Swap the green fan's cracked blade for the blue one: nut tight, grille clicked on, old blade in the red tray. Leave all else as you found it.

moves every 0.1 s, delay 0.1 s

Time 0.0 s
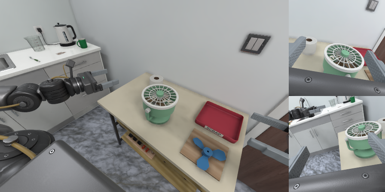C542 R576570295425507566566508575110e641603200 L464569362579507561561497421110e356545291 E530541

hold
B502500506
B506500520
B511500539
R499500503 L499501502e497507496 B516501555
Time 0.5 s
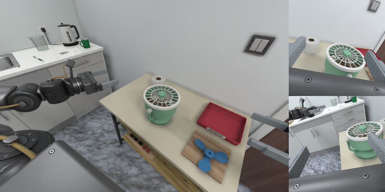C541 R576570295425507566566508575110e640603198 L464568362579507561561498421110e357545293 E530541

L498501502e498512495 B519501563
Le496511494 B519501563
B516501553
B512501540
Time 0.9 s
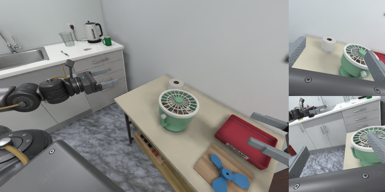C542 R576570295425507566566508575110e640603196 L463569362579507560561497421110e356548291 E530541

B505500519
R501500497 L501499498e501496502
L502499498e503487506
Le502487505
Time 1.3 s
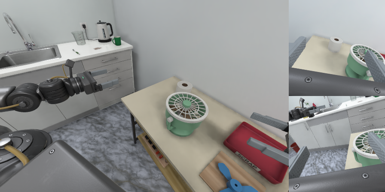C542 R576570295425507566566508575110e641603200 L463569362579507560561497421110e355548289 E530541

hold
hold
hold
hold
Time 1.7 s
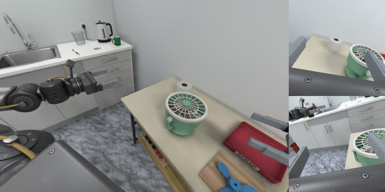C542 R576570295425507566566508575110e641603200 L464569362579507561561497421110e356545290 E530541

hold
hold
hold
E499500
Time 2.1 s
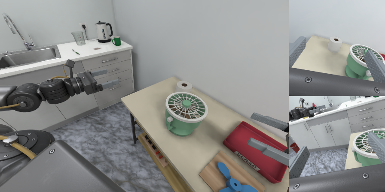C542 R576570295425507566566508575110e641603200 L464569362579507561561497421110e356545291 E530541

E486504
E459512
E425523
E395532
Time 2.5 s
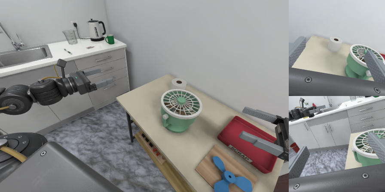C543 R570570301420507559560508580110e643602212 L453568359574507567567497426110e351545279 E526542

E380537
E383535
E406528
E441518
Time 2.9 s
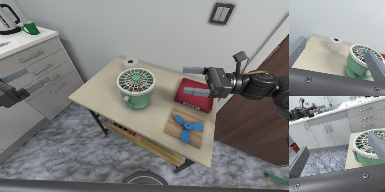C551 R529567326402507516517508598110e634599280 L398565325536507593593497464110e344541207 E499551

hold
hold
hold
hold
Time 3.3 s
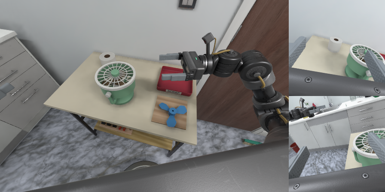C554 R514566330400507502502508600110e625598300 L385564309521507597598497479110e349540185 E490553

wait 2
R499503501500500500460 L501501502499500500460e500517498
R499506502500501499460 L503502505498500500500e498534496
R498508503500501498460 L504501508498500500500e497539502
R498507503500501498460 L504502508498500501500e495522507
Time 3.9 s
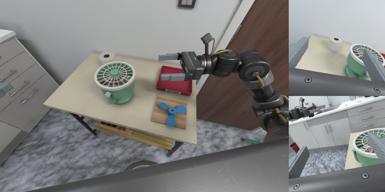C554 R514567330400507502502508600107e625599300 L385564310521508597598497479094e349546184 E490553

R498508503500501499460 L504503508497500501500
R498511505500501498460 L507502511496500501500e494493515
R496518506500502497466e499500499 L511504516494500501500e490483528
R494523509500502496500e495505500 L515506521493500502500e487478538
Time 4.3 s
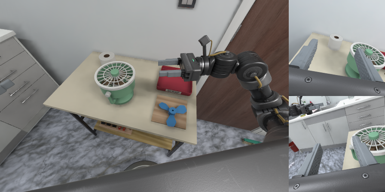C554 R513570332400509503504508600050e624599300 L387565313521512597598497479070e347551188 E490553

R493527510500503495500e493509500 L517510524492500502500e487488542
R492534514500503494500 L521511531490500502500
R489545518500505492500 L526513540487500502500
R487554520500505491500 L531514547484499503500
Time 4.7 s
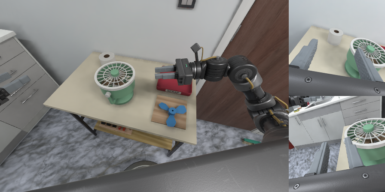C554 R511580336401515506508507599030e622602300 L394569322521522595598497479070e342547204 E490553

R486557523501506490500 L534516551483499504500
R487558523501506490500 L536516550482499504500
R487558522500507489500 L539517546481499505500
R488557521500506489500 L542518540480499505500e536479603
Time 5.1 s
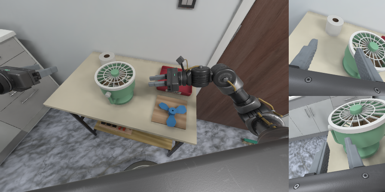C554 R505601344405527513515505599030e616608300 L406574340520542589598497480070e343555243 E490553

R487557521500506490500 L546519535479499505500e545463591
R488555521501506490500 L549520530478499505500e552451579
R489551519500506491500 L552519525478499506500e557447568
R491541516501505492500 L555519519478499506500e564447560
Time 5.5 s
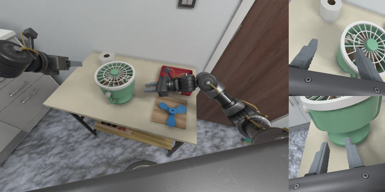C554 R501620351410538519522503597030e608614301 L421580354516562577598497481070e358543278 E490553

R493531511500504494500 L557520513478499505500e568449550
R496517507 L556518510479499504500e572455542
L554517508480500504500e572463534
L545513506484500504500e562476526
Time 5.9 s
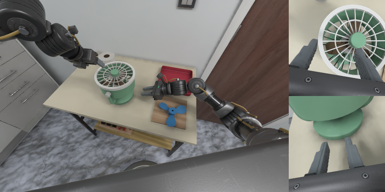C554 R497636357415547525528500596030e602618301 L444589361510584553599499483070e383525298 E490553

L533510504488500503500e547488518
R500500500 L519505503493500501500
hold
hold
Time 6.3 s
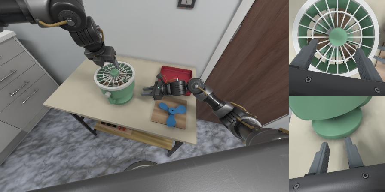C554 R497636357415547525529500596030e601618301 L458593363506593537599500484070e402518306 E490553

L499500499
hold
hold
R499500500 L500501500500500500492
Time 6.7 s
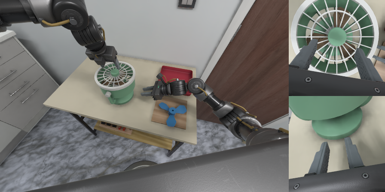C554 R497636357415547525529500596030e602618301 L458593363506593537599500484070e403518307 E490553

R493501502 L500507503
R485503504501500501500 L500515506
R475506507501500503500 L501523509
R467510510501500504500 L502526511
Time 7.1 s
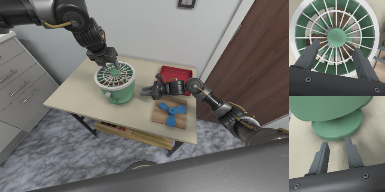C554 R495636358415546525529500596030e600618302 L458595364506593537599500484062e404520308 E490553

R461511511501500504500 L502524510
R460511512502500504500 L501518507
R462510510502500504500 L501513505
R467509509501501504500 L501510504501500500468
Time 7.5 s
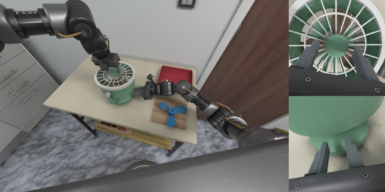C554 R481640362413541526528500596030e588622304 L459604368506593536599500484062e405526310 E490553

R477508506 L501506502
R486509504 L501503501
R494509502501500501500
R498509501 L500500500
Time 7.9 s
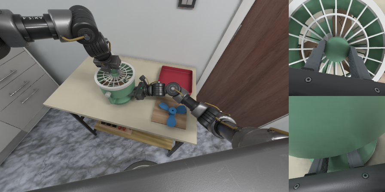C554 R472643365411538527529500596030e579624305 L459607369506593537599500484043e406528311 E490553

R500507500
hold
hold
hold
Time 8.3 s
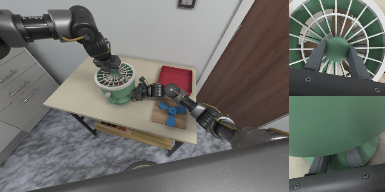C554 R471645365411536527529500596030e578624304 L459607369506593537599500483042e406528311 E490553

R501507499 L500498500
R501510499 L500495500
R501513499 L500492500
R501517498 L500490500
R501520498 L500493500
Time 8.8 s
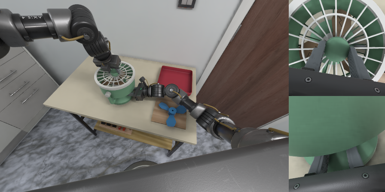C554 R471646366410535527529500596030e578625304 L459606369507593537599500483042e406528311 E490553

R501523499 L499495502
L499495503
L499496504499500500500
hold
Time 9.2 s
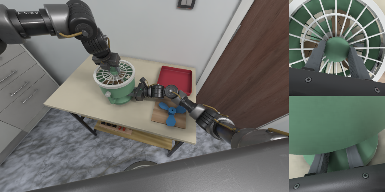C554 R470646367409532527529499596030e577625305 L459603369506592538599500483042e405526311 E490553

L500500504
hold
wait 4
L498502505
L498503506
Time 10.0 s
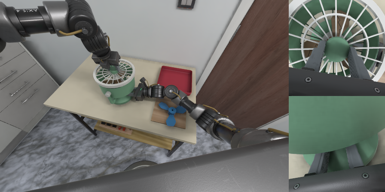C554 R470646367409531528529500596030e578625304 L459602369506593537599500483042e406525311 E490553

L498503506
L499503505
hold
hold
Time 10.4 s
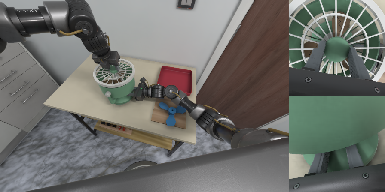C554 R470646367409531528529500596030e578625304 L459602370506593537599500484042e406526311 E490553

hold
R502521499 L495496504500499500500
R502520499 L488491505500498500500
R502519499 L472490508500495500500
L456495510499492500500
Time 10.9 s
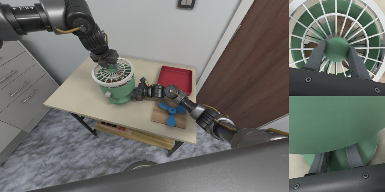C554 R470645366409532527529500596030e578625304 L457599371506593538599500485042e405525311 E490553

R501519498 L444499512499490500500e473497488
L438501513499489500500
L437501513500488500500
L438501512500488500500
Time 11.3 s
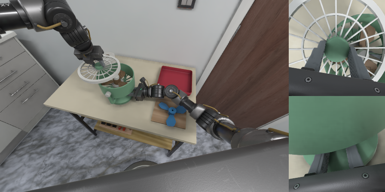C554 R470646366410533527529500596030e578625304 L439598374502593537600500496042e396524306 E490553

L438500512500488500500
L438501513500489500500
L438504513500489501500
L440510512500489501500
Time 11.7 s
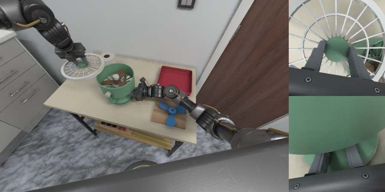C554 R470646366410533527529500596030e578625304 L413598378496593537599499513042e386525302 E490553

L451525510500490500500
L465541508500493500500
L481555506
L493560505e498531505
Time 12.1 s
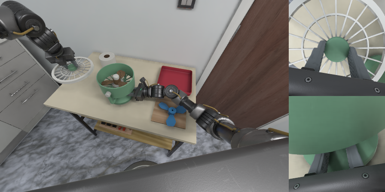C554 R470646366410533527529500596030e578625304 L396608381491593536597500525042e381531300 E490553

L499563503
L500562503500500500500
L500559502
L500553502
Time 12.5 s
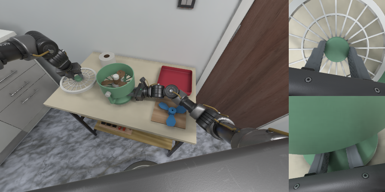C554 R470645366410533527529500596030e578625304 L394631381491593536597500525042e381544302 E490553

L500540502
L500529502
L500521502
L500518502
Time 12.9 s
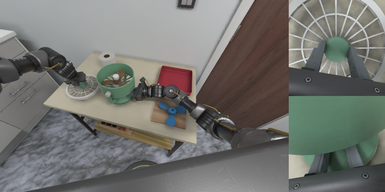C554 R470645366410533527529500596030e578625304 L395645381491593536597500525042e383554304 E490553

L499516502
L499515502500500500522
hold
L500505503
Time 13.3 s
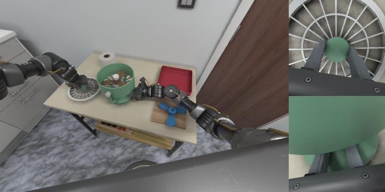C554 R470645366410533527529500596030e578625304 L395650381491593537597500525050e383558304 E490553

hold
hold
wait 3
L499502501
hold
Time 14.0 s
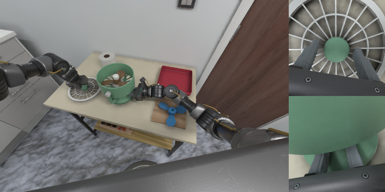C554 R470645366410533527529500596030e578625304 L395651381491593537597500525064e384559304 E490553

hold
L500502502
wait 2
L499494502
L500483502499501500500
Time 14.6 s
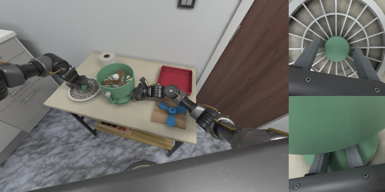C554 R470645366410533527529500596030e578625304 L395651381491592537597500525064e383559304 E490553

L503467502498508502500
L507456501496518505500
L512448501494532510500e504455501
L516445500492544514500e510449502
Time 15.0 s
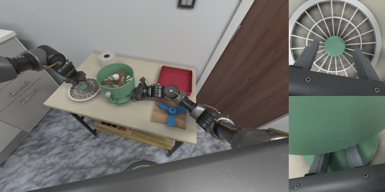C554 R470645366410533527529500596030e578625304 L396639380492593536599503515064e382551303 E490553

Re497502498 L519444499491551516500e516447502
L521445498491553516490e520448502
L526451498491554515500
L533458497491555514500e527462504
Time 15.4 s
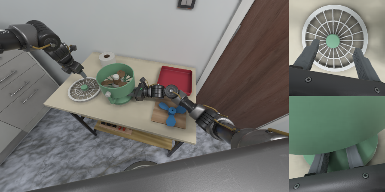C554 R470646366409533527529500596030e577626304 L403618379494595531587520454064e387531304 E490553

L543470496490555512500e530475507
L551481495490554510500
L557493494490550507500
L560501493490547505500
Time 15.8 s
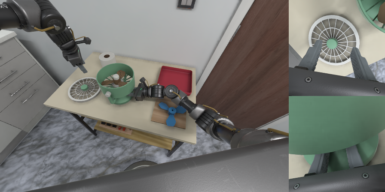C554 R470646366409533527529500596030e577626304 L418604377498597523530522407054e398520306 E490553

L561506493490545504500
L561507493490544503500
L558507493491542503500
L552506494492538503500
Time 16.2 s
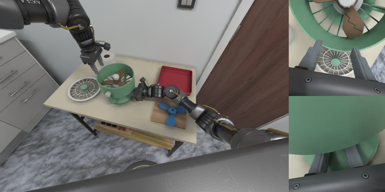C554 R470646366410533527529500596030e577626304 L441604373501599510470510405054e416517311 E490553

L541505496493530503500
L527504498495520502500
L513503500497511500500
hold
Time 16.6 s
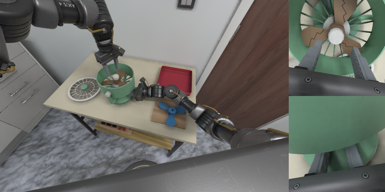C554 R470646366409533527529500596030e577626304 L458606370500600501434500425054e433517313 E490553

L499502503
hold
hold
hold
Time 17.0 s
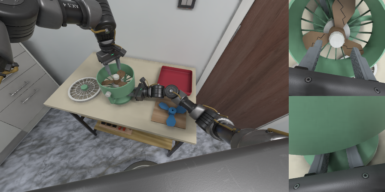C554 R470646366410533527529500596030e577626304 L459606370500600500431500428054e434517313 E490553

L499510503500500500497
L499518503
L499523503
L499522503
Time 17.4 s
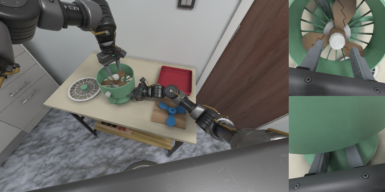C554 R470646366409533527529500596030e577626304 L459608370500600500431500428051e434519314 E490553

L499520503
L499517502
L499512502
hold
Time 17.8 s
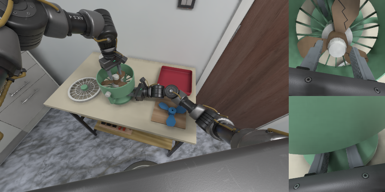C554 R470646366409533527529500596030e577626304 L459615370500600500431500428051e433523315 E490553

hold
L500502503500500500471
hold
hold
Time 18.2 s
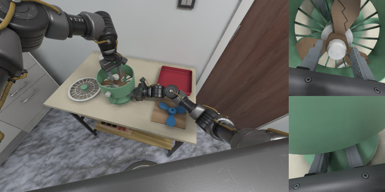C554 R470646366409533527529500596030e577626304 L459616370500600501431501428051e433524315 E490553

hold
hold
hold
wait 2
L500502503499475500500
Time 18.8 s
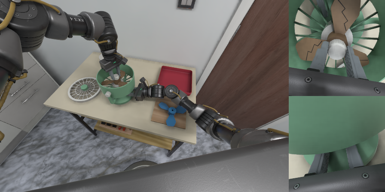C554 R470646366409533527529500596030e577626304 L459617370500600500431500428031e433524315 E490553

L500502503499450500500
L500502503499433500500
L500502503500433500500
L500502503500432500500
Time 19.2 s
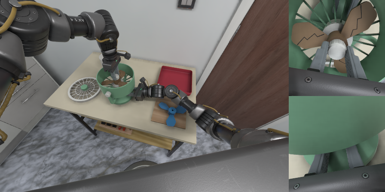C554 R470646366409533527529500596030e577626304 L459616370500600500485500401031e432527316 E490553

L500502503500432499500
L500502503500432499500e499510503
L500502503500433499500e499504501
L500502503500432500500e501500500
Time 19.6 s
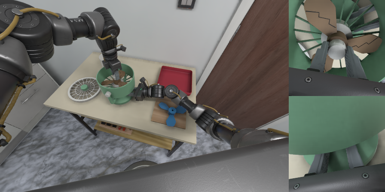C554 R470646366409533527529500596030e577626304 L459617370500600500568500427031e431532317 E490553

L500502503500433500500e499498499
L500502503500432500500
L500502502500433500500e498502500
L500502502500432500500e499501500
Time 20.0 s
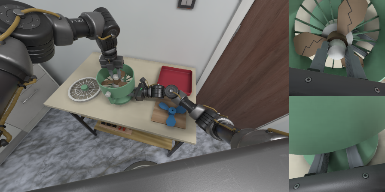C554 R470646366409533527529500596030e577626304 L459617370500600500600500506031e431532317 E490553

L500502502500432500500e498497499
L500502502500432500500e498497499
L500502502500432500500e498497499
L500502502500432500500e499501500
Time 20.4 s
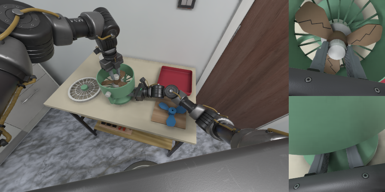C554 R470646366409533527529500596030e577626304 L459616370500600500557500582031e431532317 E490553

L501502502500433500500e499501500
L501502502500432500500e498502500
L501502502500432500500e499500500
L501502502500431500500e499500500
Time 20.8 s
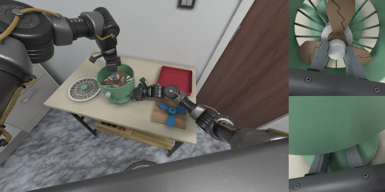C554 R470646366409533527529500596030e577626304 L459616370500600500473500596031e431532317 E490553

L501502502501432500500e498499500
L501502502500432500500e499500500
L501502503500432500500e499501500
L501502503500432500500e499501500
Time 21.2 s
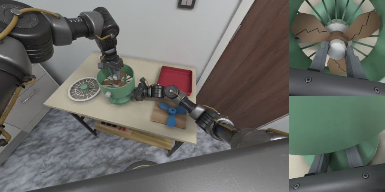C554 R470646366409533527529500596030e577626304 L459616369500600500408500540031e431532317 E490553

L501502503500436500516
L501502503500455500500
L501502503500481500500
L500502502500518501500
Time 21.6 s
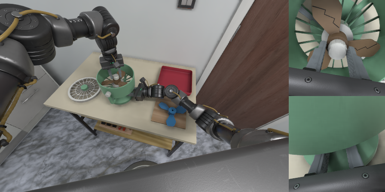C554 R470646366409533527529500596030e577626304 L460616370500600500405500470045e430534318 E490553

L499501503500547500500e501487497
L498501503500564500500
L498502503500567500500
L499502503500567500500
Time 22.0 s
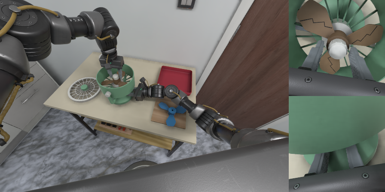C554 R470646366409533527529500596030e577626304 L459616370500600500404500527047e431530317 E490553

L499502503499568500500
L499502503499568500500e504495499
L500502503500568500500e501499500
L499502503500568500500e499501500
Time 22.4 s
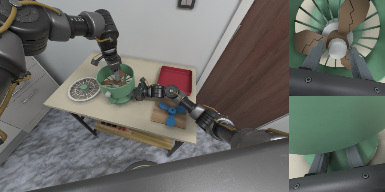C554 R470646366409533527529500596030e577626304 L459616370500600500461500592047e432526316 E490553

L499502503500568500500e499500500
L499502502500568500500e500499500
L500502503500568500500e500500500
L500502502500567500500e500500500
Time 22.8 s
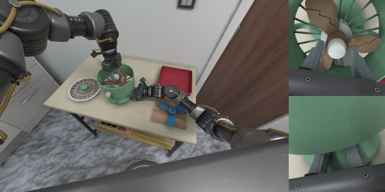C554 R470646366409533527529500596030e577626304 L459616370500600500547500588047e432527316 E490553

L499502503500568500500e501499500
L499502503500568500500e500499500
L499502503500568500500e500502501
L499502502500567500500e500501501
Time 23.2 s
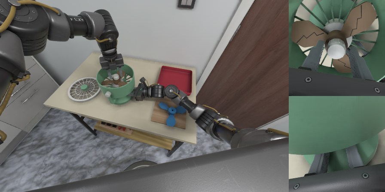C554 R470646366409533527529500596030e577626304 L459616370500600500598500519047e432526316 E490553

L499502502500568500500e500501501
L499502503500568500500e501499500
L500502503500568500500e501499500
L500502503500568500500e502499500
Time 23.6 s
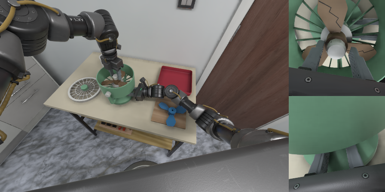C554 R470646366409533527529500596030e577626304 L459616370500600500583500445047e432526316 E490553

L499502502499568500500e500501500
L499502502499568500500e500501500
L499502503500567500500
L499502503500567500500
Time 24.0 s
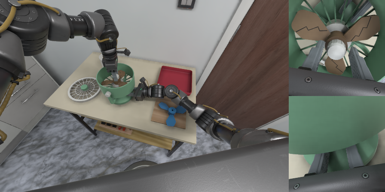C554 R470646366409533527529500596030e577626304 L459616370500600500498500400047e432526316 E490553

L499502503500564500474
L500501502500545500500
L500502502500523500500
hold
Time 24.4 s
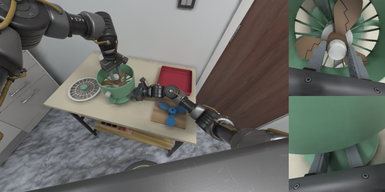C554 R470646366409533527529500596030e577626304 L459616370500600500433500426033e434522315 E490553

hold
hold
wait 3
L500502504500475500500e496509503
L500502504500450500500
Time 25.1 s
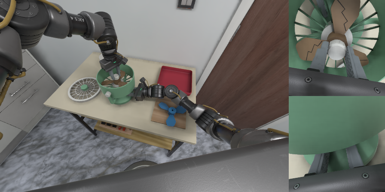C554 R470646366409533527529500596030e577626304 L459616369500600500431500428031e434522315 E490553

L500502504500434500500
L500502504500432500500
L500502504500432499500
L500502504500431499500
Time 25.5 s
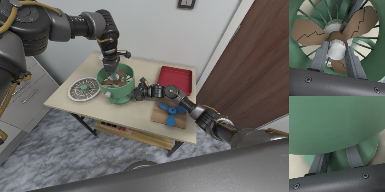C554 R470646366409533527529500596030e577626304 L460616370499600500496500400031e433527316 E490553

L500502503500432499500
L500502503500433499500e497506501
L500502503500433499500
L500502503500432500500e499499499
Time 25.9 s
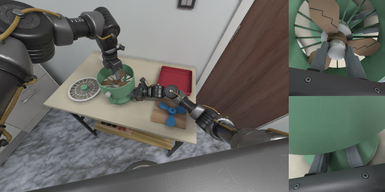C554 R470646366409533527529500596030e577626304 L459616370500600500575500434031e431532317 E490553

L500502503500432500500e498499499
L500502502500432500500e500499500
L500502502500432500500e499500500
L500502502500432500500e496500499
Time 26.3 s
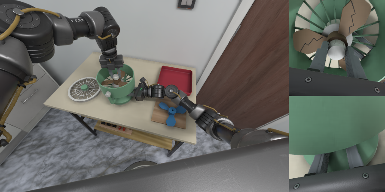C554 R470646366409533527529500596030e577626304 L459616370500600500598500518031e431532317 E490553

L500502502500432500500e497499499
L500502502500432500500e497499499
L500502502500433499500e497499500
L500502501500433500500e498500500
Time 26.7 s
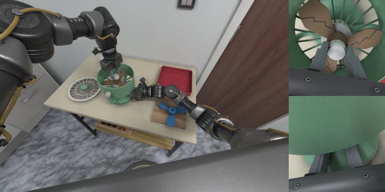C554 R470646366409533527529500596030e577626304 L459616370500600500548500588031e431532317 E490553

L501502501500432500500e497499499
L501502502500432500500e498499499
L501502502500432500500e499501500
L501502502500433500500e497501500
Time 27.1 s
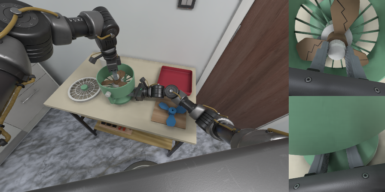C554 R470646366409533527529500596030e577626304 L459616369500600500462500592031e431532317 E490553

L501502502501432500500e497500500
L502502502500432500500e500499500
L502502503500431500500
L502502503500436500516e499506501
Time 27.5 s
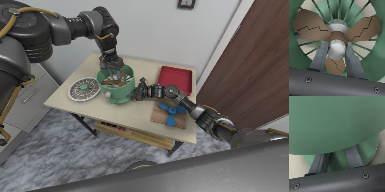C554 R470646366409533527529500596030e577626304 L459616369500600500404500529031e430532317 E490553

L501502503500455500500
L501502503500482500500
L499502503500518500500
L499501503500547500500
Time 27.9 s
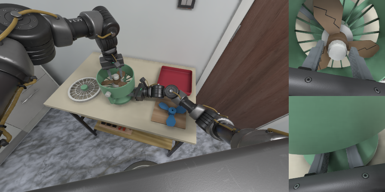C554 R470646366409533527529500596030e577626304 L460616369500600500405500469047e430534318 E490553

L498501503500563500500
L499502503499567500500
L499502503499567500500e506483496
L500502503499568500500
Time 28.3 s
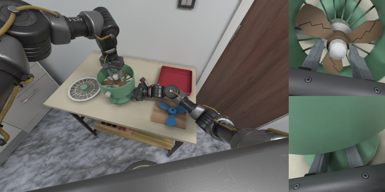C554 R470646366409533527529500596030e577626304 L460616369500600501404500528047e431530317 E490553

L499501503500568500500e503491498
L499502503500568500500e500499500
L498502503500567500500e498501500
L499502503500567500500e500499500
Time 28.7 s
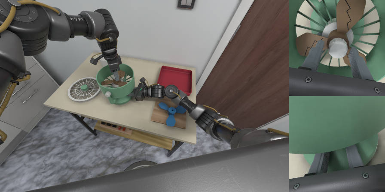C554 R470646366409533527529500596030e577626304 L459616370500600500472500596047e432526316 E490553

L500502503500568500500e500500500
L500502503500568500500e500500500
L499502503500568500500e500502501
L499502502499567500500e500501500
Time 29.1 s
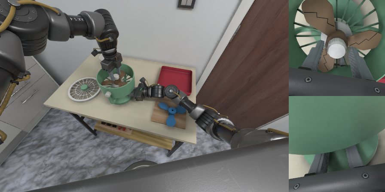C554 R470646366409533527529500596030e577626304 L459616370500600500557500582047e432526316 E490553

L499502503499568500500e500501500
L500502502500568500500e501499500
L500502503500568500500e500500500
L499502503500568500500e499500500
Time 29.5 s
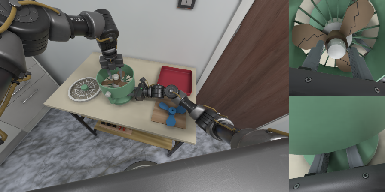C554 R470646366409533527529500596030e577626304 L459616370500600500600500508047e432526316 E490553

L499502503500567500500e500499500
L499502503500567500500e500499500
L499502502499567500500e501500500
L499502502499568500500e501500500
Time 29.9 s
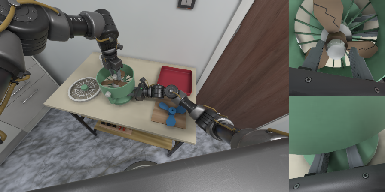C554 R470646366409533527529500596030e577626304 L459616370500600501569500428047e432526316 E490553

L499502503500568500500e500499500
L499502503500568500500e500499500
L499502503500567500500
L500502502499563500474
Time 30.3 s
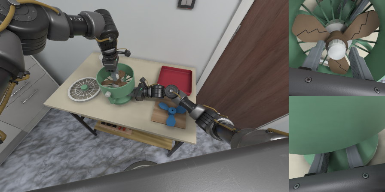C554 R470646366409533527529500596030e577626304 L459616370500600501487500401047e432526316 E490553

L500502503500546500500
L500501503500523500500
hold
hold
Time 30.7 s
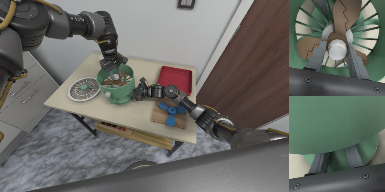C554 R470646366409533527529500596030e577626304 L459616370500600500432500427033e434523315 E490553

hold
hold
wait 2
L500501503500477500500
L500501503500454500500
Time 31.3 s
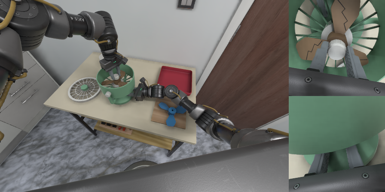C554 R470646366409533527529500596030e577626304 L459616370500600500432500427032e434523315 E490553

L500501504500438499500
L500501504500437499500
L500501503500436499500
L500501503500436499500
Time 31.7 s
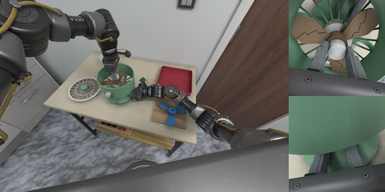C554 R470646366409533527529500596030e577626304 L459616370500600500502500400032e432527316 E490553

L500501503500437499500
L500501503500437500500e497509501
L500501503500437500500e500502500
L500500503500437500500e499499499
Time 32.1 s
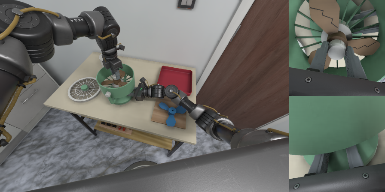C554 R470646366409532527529500596030e577626304 L459616370500600500575500434032e431532317 E490553

L500500502500437500500e498498499
L500500502500437500500e498498499
L500500502500437500500e499500500
L500500502500437500500e499500500
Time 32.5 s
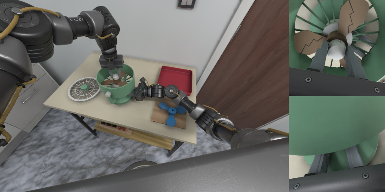C554 R470646366409532527529500596030e577626304 L459616370500600500599500511032e431532317 E490553

L500500502500437500500e499500500
L500500502500437500500e499496499
L500500502500437500500e499496499
L500500502500437500500e498497499
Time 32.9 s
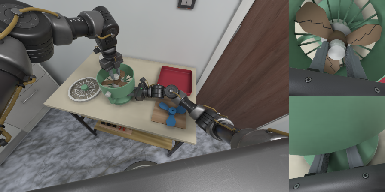C554 R470646366409533527529500596030e577626304 L459616370500600500558500581032e431532317 E490553

L501499502500437500500e499500500
L501499502500437500500e500499500
L501499502500437500500e500499500
L501499502500437500500e499497499
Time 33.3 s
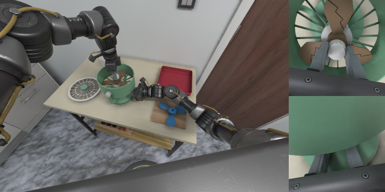C554 R470646366409533527529500596030e578626304 L459616369500600500480500598032e431532317 E490553

L501499502500437500500e500499500
L501499502500437500500e500499500
L501499502500436500500e501498500
L501499502500436500500e502497500
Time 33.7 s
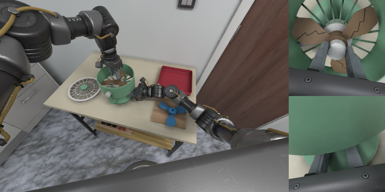C554 R470646366409533527529500596030e577626304 L459616369500600500414500551032e430532317 E490553

L501499502500437500500
L501499502500441500500e500504501
L501499502500460500500
L501499502500481500500
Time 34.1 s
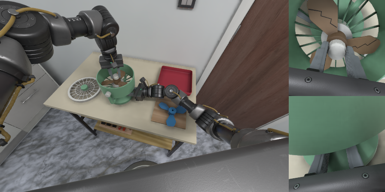C554 R470646366409532527529500596030e577626304 L459616369500600500403500475032e430532317 E490553

hold
hold
hold
L501500502499500500515
L501501502499504500500
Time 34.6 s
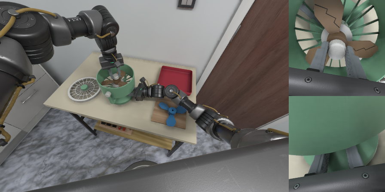C554 R470646366409533527529500596030e577626304 L459615369500600500406500466032e430533317 E490553

L500502503500524500500
L498504503500548500500
L497503504500564500500
L498502503500568500500e505484497
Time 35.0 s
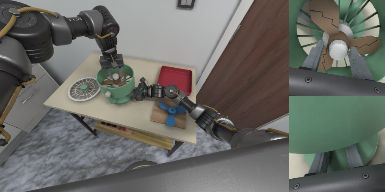C554 R470646366409532527529500596030e577626304 L459615369500600500400500494047e430532317 E490553

L499502503500568500500
L500502502500568501500
L500502502500568500500e503496500
L499502503499568500500e501500500
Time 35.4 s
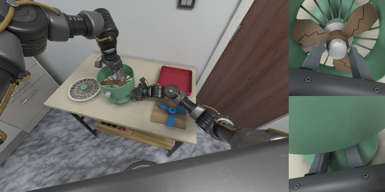C554 R470646366409533527529500596030e577626304 L459616370500600500432500573047e432526316 E490553

L498502503499567500500e498502500
L499502503500568500500e501500500
L500502503500568500500e501500500
L500502503500568500500e500500500
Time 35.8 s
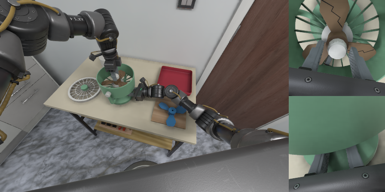C554 R470646366409533527529500596030e577626304 L459616369500600500514500599047e432526316 E490553

L499502503500568500500e500501501
L499502503500568500500e499500500
L499502503500568500500e500499500
L499502502500568500500e501499500
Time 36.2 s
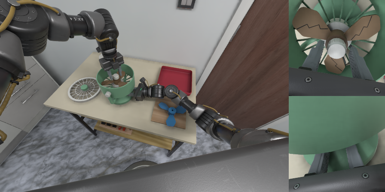C554 R470646366409533527529500596030e577626304 L459616370500600500586500551047e432526316 E490553

L500502502500568500500e501499500
L499502502499567500500e501500500
L499501503500568500500e500501501
L499502503500567500500e501501501
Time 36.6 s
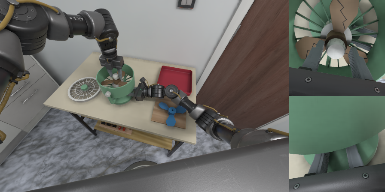C554 R470646366409533527529500596030e577626304 L459615369500600500593500465047e432526316 E490553

L499502503500569500500e500500500
L500502503500569500500e501499500
L499502503500568500500e500499500
L499502503500568500500e501498500
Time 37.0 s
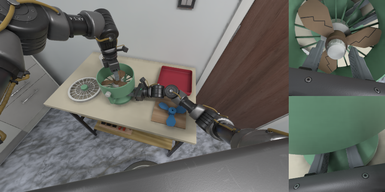C554 R470646366409533527529500596030e577626304 L459616370500600500531500405047e432526316 E490553

L499502502499568500500
L500501502499564500475
L499501502500544500500
L500502503500523500500
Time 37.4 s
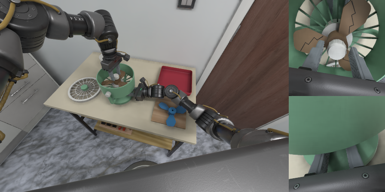C554 R470646366409533527529500596030e577626304 L459616370500600500447500415047e434523315 E490553

hold
hold
hold
hold
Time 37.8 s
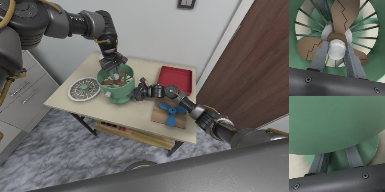C554 R470646366410533527529500596030e577626304 L459616370500600500431500428032e434522315 E490553

hold
hold
L500502503500477500500
L500502504500454500500
L500502504500439500500
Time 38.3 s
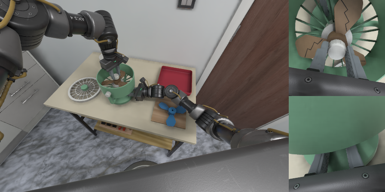C554 R470646366409533527529500596030e577626304 L459616370500600500444500417032e434523315 E490553

L500502504500437500500
L500502503500437500500
L500502503500437499500
L500501503500437499500
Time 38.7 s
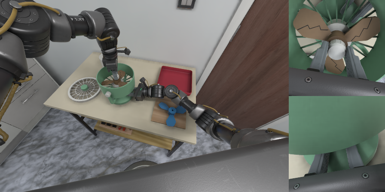C554 R470646366409533527529500596030e577626304 L460615370500600500523500403032e432528316 E490553

L500501503500436500500e498510502
L500501503500437500500e498504500
L500501503500437500500e499499499
L500501502500437500500
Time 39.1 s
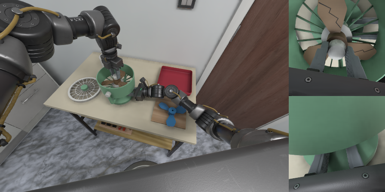C554 R470646366409532527529500596030e577626304 L459615370500600500587500451032e432532317 E490553

L500501502500436500500e499500500
L500501502500437500500e498498499
L500501502500438500500e499496499
L500501502500437500500e498498499
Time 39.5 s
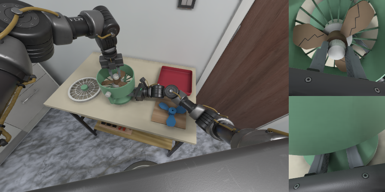C554 R470646366409533527529500596030e577626304 L459615370500600500598500522032e431532317 E490553

L500500502500437500500e497499499
L500500502500436500500e499501500
L500500502500437500500e497499499
L500500501500437500500e498496499
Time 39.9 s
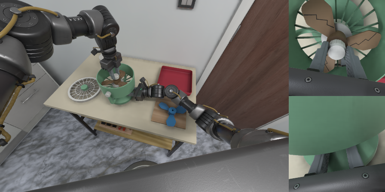C554 R470646366409533527529500596030e577626304 L459615370500600500540500592032e431532317 E490553

L500500501500437500500e499495499
L501500502500437500500e498498499
L501500502500437500500e499501500
L501500502500437500500e499500500
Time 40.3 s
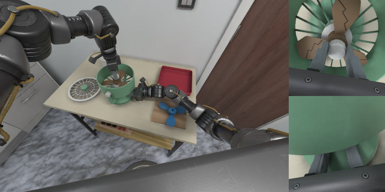C554 R470646366409533527529500596030e577626304 L459615369500600500459500591032e430531317 E490553

L501500502500437500500e498498499
L501500502500437500500e500499500
L501499502500437500500e500500500
L501499502500437500500
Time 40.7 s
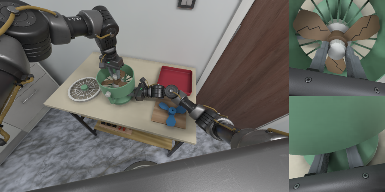C554 R470646366409533527529500596030e577626304 L459615369500600500405500532032e430531317 E490553

L501499502500441500500e499501500
L500501502500460500500
L500502503
L500502503499496500500
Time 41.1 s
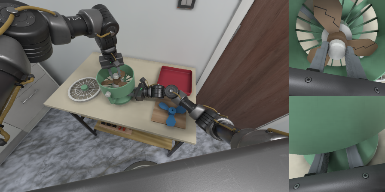C554 R470646366409533527529500596030e577626304 L459615369500600501405500468032e430532317 E490553

hold
hold
hold
R502511499 L500496502
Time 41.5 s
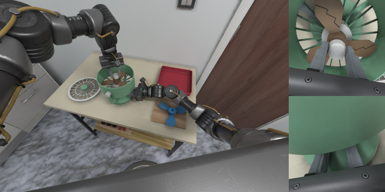C554 R470646366409533527529500596030e577626304 L459615369500600500406500466032e431532317 E490553

R503504498498500494500 L499489502
R512496497498500494500 L499479502
R522490493498500494500 L497475501501501500500
R537483490499500495500 L484474494503506501500e478476492
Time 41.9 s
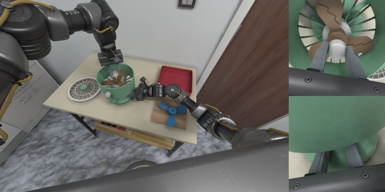C554 R473645364411537527529500596030e579625303 L460609369500600500406500467032e431529315 E490553

R547481485498500494535 L468479487505511503500e459469486
R551477484497501492500 L454488482507515504500e445471482
R546472485496503490500 L449496481508517504500e440479479
R530463490494507487500 L447501481508518504500e441487478
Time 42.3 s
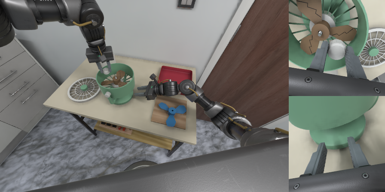C554 R490637359415546527530500595047e593621303 L447602365496600508402498481032e418519311 E490553

R515454496491511483500 L448501482508518504500
R502447500490513481500e480438563 L449501482508518505500
R497447501490514481500e472418569 L451501483508517505500
R494452502491514482500e468406563 L455501484506515504500
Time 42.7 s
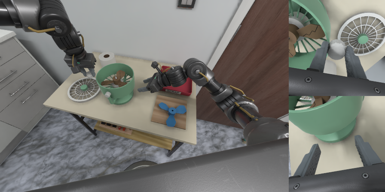C554 R496620357431565531543503590065e597605316 L427602357494598520400493504032e395515302 E490553

R494455502491514482500e465394554 L461500485506514503500
R486463503491514483500e456394541 L468500487505512503500
R473473506490514484500e440402527 L475500490504509503500
R459487509491514486500 L483499494503506502500
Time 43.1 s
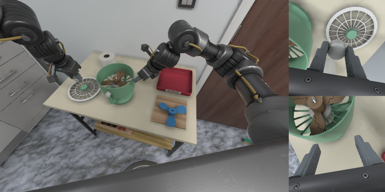C554 R492604358453582533560501580065e584568337 L413603352494596528403488521032e380514291 E490553

R450501511492513490500e427440505
R448512511494511493500e431454497
R450512512495509495500e434458491
R458510509496507496500e442471488
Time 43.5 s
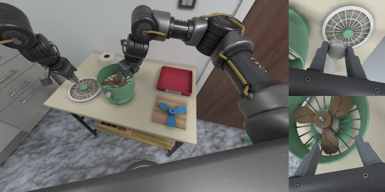C554 R476605362469590531571500570065e558544340 L410603351494595530404486525032e376515288 E490553

R469507506497505497500e456482489
R481505503e474494493
R491503501499501500500
hold
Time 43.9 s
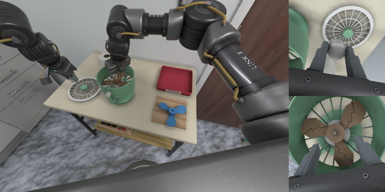C554 R463607365476592529576500565065e540535336 L410602351494595530404486525032e377514288 E490553

hold
hold
hold
hold
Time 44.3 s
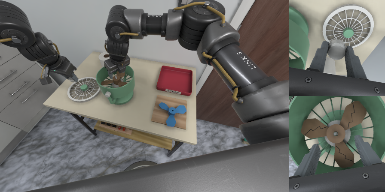C554 R463607365475592529576500564065e539535336 L410602351494595530404486525032e376514288 E490553

L500500499
L500499498
L500498498
hold
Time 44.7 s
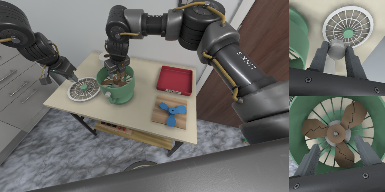C554 R463607365475592529576500564065e539535336 L410602351494595530404486524032e376514288 E490553

hold
hold
R498506502500500500494
R496512504
R494519506
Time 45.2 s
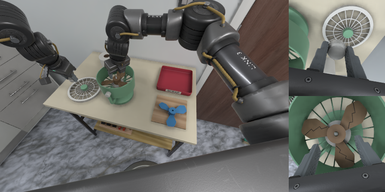C554 R462608365475592529576500564065e539536336 L410602351494595530404486525032e376514288 E490553

R493521507
R494520506
R495516505
R497512503
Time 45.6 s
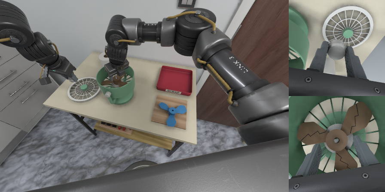C554 R460615368476593529576500564059e536541336 L410602351494595530404486525032e376514287 E490553

R498509503
R499506502
hold
hold
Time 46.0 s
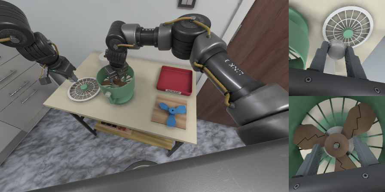C554 R459619369475592529576500564059e534543336 L410602351494595530404486525032e376514288 E490553

R500499499500500500474
hold
hold
R500500500
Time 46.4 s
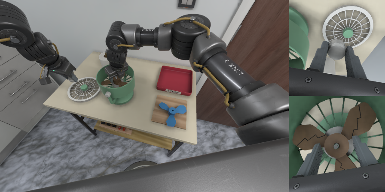C554 R459619369475592529576500564050e534543336 L410602351494595530404486525032e376514288 E490553

hold
hold
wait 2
R500491500
R500482500
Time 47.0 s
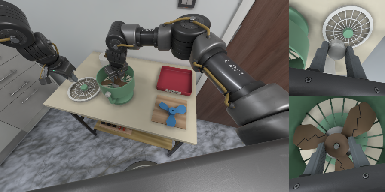C554 R459619369475592529576500564042e534543336 L410602351494595530404486525032e376514288 E490553

R500472500
R501467499
R503460500
R509458503500501500500
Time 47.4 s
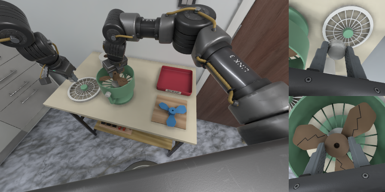C554 R459609369475592529576500565042e534538335 L410602351494595530404486525032e376514288 E490553

R527468509500505500500e522470500
R547483515500509500500e538478505
R561494519500512500500
R564499520500512500500
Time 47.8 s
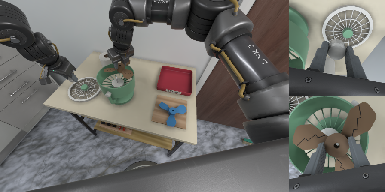C554 R471598373478592531581500558042e543528335 L410602351494595530404486525032e376514288 E490553

R563500520500512500500e548491503 L501500500
R562501519500512500500e547489500
R561501518500512500500
R561504518500512499500
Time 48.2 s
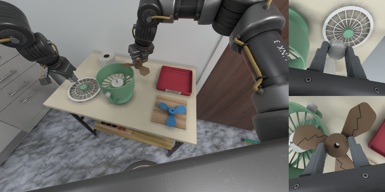C554 R495598380482592534589500545042e561525337 L410602351494595530404486525032e376514287 E490553

R562509519500512499500
R561516519499512500500
R558523518500511500500
R555529517500511500500
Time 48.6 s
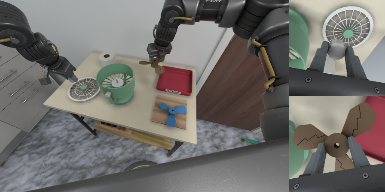C554 R518603387488592536595500530042e578527336 L410602351494595530404486525032e376514287 E490553

R552535515500510499500
R550538515500510500500
R548540515501509500500
R548540514501509500500
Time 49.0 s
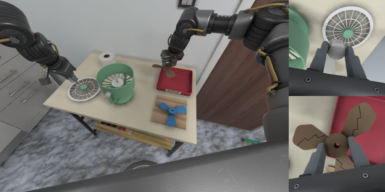C554 R538616393494593537599500517042e590536335 L410602351494595530404486525032e376514288 E490553

R546539513500509500500
R542535512500509500500
R533528510500507500500
R523519507
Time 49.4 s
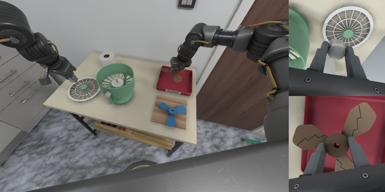C554 R553629398497593538600500507042e598546334 L410602351494595530404486525032e376514287 E490553

R511509504501502500500
hold
hold
R499499499
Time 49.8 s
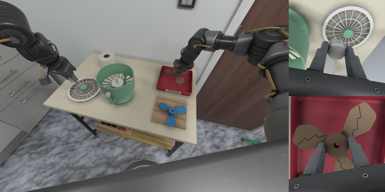C554 R559634400499592539600500503042e601549333 L410602351494595530404486525032e376514288 E490553

hold
R500503499
R499510498
R497518497
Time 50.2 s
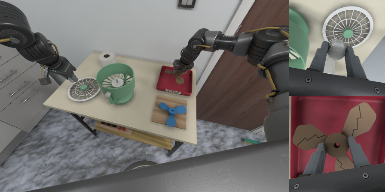C554 R559635400499592539600500503042e601549333 L410602351494595530404486525032e376514288 E490553

R495525496
R496525496
R498520498
R499514499
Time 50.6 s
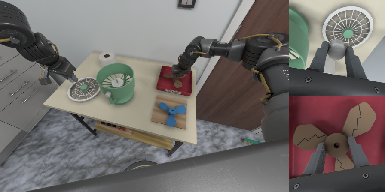C554 R558644398499592538600500503042e600554333 L410602351494595530404486525032e376514287 E490553

R499511499
R500508499500500500523
R500504500
hold
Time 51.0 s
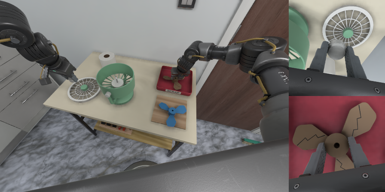C554 R557648398499592539600500502043e599557333 L410602351494595530404486525032e376514288 E490553

hold
hold
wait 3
R500491499
R500481497
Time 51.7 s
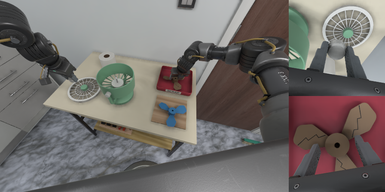C554 R557648398499592539600500503065e599558333 L410602351494595530404486525032e376514288 E490553

R497471485
R495469469499499500500
R492471454499495500500
R491477447499490499500e521482490
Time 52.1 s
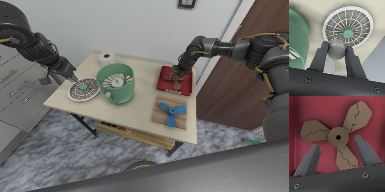C554 R557641395499592539600500503065e603552332 L410602351494595530404486525032e376514287 E490553

R490486447499485499500e520488490
R490494453498482499500e516492491
R491500457497479499500 L500500500
R492502462497479499500
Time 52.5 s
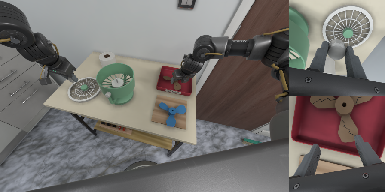C554 R553633374493593537598499520065e611547328 L410602351494595530404486525032e376514288 E490553

R492502463498478499500
R492503464498479499500
R492504464498479499500
R492503464498479499500
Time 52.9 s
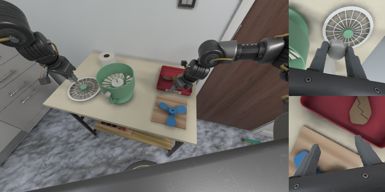C554 R550633360485594532589498546065e616547325 L410602351494595530404486525032e376514287 E490553

R493503465498479499500
R493503465498479499500
R493503465498479499500e506499495
R493503464498479500500
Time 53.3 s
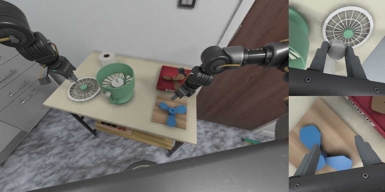C554 R547634347479595525573498569065e619548323 L410602351494595530404486525032e376514287 E490553

R493502466498480500500
R494502469498482499500
R495502476499486499500
R497502483499490499500
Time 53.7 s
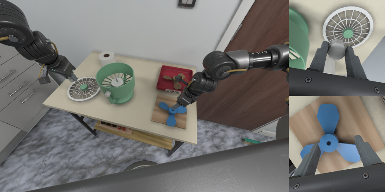C554 R544634334474595516552500585065e620548322 L410601351494595530404486525032e376513287 E490553

R498501491
R500500497499498500500
R500500499
hold
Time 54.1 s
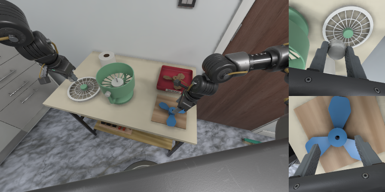C554 R543635329473596513544500590065e620549322 L410601351494595530404486525032e376513287 E490553

R500500500
R499505501500500500494
R498514501
R498522501
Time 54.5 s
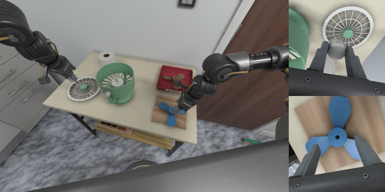C554 R543635329473596513544500590065e620549322 L410601351494595530404486525032e376513287 E490553

R497524501
R497521501
R496518501
R497512501
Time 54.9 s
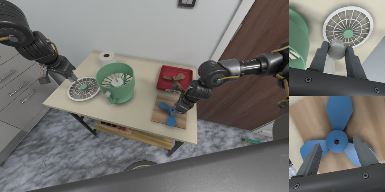C554 R542644330473596512544501590059e618555323 L410601351494595530404486525032e376513287 E490553

hold
R500501500
R500500500
R500500500501500500474
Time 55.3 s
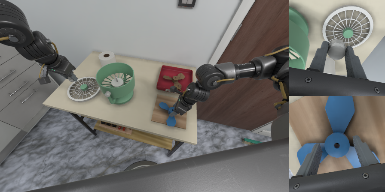C554 R541647330473596513544500590059e617558323 L410601351494595530404486525032e376513287 E490553

hold
R500500500500500500500
hold
hold
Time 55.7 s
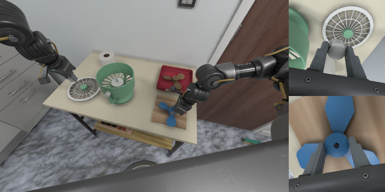C554 R541647330473595513544500590043e617558323 L410601351494595530404486525032e376513287 E490553

hold
R500491500
R499482500
R493470503500501500500
R485464506500502500500e485470510 Le500500500
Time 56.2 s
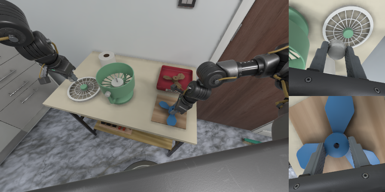C554 R541643330473595513544500590043e617556323 L410601351494595530404486525032e376513287 E490553

R476456511500503500500
R471452513500504500500
R469450515500504500500
R469450515500504500500
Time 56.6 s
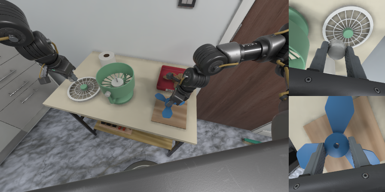C554 R533626334474595514548500588043e610544328 L410601351494595530404486525032e376513287 E490553

R468450515500505500500
R467450515500505500500e467459505
R464455516500505500500
R459461519500506500500
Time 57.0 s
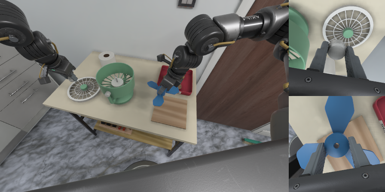C554 R520607340475595516553500585043e598529331 L410601351494595530404486525032e376513287 E490553

R453472521500507500500
R449482524500507500500
R446492525501507500500
R445497526501508500500
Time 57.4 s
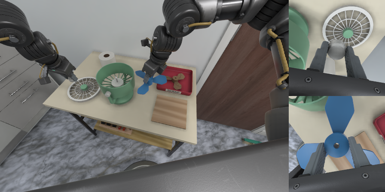C554 R505598347476596517560501580043e581520334 L410601351494595530404486524032e376514287 E490553

R445500525501508500500
R445501525501508501500e441501499
R446501525501508501500
R446501526501508500500
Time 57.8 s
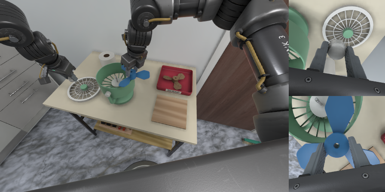C554 R481597358478596520568500573043e558520335 L410601351494595530404486524032e376513287 E490553

R449501524501507500500
R454503522501506500500
R467508516501505501500
R479514511
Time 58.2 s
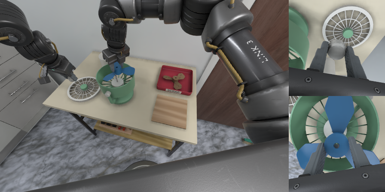C554 R465597366481596522574500567043e536522332 L410601351494595530404486524032e376513287 E490553

R492518506
R499517503500501500500
R501511500
hold
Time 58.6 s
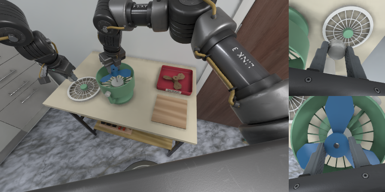C554 R459604369481595523576500565043e528527330 L410601351494595530404486525032e376513287 E490553

R500501499
hold
hold
hold
hold
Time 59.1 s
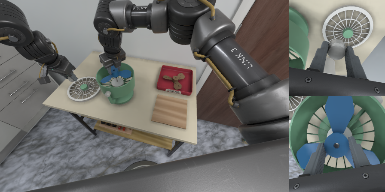C554 R459605369481596523576500564043e528528331 L410601351494595530404486525032e376513287 E490553

R501499500
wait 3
R500500500
R500502500
R500504501
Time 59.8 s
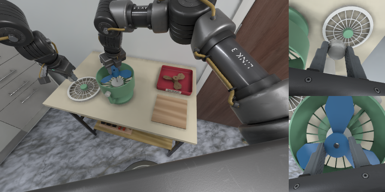C554 R459604369481596523576500564043e529528331 L410601351494595530404486525032e376513287 E490553

R500505501
R500505501
R500504500
R500504499
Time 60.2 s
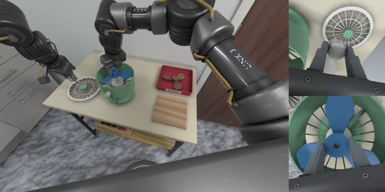C554 R459606369481596522576500564043e528529331 L410601351494595530404486525032e376513287 E490553

R500504499
R501505500
R501504500
hold
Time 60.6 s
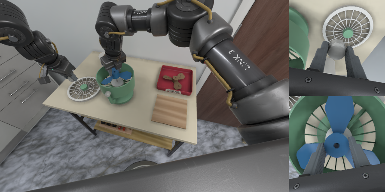C554 R459608369481596523576500564043e528530331 L410601351494595530404486525032e376513287 E490553

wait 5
R499499499
hold
hold
hold
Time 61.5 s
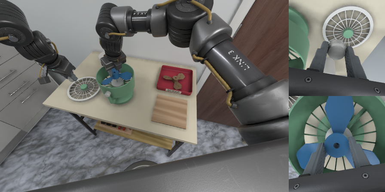C554 R459608369481596523576500564043e528530331 L410601351494595530404486525032e376513287 E490553

R501506500
R501512500
R500518500
R500518500
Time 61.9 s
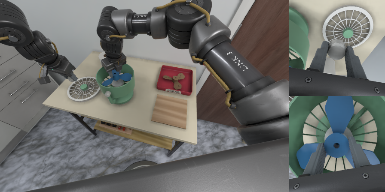C554 R459611369481596522576500564043e528532332 L410601351494595530404486525032e376513287 E490553

R500516500
R500512500
R500508500
R500507500
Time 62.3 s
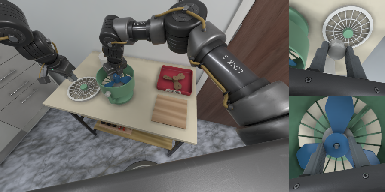C554 R459617369481596522576500564043e528536332 L410601351494595530404486525032e376513287 E490553

R500505500
hold
hold
R500500500500500500516
R500498500
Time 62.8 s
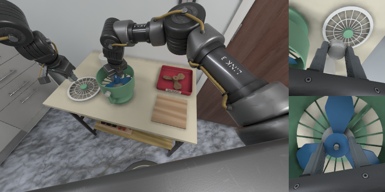C554 R459619369481595523576500564043e528537333 L410601351494595530404486525032e376513287 E490553

R500497500
R500495500
R502489499
R505479498
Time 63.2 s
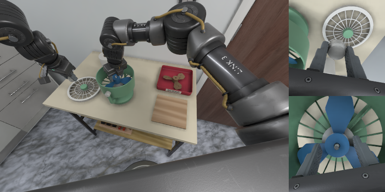C554 R459618369481595523576500564059e528536332 L410601351494595530404486525032e376513287 E490553

R511464497501499501500
R517455495502498502471
R533462491504496504500
R547477486507493507500e574482512
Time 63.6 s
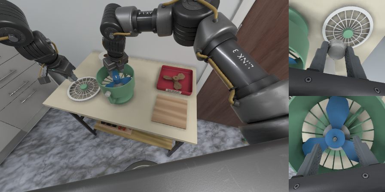C554 R463606368479595524576500565059e534528333 L410601351494595530404486525032e376513287 E490553

R558491484509490510500
R560499483511489513500
R555512483511487515500
R547525484512485518500 L501500500500499500500
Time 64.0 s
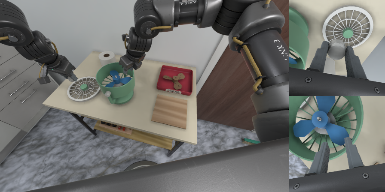C554 R481600362466589532568500573030e565525337 L410601351494595530404486525032e376513287 E490553

R532540488512482520500 L507500503499497499500
R519550493512482521500 L518501507497494499500
R510558498511482521500e561589475 L532501512495489498500
R504560501511482521500e543583472 L544502516493485496500
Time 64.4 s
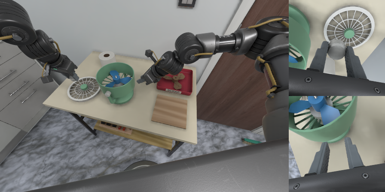C554 R495613358439571534550502586030e599548334 L413601352494596529403487521032e379513290 E490553

R492554505510485520500e519571478 L551501519492482495500
R479546507509488518500e493559489 L554502519491481495500
R464533511506493513500e473545500 L554502519491481495500
R455524512504496509500e461534507 L554502519491481495500
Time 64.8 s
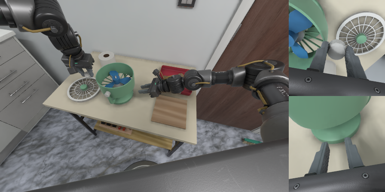C554 R493633359417549527532501595030e607576326 L430602358494598517400494501032e396514302 E490553

R451516514503499507500 L554501520492481495500
R455514512502500505500 L551502518492482495500
R465512509501500504500 L543505515494485496500
R478511506 L531510510496489497500
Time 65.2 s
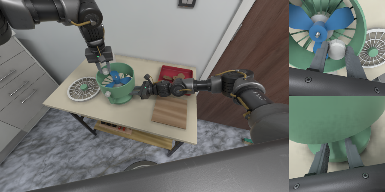C554 R477641363412539526529500596030e593587328 L452602365498600504403499476032e420519311 E490553

R490511503 L516515506
R495512500 L505517502499498499500
R498512499 L499512501
R500515499
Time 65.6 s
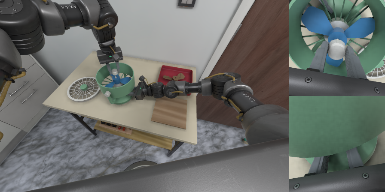C554 R471645365411537526528500596030e586591329 L460607368500600500406500467032e430525315 E490553

hold
hold
R502516499
hold
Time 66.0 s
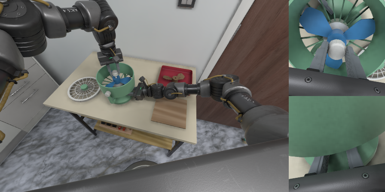C554 R470645366410534527529500596030e586593329 L459608369500600500406500467032e430527316 E490553

hold
hold
hold
L500502504
hold
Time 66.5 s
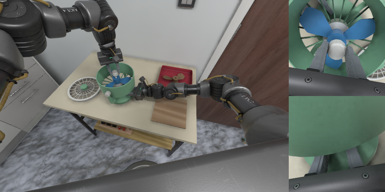C554 R470645366410534527529500596030e586593329 L459608369500600500406500467032e430527316 E490553

L500502504
hold
hold
hold
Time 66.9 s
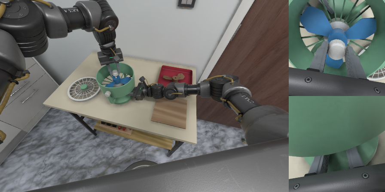C554 R470645366410534527529500596030e586593329 L460609369500600500406500467032e431527316 E490553

L498505502
L498509502
L498511502
L499510502
L499509502
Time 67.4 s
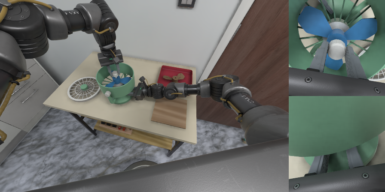C554 R470645366410534527529500596030e586593329 L459611369500600500406500467032e430528316 E490553

L499509502
L499509503
L499508503
L500506502
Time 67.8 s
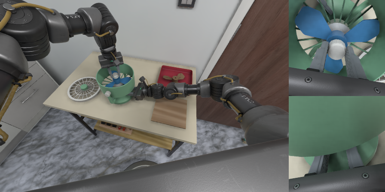C554 R470645366410534527529500596030e586593329 L459614369500600500406500467032e430530317 E490553

L499505502
hold
hold
L499505502500524500500e502493499
L499505502500549500500e504488498
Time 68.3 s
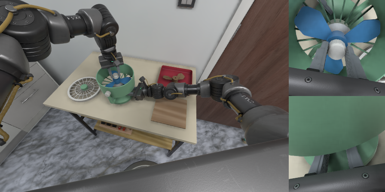C554 R470645366410534527529500596030e586593329 L459614369500600500405500468032e430531317 E490553

L498505502500567500500e504483496
L498505503500569501500e504489497
L498505503500570501500e502496499
L499505503500568501500e501501500
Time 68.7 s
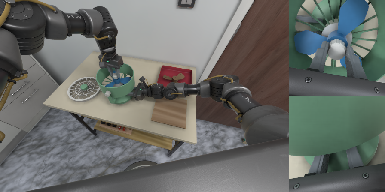C554 R470645366410534527529500596030e586593329 L459614369500600500412500547032e431525316 E490553

L499505503500569501500e501501500
L499505503500568501500e502500500
L499505503500569501500e501502501
L500505503500569501500e501501500
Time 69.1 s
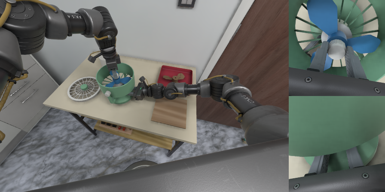C554 R470645366410534527529500596030e586593329 L459614370500600500482500598032e432525316 E490553

L500505503500569500500e501503501
L500505503500569500500e501501500
L500505503500568500500e500501500
L500505502500569500500e499501500
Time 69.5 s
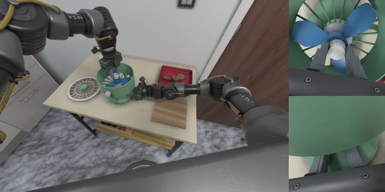C554 R470645366410534527529500596030e586593329 L459614370500600500565500576032e432526316 E490553

L500505502500569500500e499501500
L500505502500568500500e499501500
L500505502500568500500e499501500
L500505501500569500500e498503501
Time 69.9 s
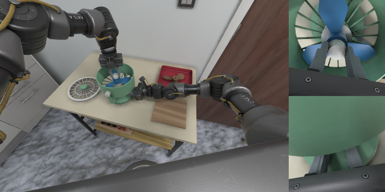C554 R470645366410534527529500596030e586593329 L459614370500600500600500498032e433525316 E490553

L500505501500569500500e498501500
L500505501500569500500e499500500
L500505501500569500500e499499500
L500505501500566500515e499499500
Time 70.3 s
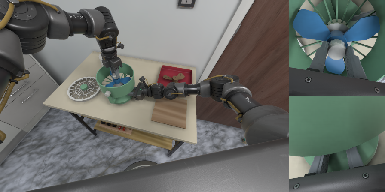C554 R470644366410534527529500596030e586593329 L459614370500600500561500421032e433525316 E490553

L499505501500546500500e499501501
L499505502500519500500
L499502503500482500500
L499501502500453500500
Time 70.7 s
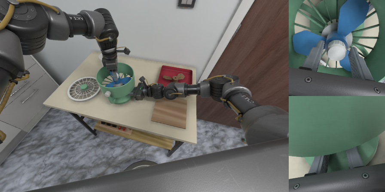C554 R470645366410534527529500596030e586593329 L459615370500600500517500401047e432525316 E490553

L499501502500437500500
L499501502500433500500
L499502502500433500500e497511502
L499502502500432499500e497505501
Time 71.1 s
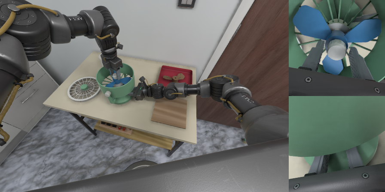C554 R470645366410534527529500596030e586593329 L459615370500600500582501443047e431530317 E490553

L499502502500431499500e500501501
L499502502499432500500e500499499
L499502502499432500500e502499500
L500502502500433500500e500500500
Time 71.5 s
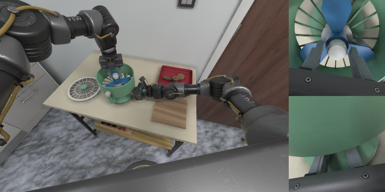C554 R470645366410534527529500596030e586593329 L459615369500600500596500529047e430531317 E490553

L500501502500433500500e499500500
L499502502500432500500e500501500
L499501502500432500500e500500500
L500502502500432500500e500500500
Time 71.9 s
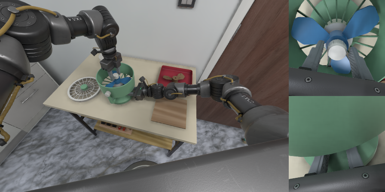C554 R470645366410534527529500596030e586593329 L459615370500600500538500592047e430531317 E490553

L500501502500432500500e500500500
L499502502499432499500e500500500
L499501502500432499500e499500500
L499501502500432500500e500500500
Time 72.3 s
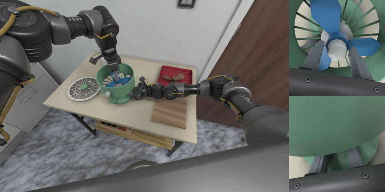C554 R470645366410534527529500596030e586593329 L459615369500600500452500588047e430531317 E490553

L500502502500432500500e501500500
L500502502499432500500e501502500
L500502502500433499500e500502501
L499501502500436500475
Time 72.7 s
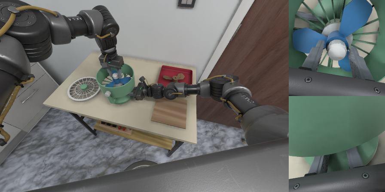C554 R470645366410534527529500596030e586593329 L459615369500600500402500518047e430531317 E490553

L499502502500455500500
L499502502500477500500
hold
hold
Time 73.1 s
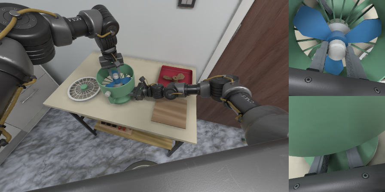C554 R470645366410534527529500596030e586593329 L459615369500600500406500467032e430533317 E490553

hold
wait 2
L499502502499524500500e501492498
L499502502499548500500
L499502502500563500500
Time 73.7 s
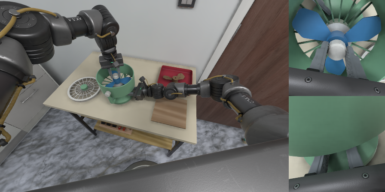C554 R470645366410534527529500596030e586593329 L459615369500600500401500483032e430533317 E490553

L499502502499565500500
L499502502499565500500
L499502502499566500500
L499502502500565500500e503494499
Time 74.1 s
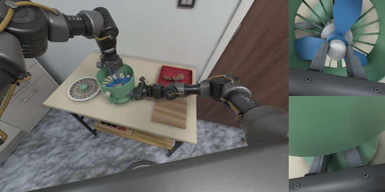C554 R470645366410534527529500596030e586593329 L459615369500600500416500555032e431528316 E490553

L499502502500565500500e501496499
L499502502500565500500e501499500
L499502502500566501500e502500500
L500502502500566501500e502500500
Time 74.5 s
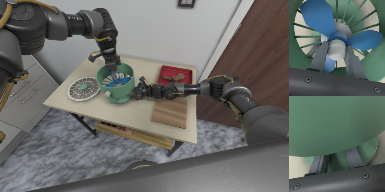C554 R470645366410534527529500596030e586593329 L459615369500600500497500600032e431525316 E490553

L500502502500565500500e501499500
L500502502500565500500e501499500
L500502502500566501500e501501500
L500502502500565501500e499502500
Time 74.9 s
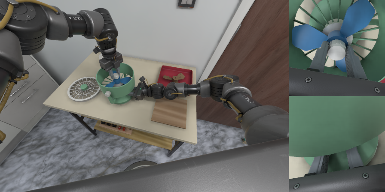C554 R470645366410534527529500596030e586593329 L459615370500600500566500575032e432525316 E490553

L500502502500565500500e500500500
L500502502500565500500e500500500
L500502502500565500500e501500500
L499502502500565500500e500500500
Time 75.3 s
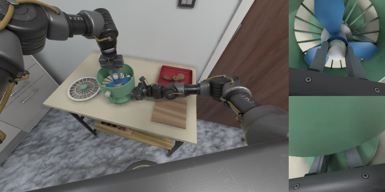C554 R470645366410534527529500596030e586593329 L459615370500600500599500488032e432525316 E490553

L499502502500566500500e500499500
L499502502500566500500e500499500
L499502502500566500500e501501501
L499502502500565500500e500500500
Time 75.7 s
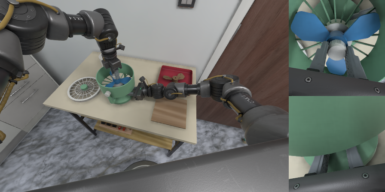C554 R470645366410534527529500596030e586593329 L459615370500600500556500417032e432525316 E490553

L499502502500562500515e500500500
L499502502500543500500
L500502502500518500500
L500501502500482500500
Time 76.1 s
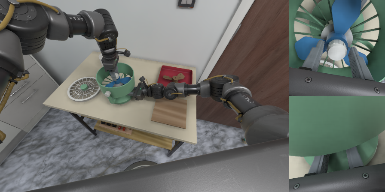C554 R470645366410534527529500596030e586593329 L459616369500600500490500400047e432525316 E490553

L500501502500455500500
L499502502500439500500
L499502502500435500500
L499502502500434500500
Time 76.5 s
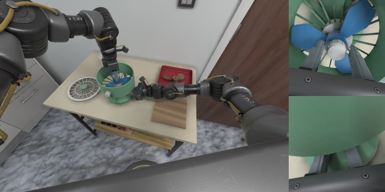C554 R470645366410534527529500596030e586593329 L459615369500600500545500411047e431528316 E490553

L499502502499434500500e501508502
L499502502499435500500e502504501
L500501502500435500500e501499500
L500501502500435500500e499500500
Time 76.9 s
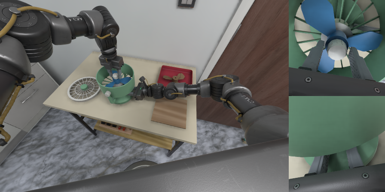C554 R470645366410534527529500596030e586593329 L459615369500600500597500476047e431531317 E490553

L499501502500434500500e500499500
L499502502500435500500e500500500
L499502502500435500500e500499500
L500502502500435500500e500500500
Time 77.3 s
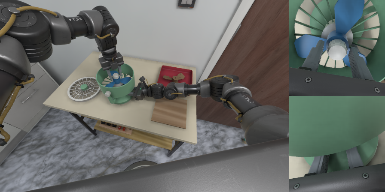C554 R470645366410534527529500596030e586593329 L459616369500600500582500558047e430531317 E490553

L500501502500434500500e501500500
L500501502500435500500e501500500
L499502502500435499500e499499500
L499502503500434499500e500499500
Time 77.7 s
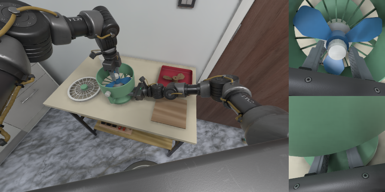C554 R470645366410534527529500596030e586593329 L459615369500600500509500600047e430531317 E490553

L499502502500435499500e500502501
L500501502499435500500e501501500
L499502502499434500500e501501500
L499501502500435500500e501498500
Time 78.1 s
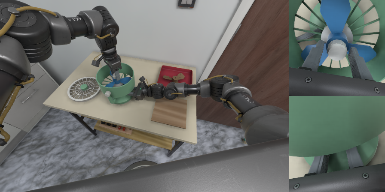C554 R470645366410534527529500596030e586593329 L459616369500600500431500572047e430532317 E490553

L499502502500434500500e499502500
L500501502500435500500e499502500
L500502502500438499475
L500501503500457500500
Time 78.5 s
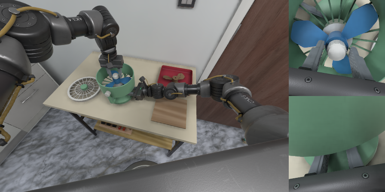C554 R470645366410534527529500596030e586593329 L459615369500600500400500495047e430532317 E490553

L499502503500478500500
hold
hold
L499502502499500500500
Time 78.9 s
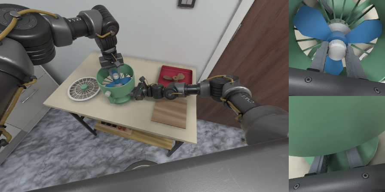C554 R470645366410534527529500596030e586593329 L459615370500600500406500466032e430534318 E490553

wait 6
L499503502
hold
hold
L499503502500524500500e501492499
L499503502500548500500
L499503502500563500500
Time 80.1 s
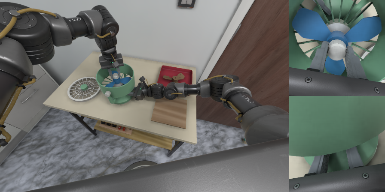C554 R470645366410534527529500596030e586593329 L459616370500600500401500483032e430533317 E490553

L499503502499565500500
L499503502500565500500e506485497
L499503502500565500500e505489498
L499503502500565501500e503495499
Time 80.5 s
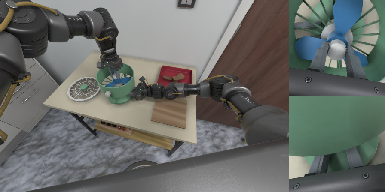C554 R470645366410534527529500596030e586593329 L459616370500600500416500554032e431528316 E490553

L499503502500564501500
L499503502500565500500e501500500
L499503502500565501500e501501500
L499503502500565501500e500503501
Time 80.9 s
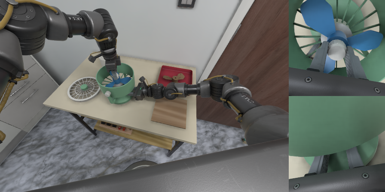C554 R470645366410534527529500596030e586593329 L459615370500600500496500600032e432525316 E490553

L499503502500564500500e501501501
L499503502500564500500e500500500
L499503502500564500500e500501500
L499503502500565500500e500502501
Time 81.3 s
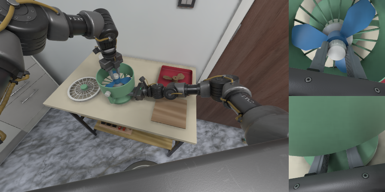C554 R470645366410534527529500596030e586593329 L459616370500600500572500569032e432526316 E490553

L499503502500565500500e499503501
L499503502500565500500e500502501
L499503502500565500500e500500500
L499503502500566500500e500499500
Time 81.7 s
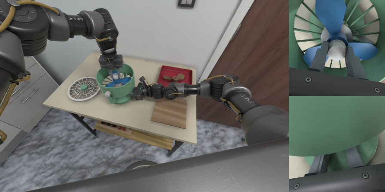C554 R470645366410534527529500596030e586593329 L459616370500600500600500491032e432526316 E490553

L499503502500565500500e500500500
L499503502500565500500e499501500
L499503502500565500500e499501500
L499503502500565500500e499501500
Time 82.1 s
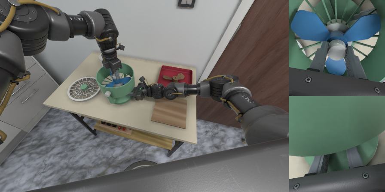C554 R470645366410534527529500596030e586593329 L459616370500600500559500419032e432526316 E490553

L499503502500561500516e499500500
L499503502500543500500
L499503502500518500500
L499502502500483500500
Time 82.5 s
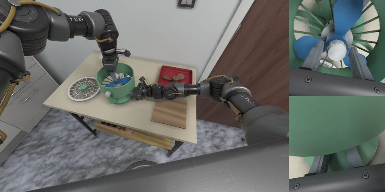C554 R470645366410534527529500596030e586593329 L459616369500600500494500400048e432526316 E490553

L500501502500456500500
L499502502500439500500
L499502503500435500500
L499502502500436500500
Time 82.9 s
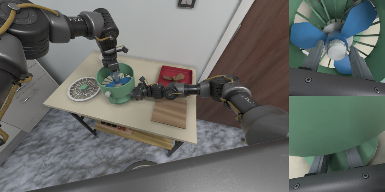C554 R470645366410534527529500596030e586593329 L459616369500600500548500412048e431529316 E490553

L500501502500435500500e499506501
L499501502500436500500e500500500
L499501502500435500500e501499500
L500502502500435500500e500500500
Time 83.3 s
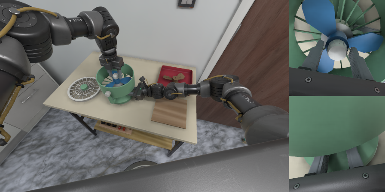C554 R470645366410534527529500596030e586593329 L459616369500600500598500479048e430532317 E490553

L500502502500435500500e500501500
L499502502500436500500e500500500
L499501502500436499500e499499500
L499501502500434499500e499499500
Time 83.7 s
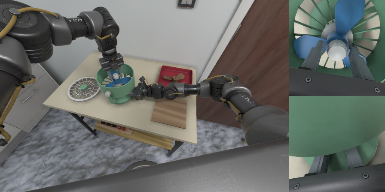C554 R470645366410534527529500596030e586593329 L459616369500600500581500559048e430532317 E490553

L500501502500434499500e502500501
L500502502499434500500e502501500
L500502502499435500500e502500500
L499502502500435500500e501498500
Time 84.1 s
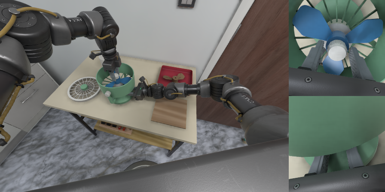C554 R470645366410534527529500596030e586593329 L459616369500600500508500600048e430532317 E490553

L499502502500435500500e499500500
L499502502500434500500e500501500
L499501502500435500500e500501500
L500501503500435500500e501500500
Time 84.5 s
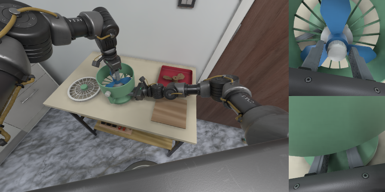C554 R470645366410534527529500596030e586593329 L459616369500600500430500571048e430532317 E490553

L500501503500435499500e500502501
L500502502500436499500e500502501
L499502501500439499474
L499501502500457500500
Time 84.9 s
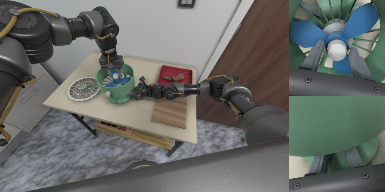C554 R470645366410534527529500596030e586593329 L459616369500600500400500495048e430532317 E490553

L499502502499478500500
hold
hold
hold
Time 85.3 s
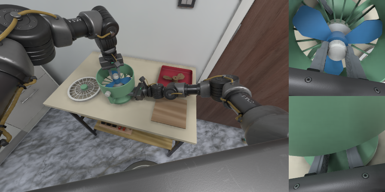C554 R470645366410534527529500596030e586593329 L459616370500600500406500466031e430534318 E490553

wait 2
L499502502500523500500e501493499
L499502502500547500500
L499502502500562501500
L499502502500565501500e505485497
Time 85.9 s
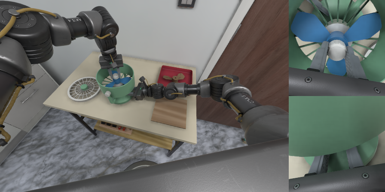C554 R470645366410534527529500596030e586593329 L459616369500600500400500492031e430532317 E490553

L499502502500565501500
L499502502500564501500
L499502502500564501500e503495499
L499502502500564501500e501498499
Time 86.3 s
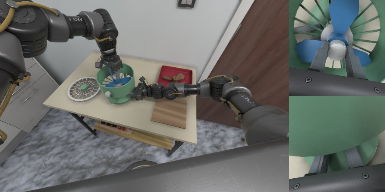C554 R470645366410534527529500596030e586593329 L459616369501600500422500562031e431527316 E490553

L499502502500564501500e501501500
L499502502500564500500e501500500
L499502502500564500500e500500500
L499502502500565500500e500500500
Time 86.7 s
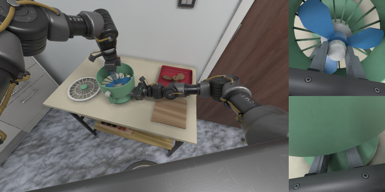C554 R470645366410534527529500596030e586593328 L459616369500600500504500600031e432527316 E490553

L499502502500565500500e499501500
L499502502500565500500e499501500
L499502502501564500500e499499500
L499502502501564500500e499499500
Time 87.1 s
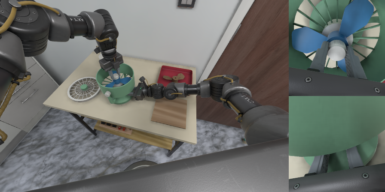C554 R470645366410534527529500596030e586593328 L459616369500600499578500562031e432527316 E490553

L499502502500564500500e498499499
L499502502500564500500e499498499
L499502501500564500500e498500500
L499502501500564500500e498500500
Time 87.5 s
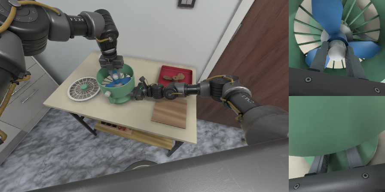C554 R470645366410534527529500596030e586593328 L459616370500600500599500483031e432526316 E490553

L499502501500564500500e498502501
L499502501500564500500e498500500
L499502501499564500500e500500500
L499502501499561500516
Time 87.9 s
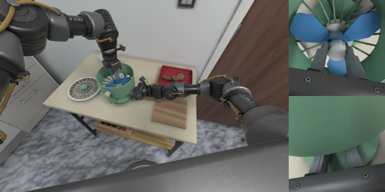C554 R470645366410534527529500596030e586593328 L459616369500600500553500415031e432526316 E490553

L499502502499543500500e501499499
L499502502500517500500
L499502503500483500500
L499502503500456500500
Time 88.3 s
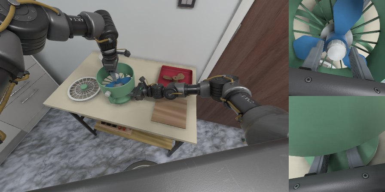C554 R470645366410534527529500596030e586593329 L459616369500600500498500400047e432526316 E490553

L499502502499440500500
L499501502500436500500
L499502502500435500500
L499502502500436500500e499507502
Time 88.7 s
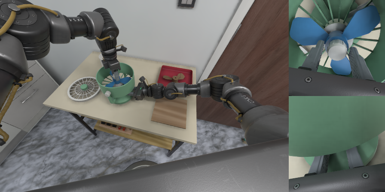C554 R470645366410534527529500596030e586593329 L459616369500600500561500420047e431530317 E490553

L499502502499435500500e500502500
L500501502500435500500e502498500
L500501502500435500500e500497499
L500501502500435500500
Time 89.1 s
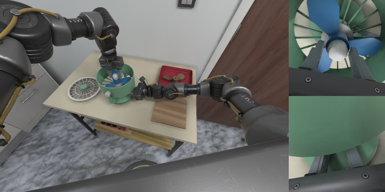C554 R470645366410534527529500596030e586593329 L459617369500600500600500492047e430532317 E490553

L499501502500436500500e499501500
L499502502500436500500e499501500
L499502502500436500500e499497499
L500502502500435499500e500499500
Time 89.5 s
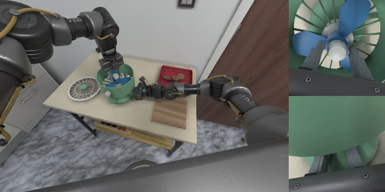C554 R470645366410534527529500596030e586593329 L459616369500600500572500569047e430532317 E490553

L500501502500435499500e501501501
L499501503500436500500e500501500
L499502502499436500500e501500500
L499502502499436500500e501498499
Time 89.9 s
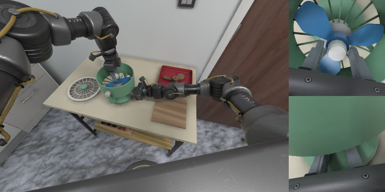C554 R470645366410534527529500596030e586593329 L459616369500600501495499600047e430532317 E490553

L500501502500436500500e501500500
L500501502500436500500e499501500
L500502502500435500500e499501500
L499502502500436499500e498500500
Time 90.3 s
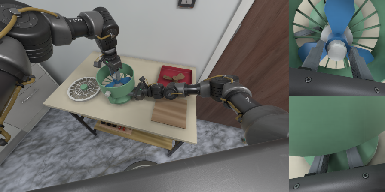C554 R470645366410534527529500596030e586593329 L459616369500600500422499563047e430532317 E490553

L499502502500436500500
L499501502500439500475
L499502502499457500500e500507501
L499502503500479499500
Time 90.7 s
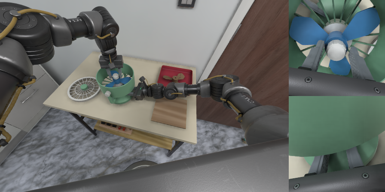C554 R470645366410534527529500596030e586593329 L459616369500600500401500485047e430534318 E490553

L499502502500494500500
hold
hold
hold
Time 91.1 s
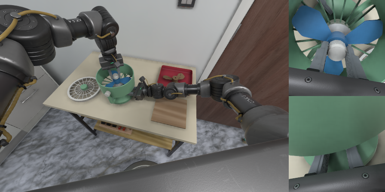C554 R470644366410534527529500596030e586593329 L459616369500600500406500466032e429534318 E490553

hold
L499502502500523500500
L499502502500546500500
L499502502500561500500
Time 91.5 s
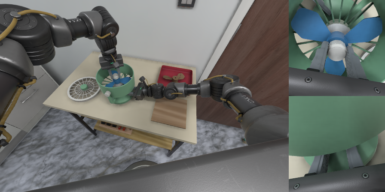C554 R470644366410534527529500596030e586593329 L459616369500600500402500482032e430534317 E490553

L499502502500562500500e503485497
L499502502500562500500
L499502502500563500500
L499502502500562500500
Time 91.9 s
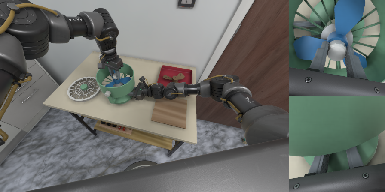C554 R470644366410534527529500596030e586593329 L459616369500600500419500559032e431529317 E490553

L499502502500563500500e502497500
L499502502500563500500
L499502502500562500500e500499500
L499502502500562501500e501500500
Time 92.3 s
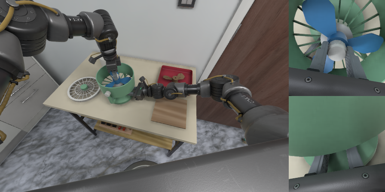C554 R470645366410534527529500596030e586593328 L459616369500600500488500599032e431527316 E490553

L499502502500562501500e501503501
L499502502500562500500e499501500
L499502502500561500500e500501500
L499502502500553500500
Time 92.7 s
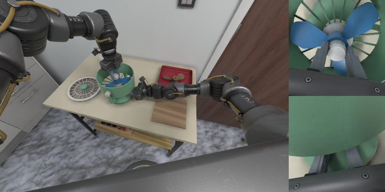C554 R470645366410534527529500596030e586593328 L459617369500600500556500583032e432527316 E490553

L499502502500545500500e500500500
L499502502500538500500
L499502502500537500500e498503501
L499502501500538500500
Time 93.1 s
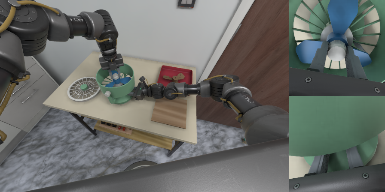C554 R470645366410534527529500596030e586593329 L459616370500600500596500529032e432526316 E490553

L499502501500537500500
R499501502500500500500 L499501502500490500500e501499500
hold
hold
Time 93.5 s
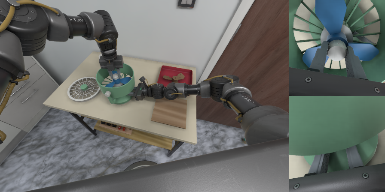C554 R470645366410534527529500596030e586593328 L459617369500600500600500503032e432526316 E490553

hold
hold
R500505499
R500508500 L500501500500500500500
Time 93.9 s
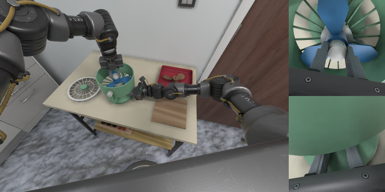C554 R470645366410533527529500596030e586593328 L459617369500600500598500520031e432526315 E490553

R500512500 L500501500500506500500
R501514499 L500501500500513500500
R501515498 L500501500499519500500e500502500
R502515498 L500501500499521500500
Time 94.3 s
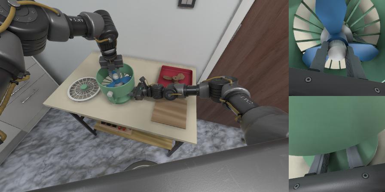C554 R470645367409531527529500596030e585595328 L459617370500600501599500512031e432526316 E490553

L500501500499521500500
L500501501500521500500
L500501501500515500500
L500501501500509500500
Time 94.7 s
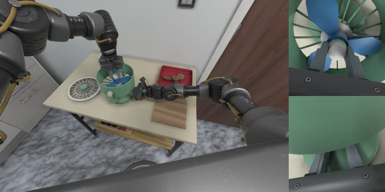C554 R470645367409530527529500596030e586595328 L459617370500600500599500489032e432526316 E490553

hold
hold
hold
L500501502499501500538
R502514499 L500501502499500500500
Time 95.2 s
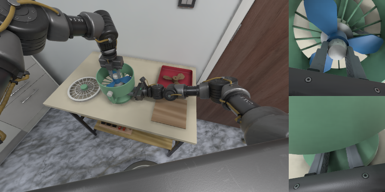C554 R470645367409530527529500596030e586595328 L459617370500600500599500486032e432526316 E490553

R502507499 L500500502
R504499499 L500498502
R511493497498500495500 L499491502500500500500
R521486494498500494500 L499482501
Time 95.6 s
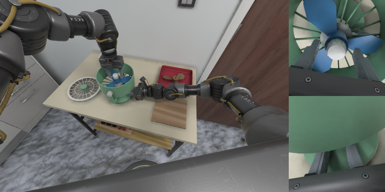C554 R471644366410533527529500596030e586594327 L459616369500600500599500486069e433526315 E490553

R536482489498500493500 L496467499501499500500
R547482484498500492540 L491459498502498500500
R553481483498500491540 L473468500504495501500
R553478484497500490540 L454484503506493501500
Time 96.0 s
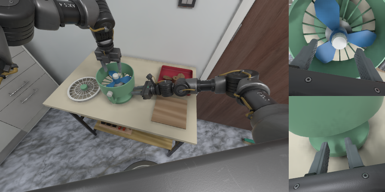C554 R485638361413542527529500596030e598585327 L457604370500600502599500488070e431519313 E490553

R548471486496499489540e540455492 L440497504508491501500
R540463488496499488532e533448494 L437499504509491501500
R534457489496499487500 L437500503509491501500
R530459490496500488500 L439500503509491501500e448506485
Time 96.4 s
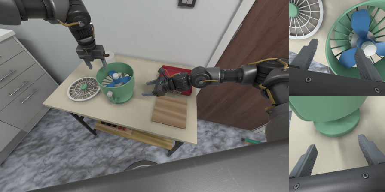C554 R503626356420555524529500596080e615570323 L435602371498599512600502499070e414514308 E490553

R523468493497500491500 L440504503509491501500e449512485
R515478496498500493500 L441511503509490501500e452516485
R506489499 L447524503509491501500e459519487
R502495500 L456536503509492501500
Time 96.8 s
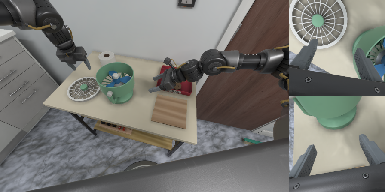C554 R510615353427565522529500596081e620555322 L412604372495597523599503512070e395517303 E490553

L467548503508493500500
L476553502507494500500
L482553502506495500500
L485549501505495500500e487538500
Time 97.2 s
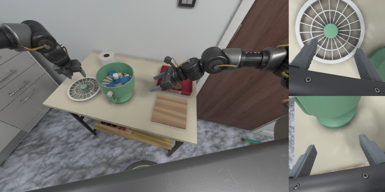C554 R511614353427565522529500596081e620553322 L401619373492595531598501520070e384529300 E490553

L488539501504496500500e489534499
L492526500503497500500e493523499
L496512500
hold
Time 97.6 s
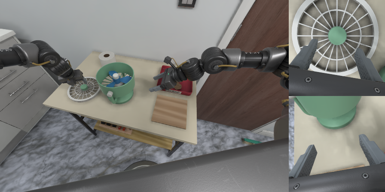C554 R511615353427565522529500596081e620553322 L396636373490593536597500526070e380541300 E490553

hold
L501500500
hold
hold
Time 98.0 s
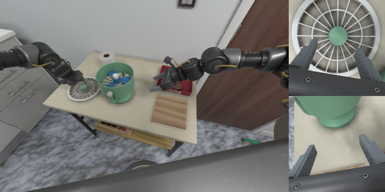C554 R511615353427565522529500596081e620554322 L396636373490593536597500526070e379542300 E490553

hold
L501498499
L501498498
hold
hold
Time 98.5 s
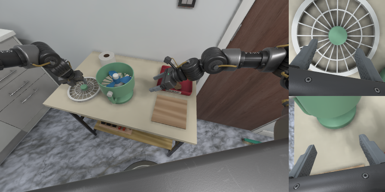C554 R511615353427565522529500596081e620554322 L396636373490593536597500526070e379542300 E490553

hold
L500507503500500500492
L499515507
L498523511
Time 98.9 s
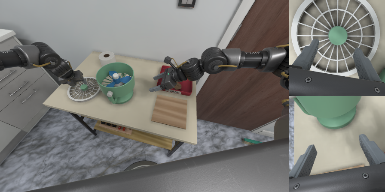C554 R511615354427565522529500596081e620554322 L396637374490593536597500526062e379542300 E490553

Re499500500 L497525513e508526507
L498523511e507526506
L498519508
L498513506
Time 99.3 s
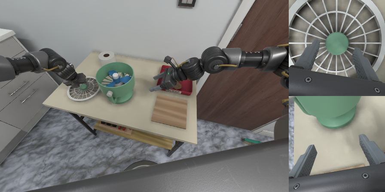C554 R511614353427565522529500596081e620553322 L395646378490593536597500526062e383550302 E490553

L499511505
L499507503
hold
hold
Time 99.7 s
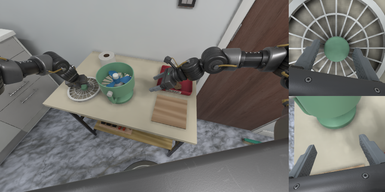C554 R511615353427565522529500596081e620553322 L395650380490593536597500526062e385554304 E490553

L500499500500500500468
L500499500
hold
hold
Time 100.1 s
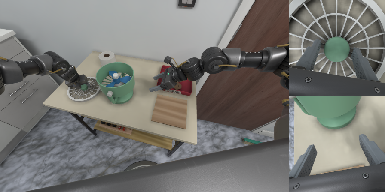C554 R511615353427565522529500596081e620553322 L395650380490593536597500526052e385554304 E490553

hold
hold
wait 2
L500491500
L500481500
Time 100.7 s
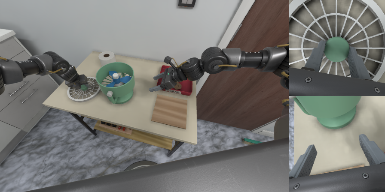C554 R511615353427565522529500596081e620553322 L395650380490593536597500526042e385554304 E490553

L500464500
L500453499
L500443499
L500440499
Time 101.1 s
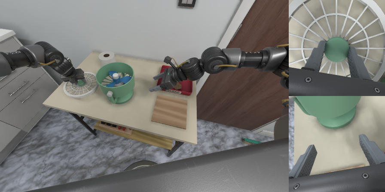C554 R511615353427565522529500596081e620553322 L395636380490593536597500526042e383547302 E490553

L500438500
L501438500e502460493
L504439500500501500500e505461494
L510440499500502500500e507463494
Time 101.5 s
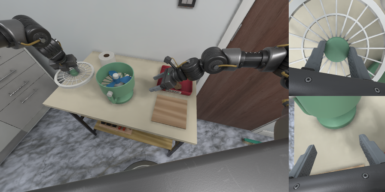C554 R511615353427565522529500596081e620553322 L395612380490593536597500526042e381533299 E490553

L526453496500505500500e510471497
R500500500 L543467494500508500500
L555485492499510500500
L561495492499511500500
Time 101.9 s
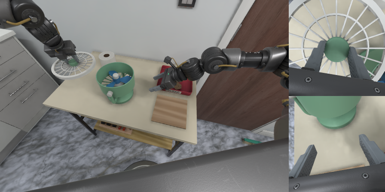C554 R511615354427565522529500596081e620553322 L406596378493593537598500519042e385521298 E490553

L563500491500511500500
L562502491500512500500
L562501491500512499500
L562501491500512499500e528495512
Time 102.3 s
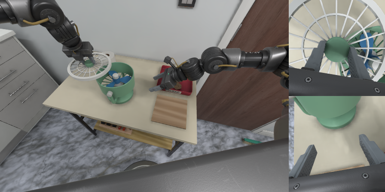C554 R511615354427565522529500596081e620553322 L429595375498593537600501504042e392519302 E490553

L561501491500511500500
L558502491500511500500
L547504492500509500500
L534508494500506499500
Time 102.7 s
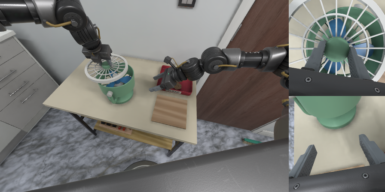C554 R511615354427565522529500596081e620553322 L452596371504593537599500489042e403517306 E490553

L517513497500503499500
L507516499
L500512500
hold
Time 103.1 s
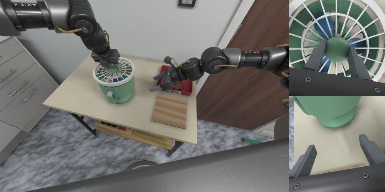C554 R511615353427565522529500596081e620553322 L459601370506593537599500485042e408520309 E490553

hold
hold
hold
hold
hold
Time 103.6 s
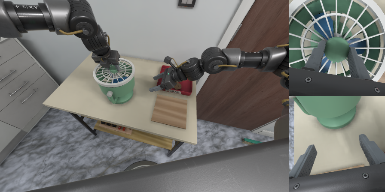C554 R511615354427565522529500596081e620553322 L459602370506593537599500485042e408521309 E490553

hold
L499499500
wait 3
L501504499
L501508498
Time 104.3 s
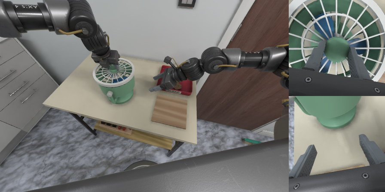C554 R511615354427565522529500596081e620553322 L459601370506593537599500485042e408521309 E490553

L501511498
L500510499
L500510499
L500511499
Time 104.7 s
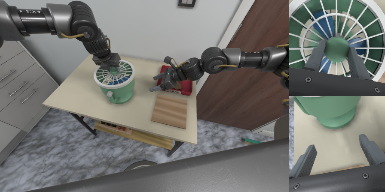C554 R511615353427565522529500596081e620553322 L459605370506593537599500485042e408523310 E490553

L500512499
L500516499
L500519500
L500522499
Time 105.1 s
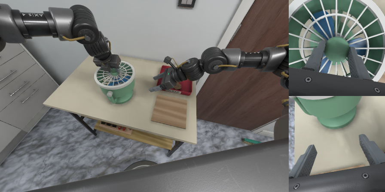C554 R511615354427565522529500596081e620553323 L459606371506592539599500485042e407524311 E490553

L500523499
L500522499
L500516499
L500510499
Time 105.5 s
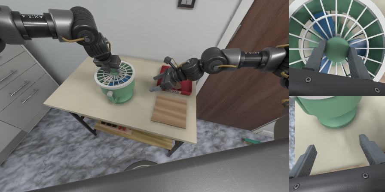C554 R511615354427565522529499596081e620554323 L459606371506591541599500485042e407525312 E490553

L500504499
L500499499
L500498499
L500498499499501500500
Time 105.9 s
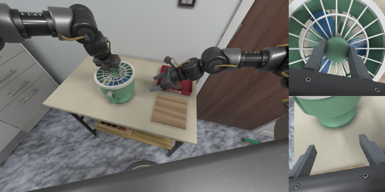C554 R511615354427565522529500596081e620553322 L459606370506592538599500485042e407524310 E490553

hold
hold
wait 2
L500500500500500500538
hold
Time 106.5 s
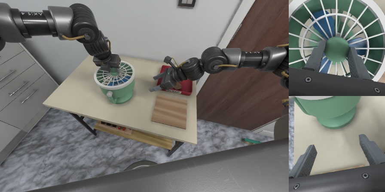C554 R511615353427565522529500596081e620553322 L459606370506593537599500485042e408524310 E490553

L500500499500499500500
L500499499
L500498499
L499493498
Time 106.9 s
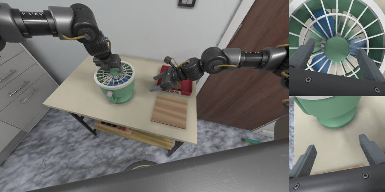C554 R511615354427565522529500596081e620553322 L459606370505593537599500486080e408524310 E490553

L499487495e498487495
L498477491
L498470488
L498467486
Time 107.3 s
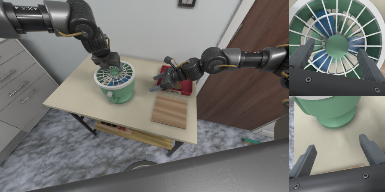C554 R511615353427565522529500596081e620553322 L459601368505593537599500486080e407520308 E490553

L498468487
L498474489
L499482493
L500491496
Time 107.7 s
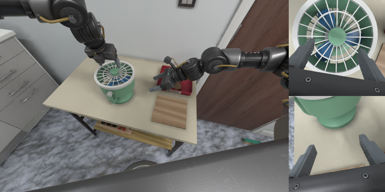C554 R511615354427565522529500596081e620553322 L458589363505593538599500486080e405512305 E490553

L500496499
hold
hold
hold
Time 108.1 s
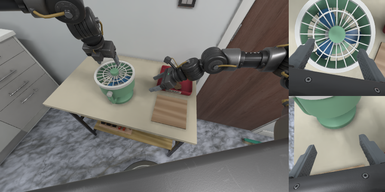C554 R511615353427565522529500596081e620553322 L458587362505593537599500486080e404511304 E490553

hold
hold
hold
hold
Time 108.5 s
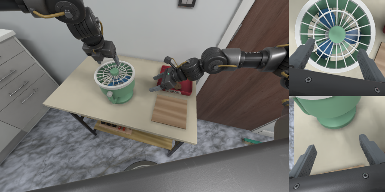C554 R511615354427565522529500596081e620553322 L458587362505593537599500486080e405511304 E490553

hold
hold
hold
hold
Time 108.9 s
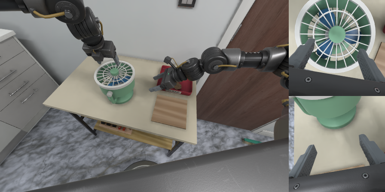C554 R511615354427565522529500596081e620553322 L458587362505593537599500486080e405511304 E490553

done
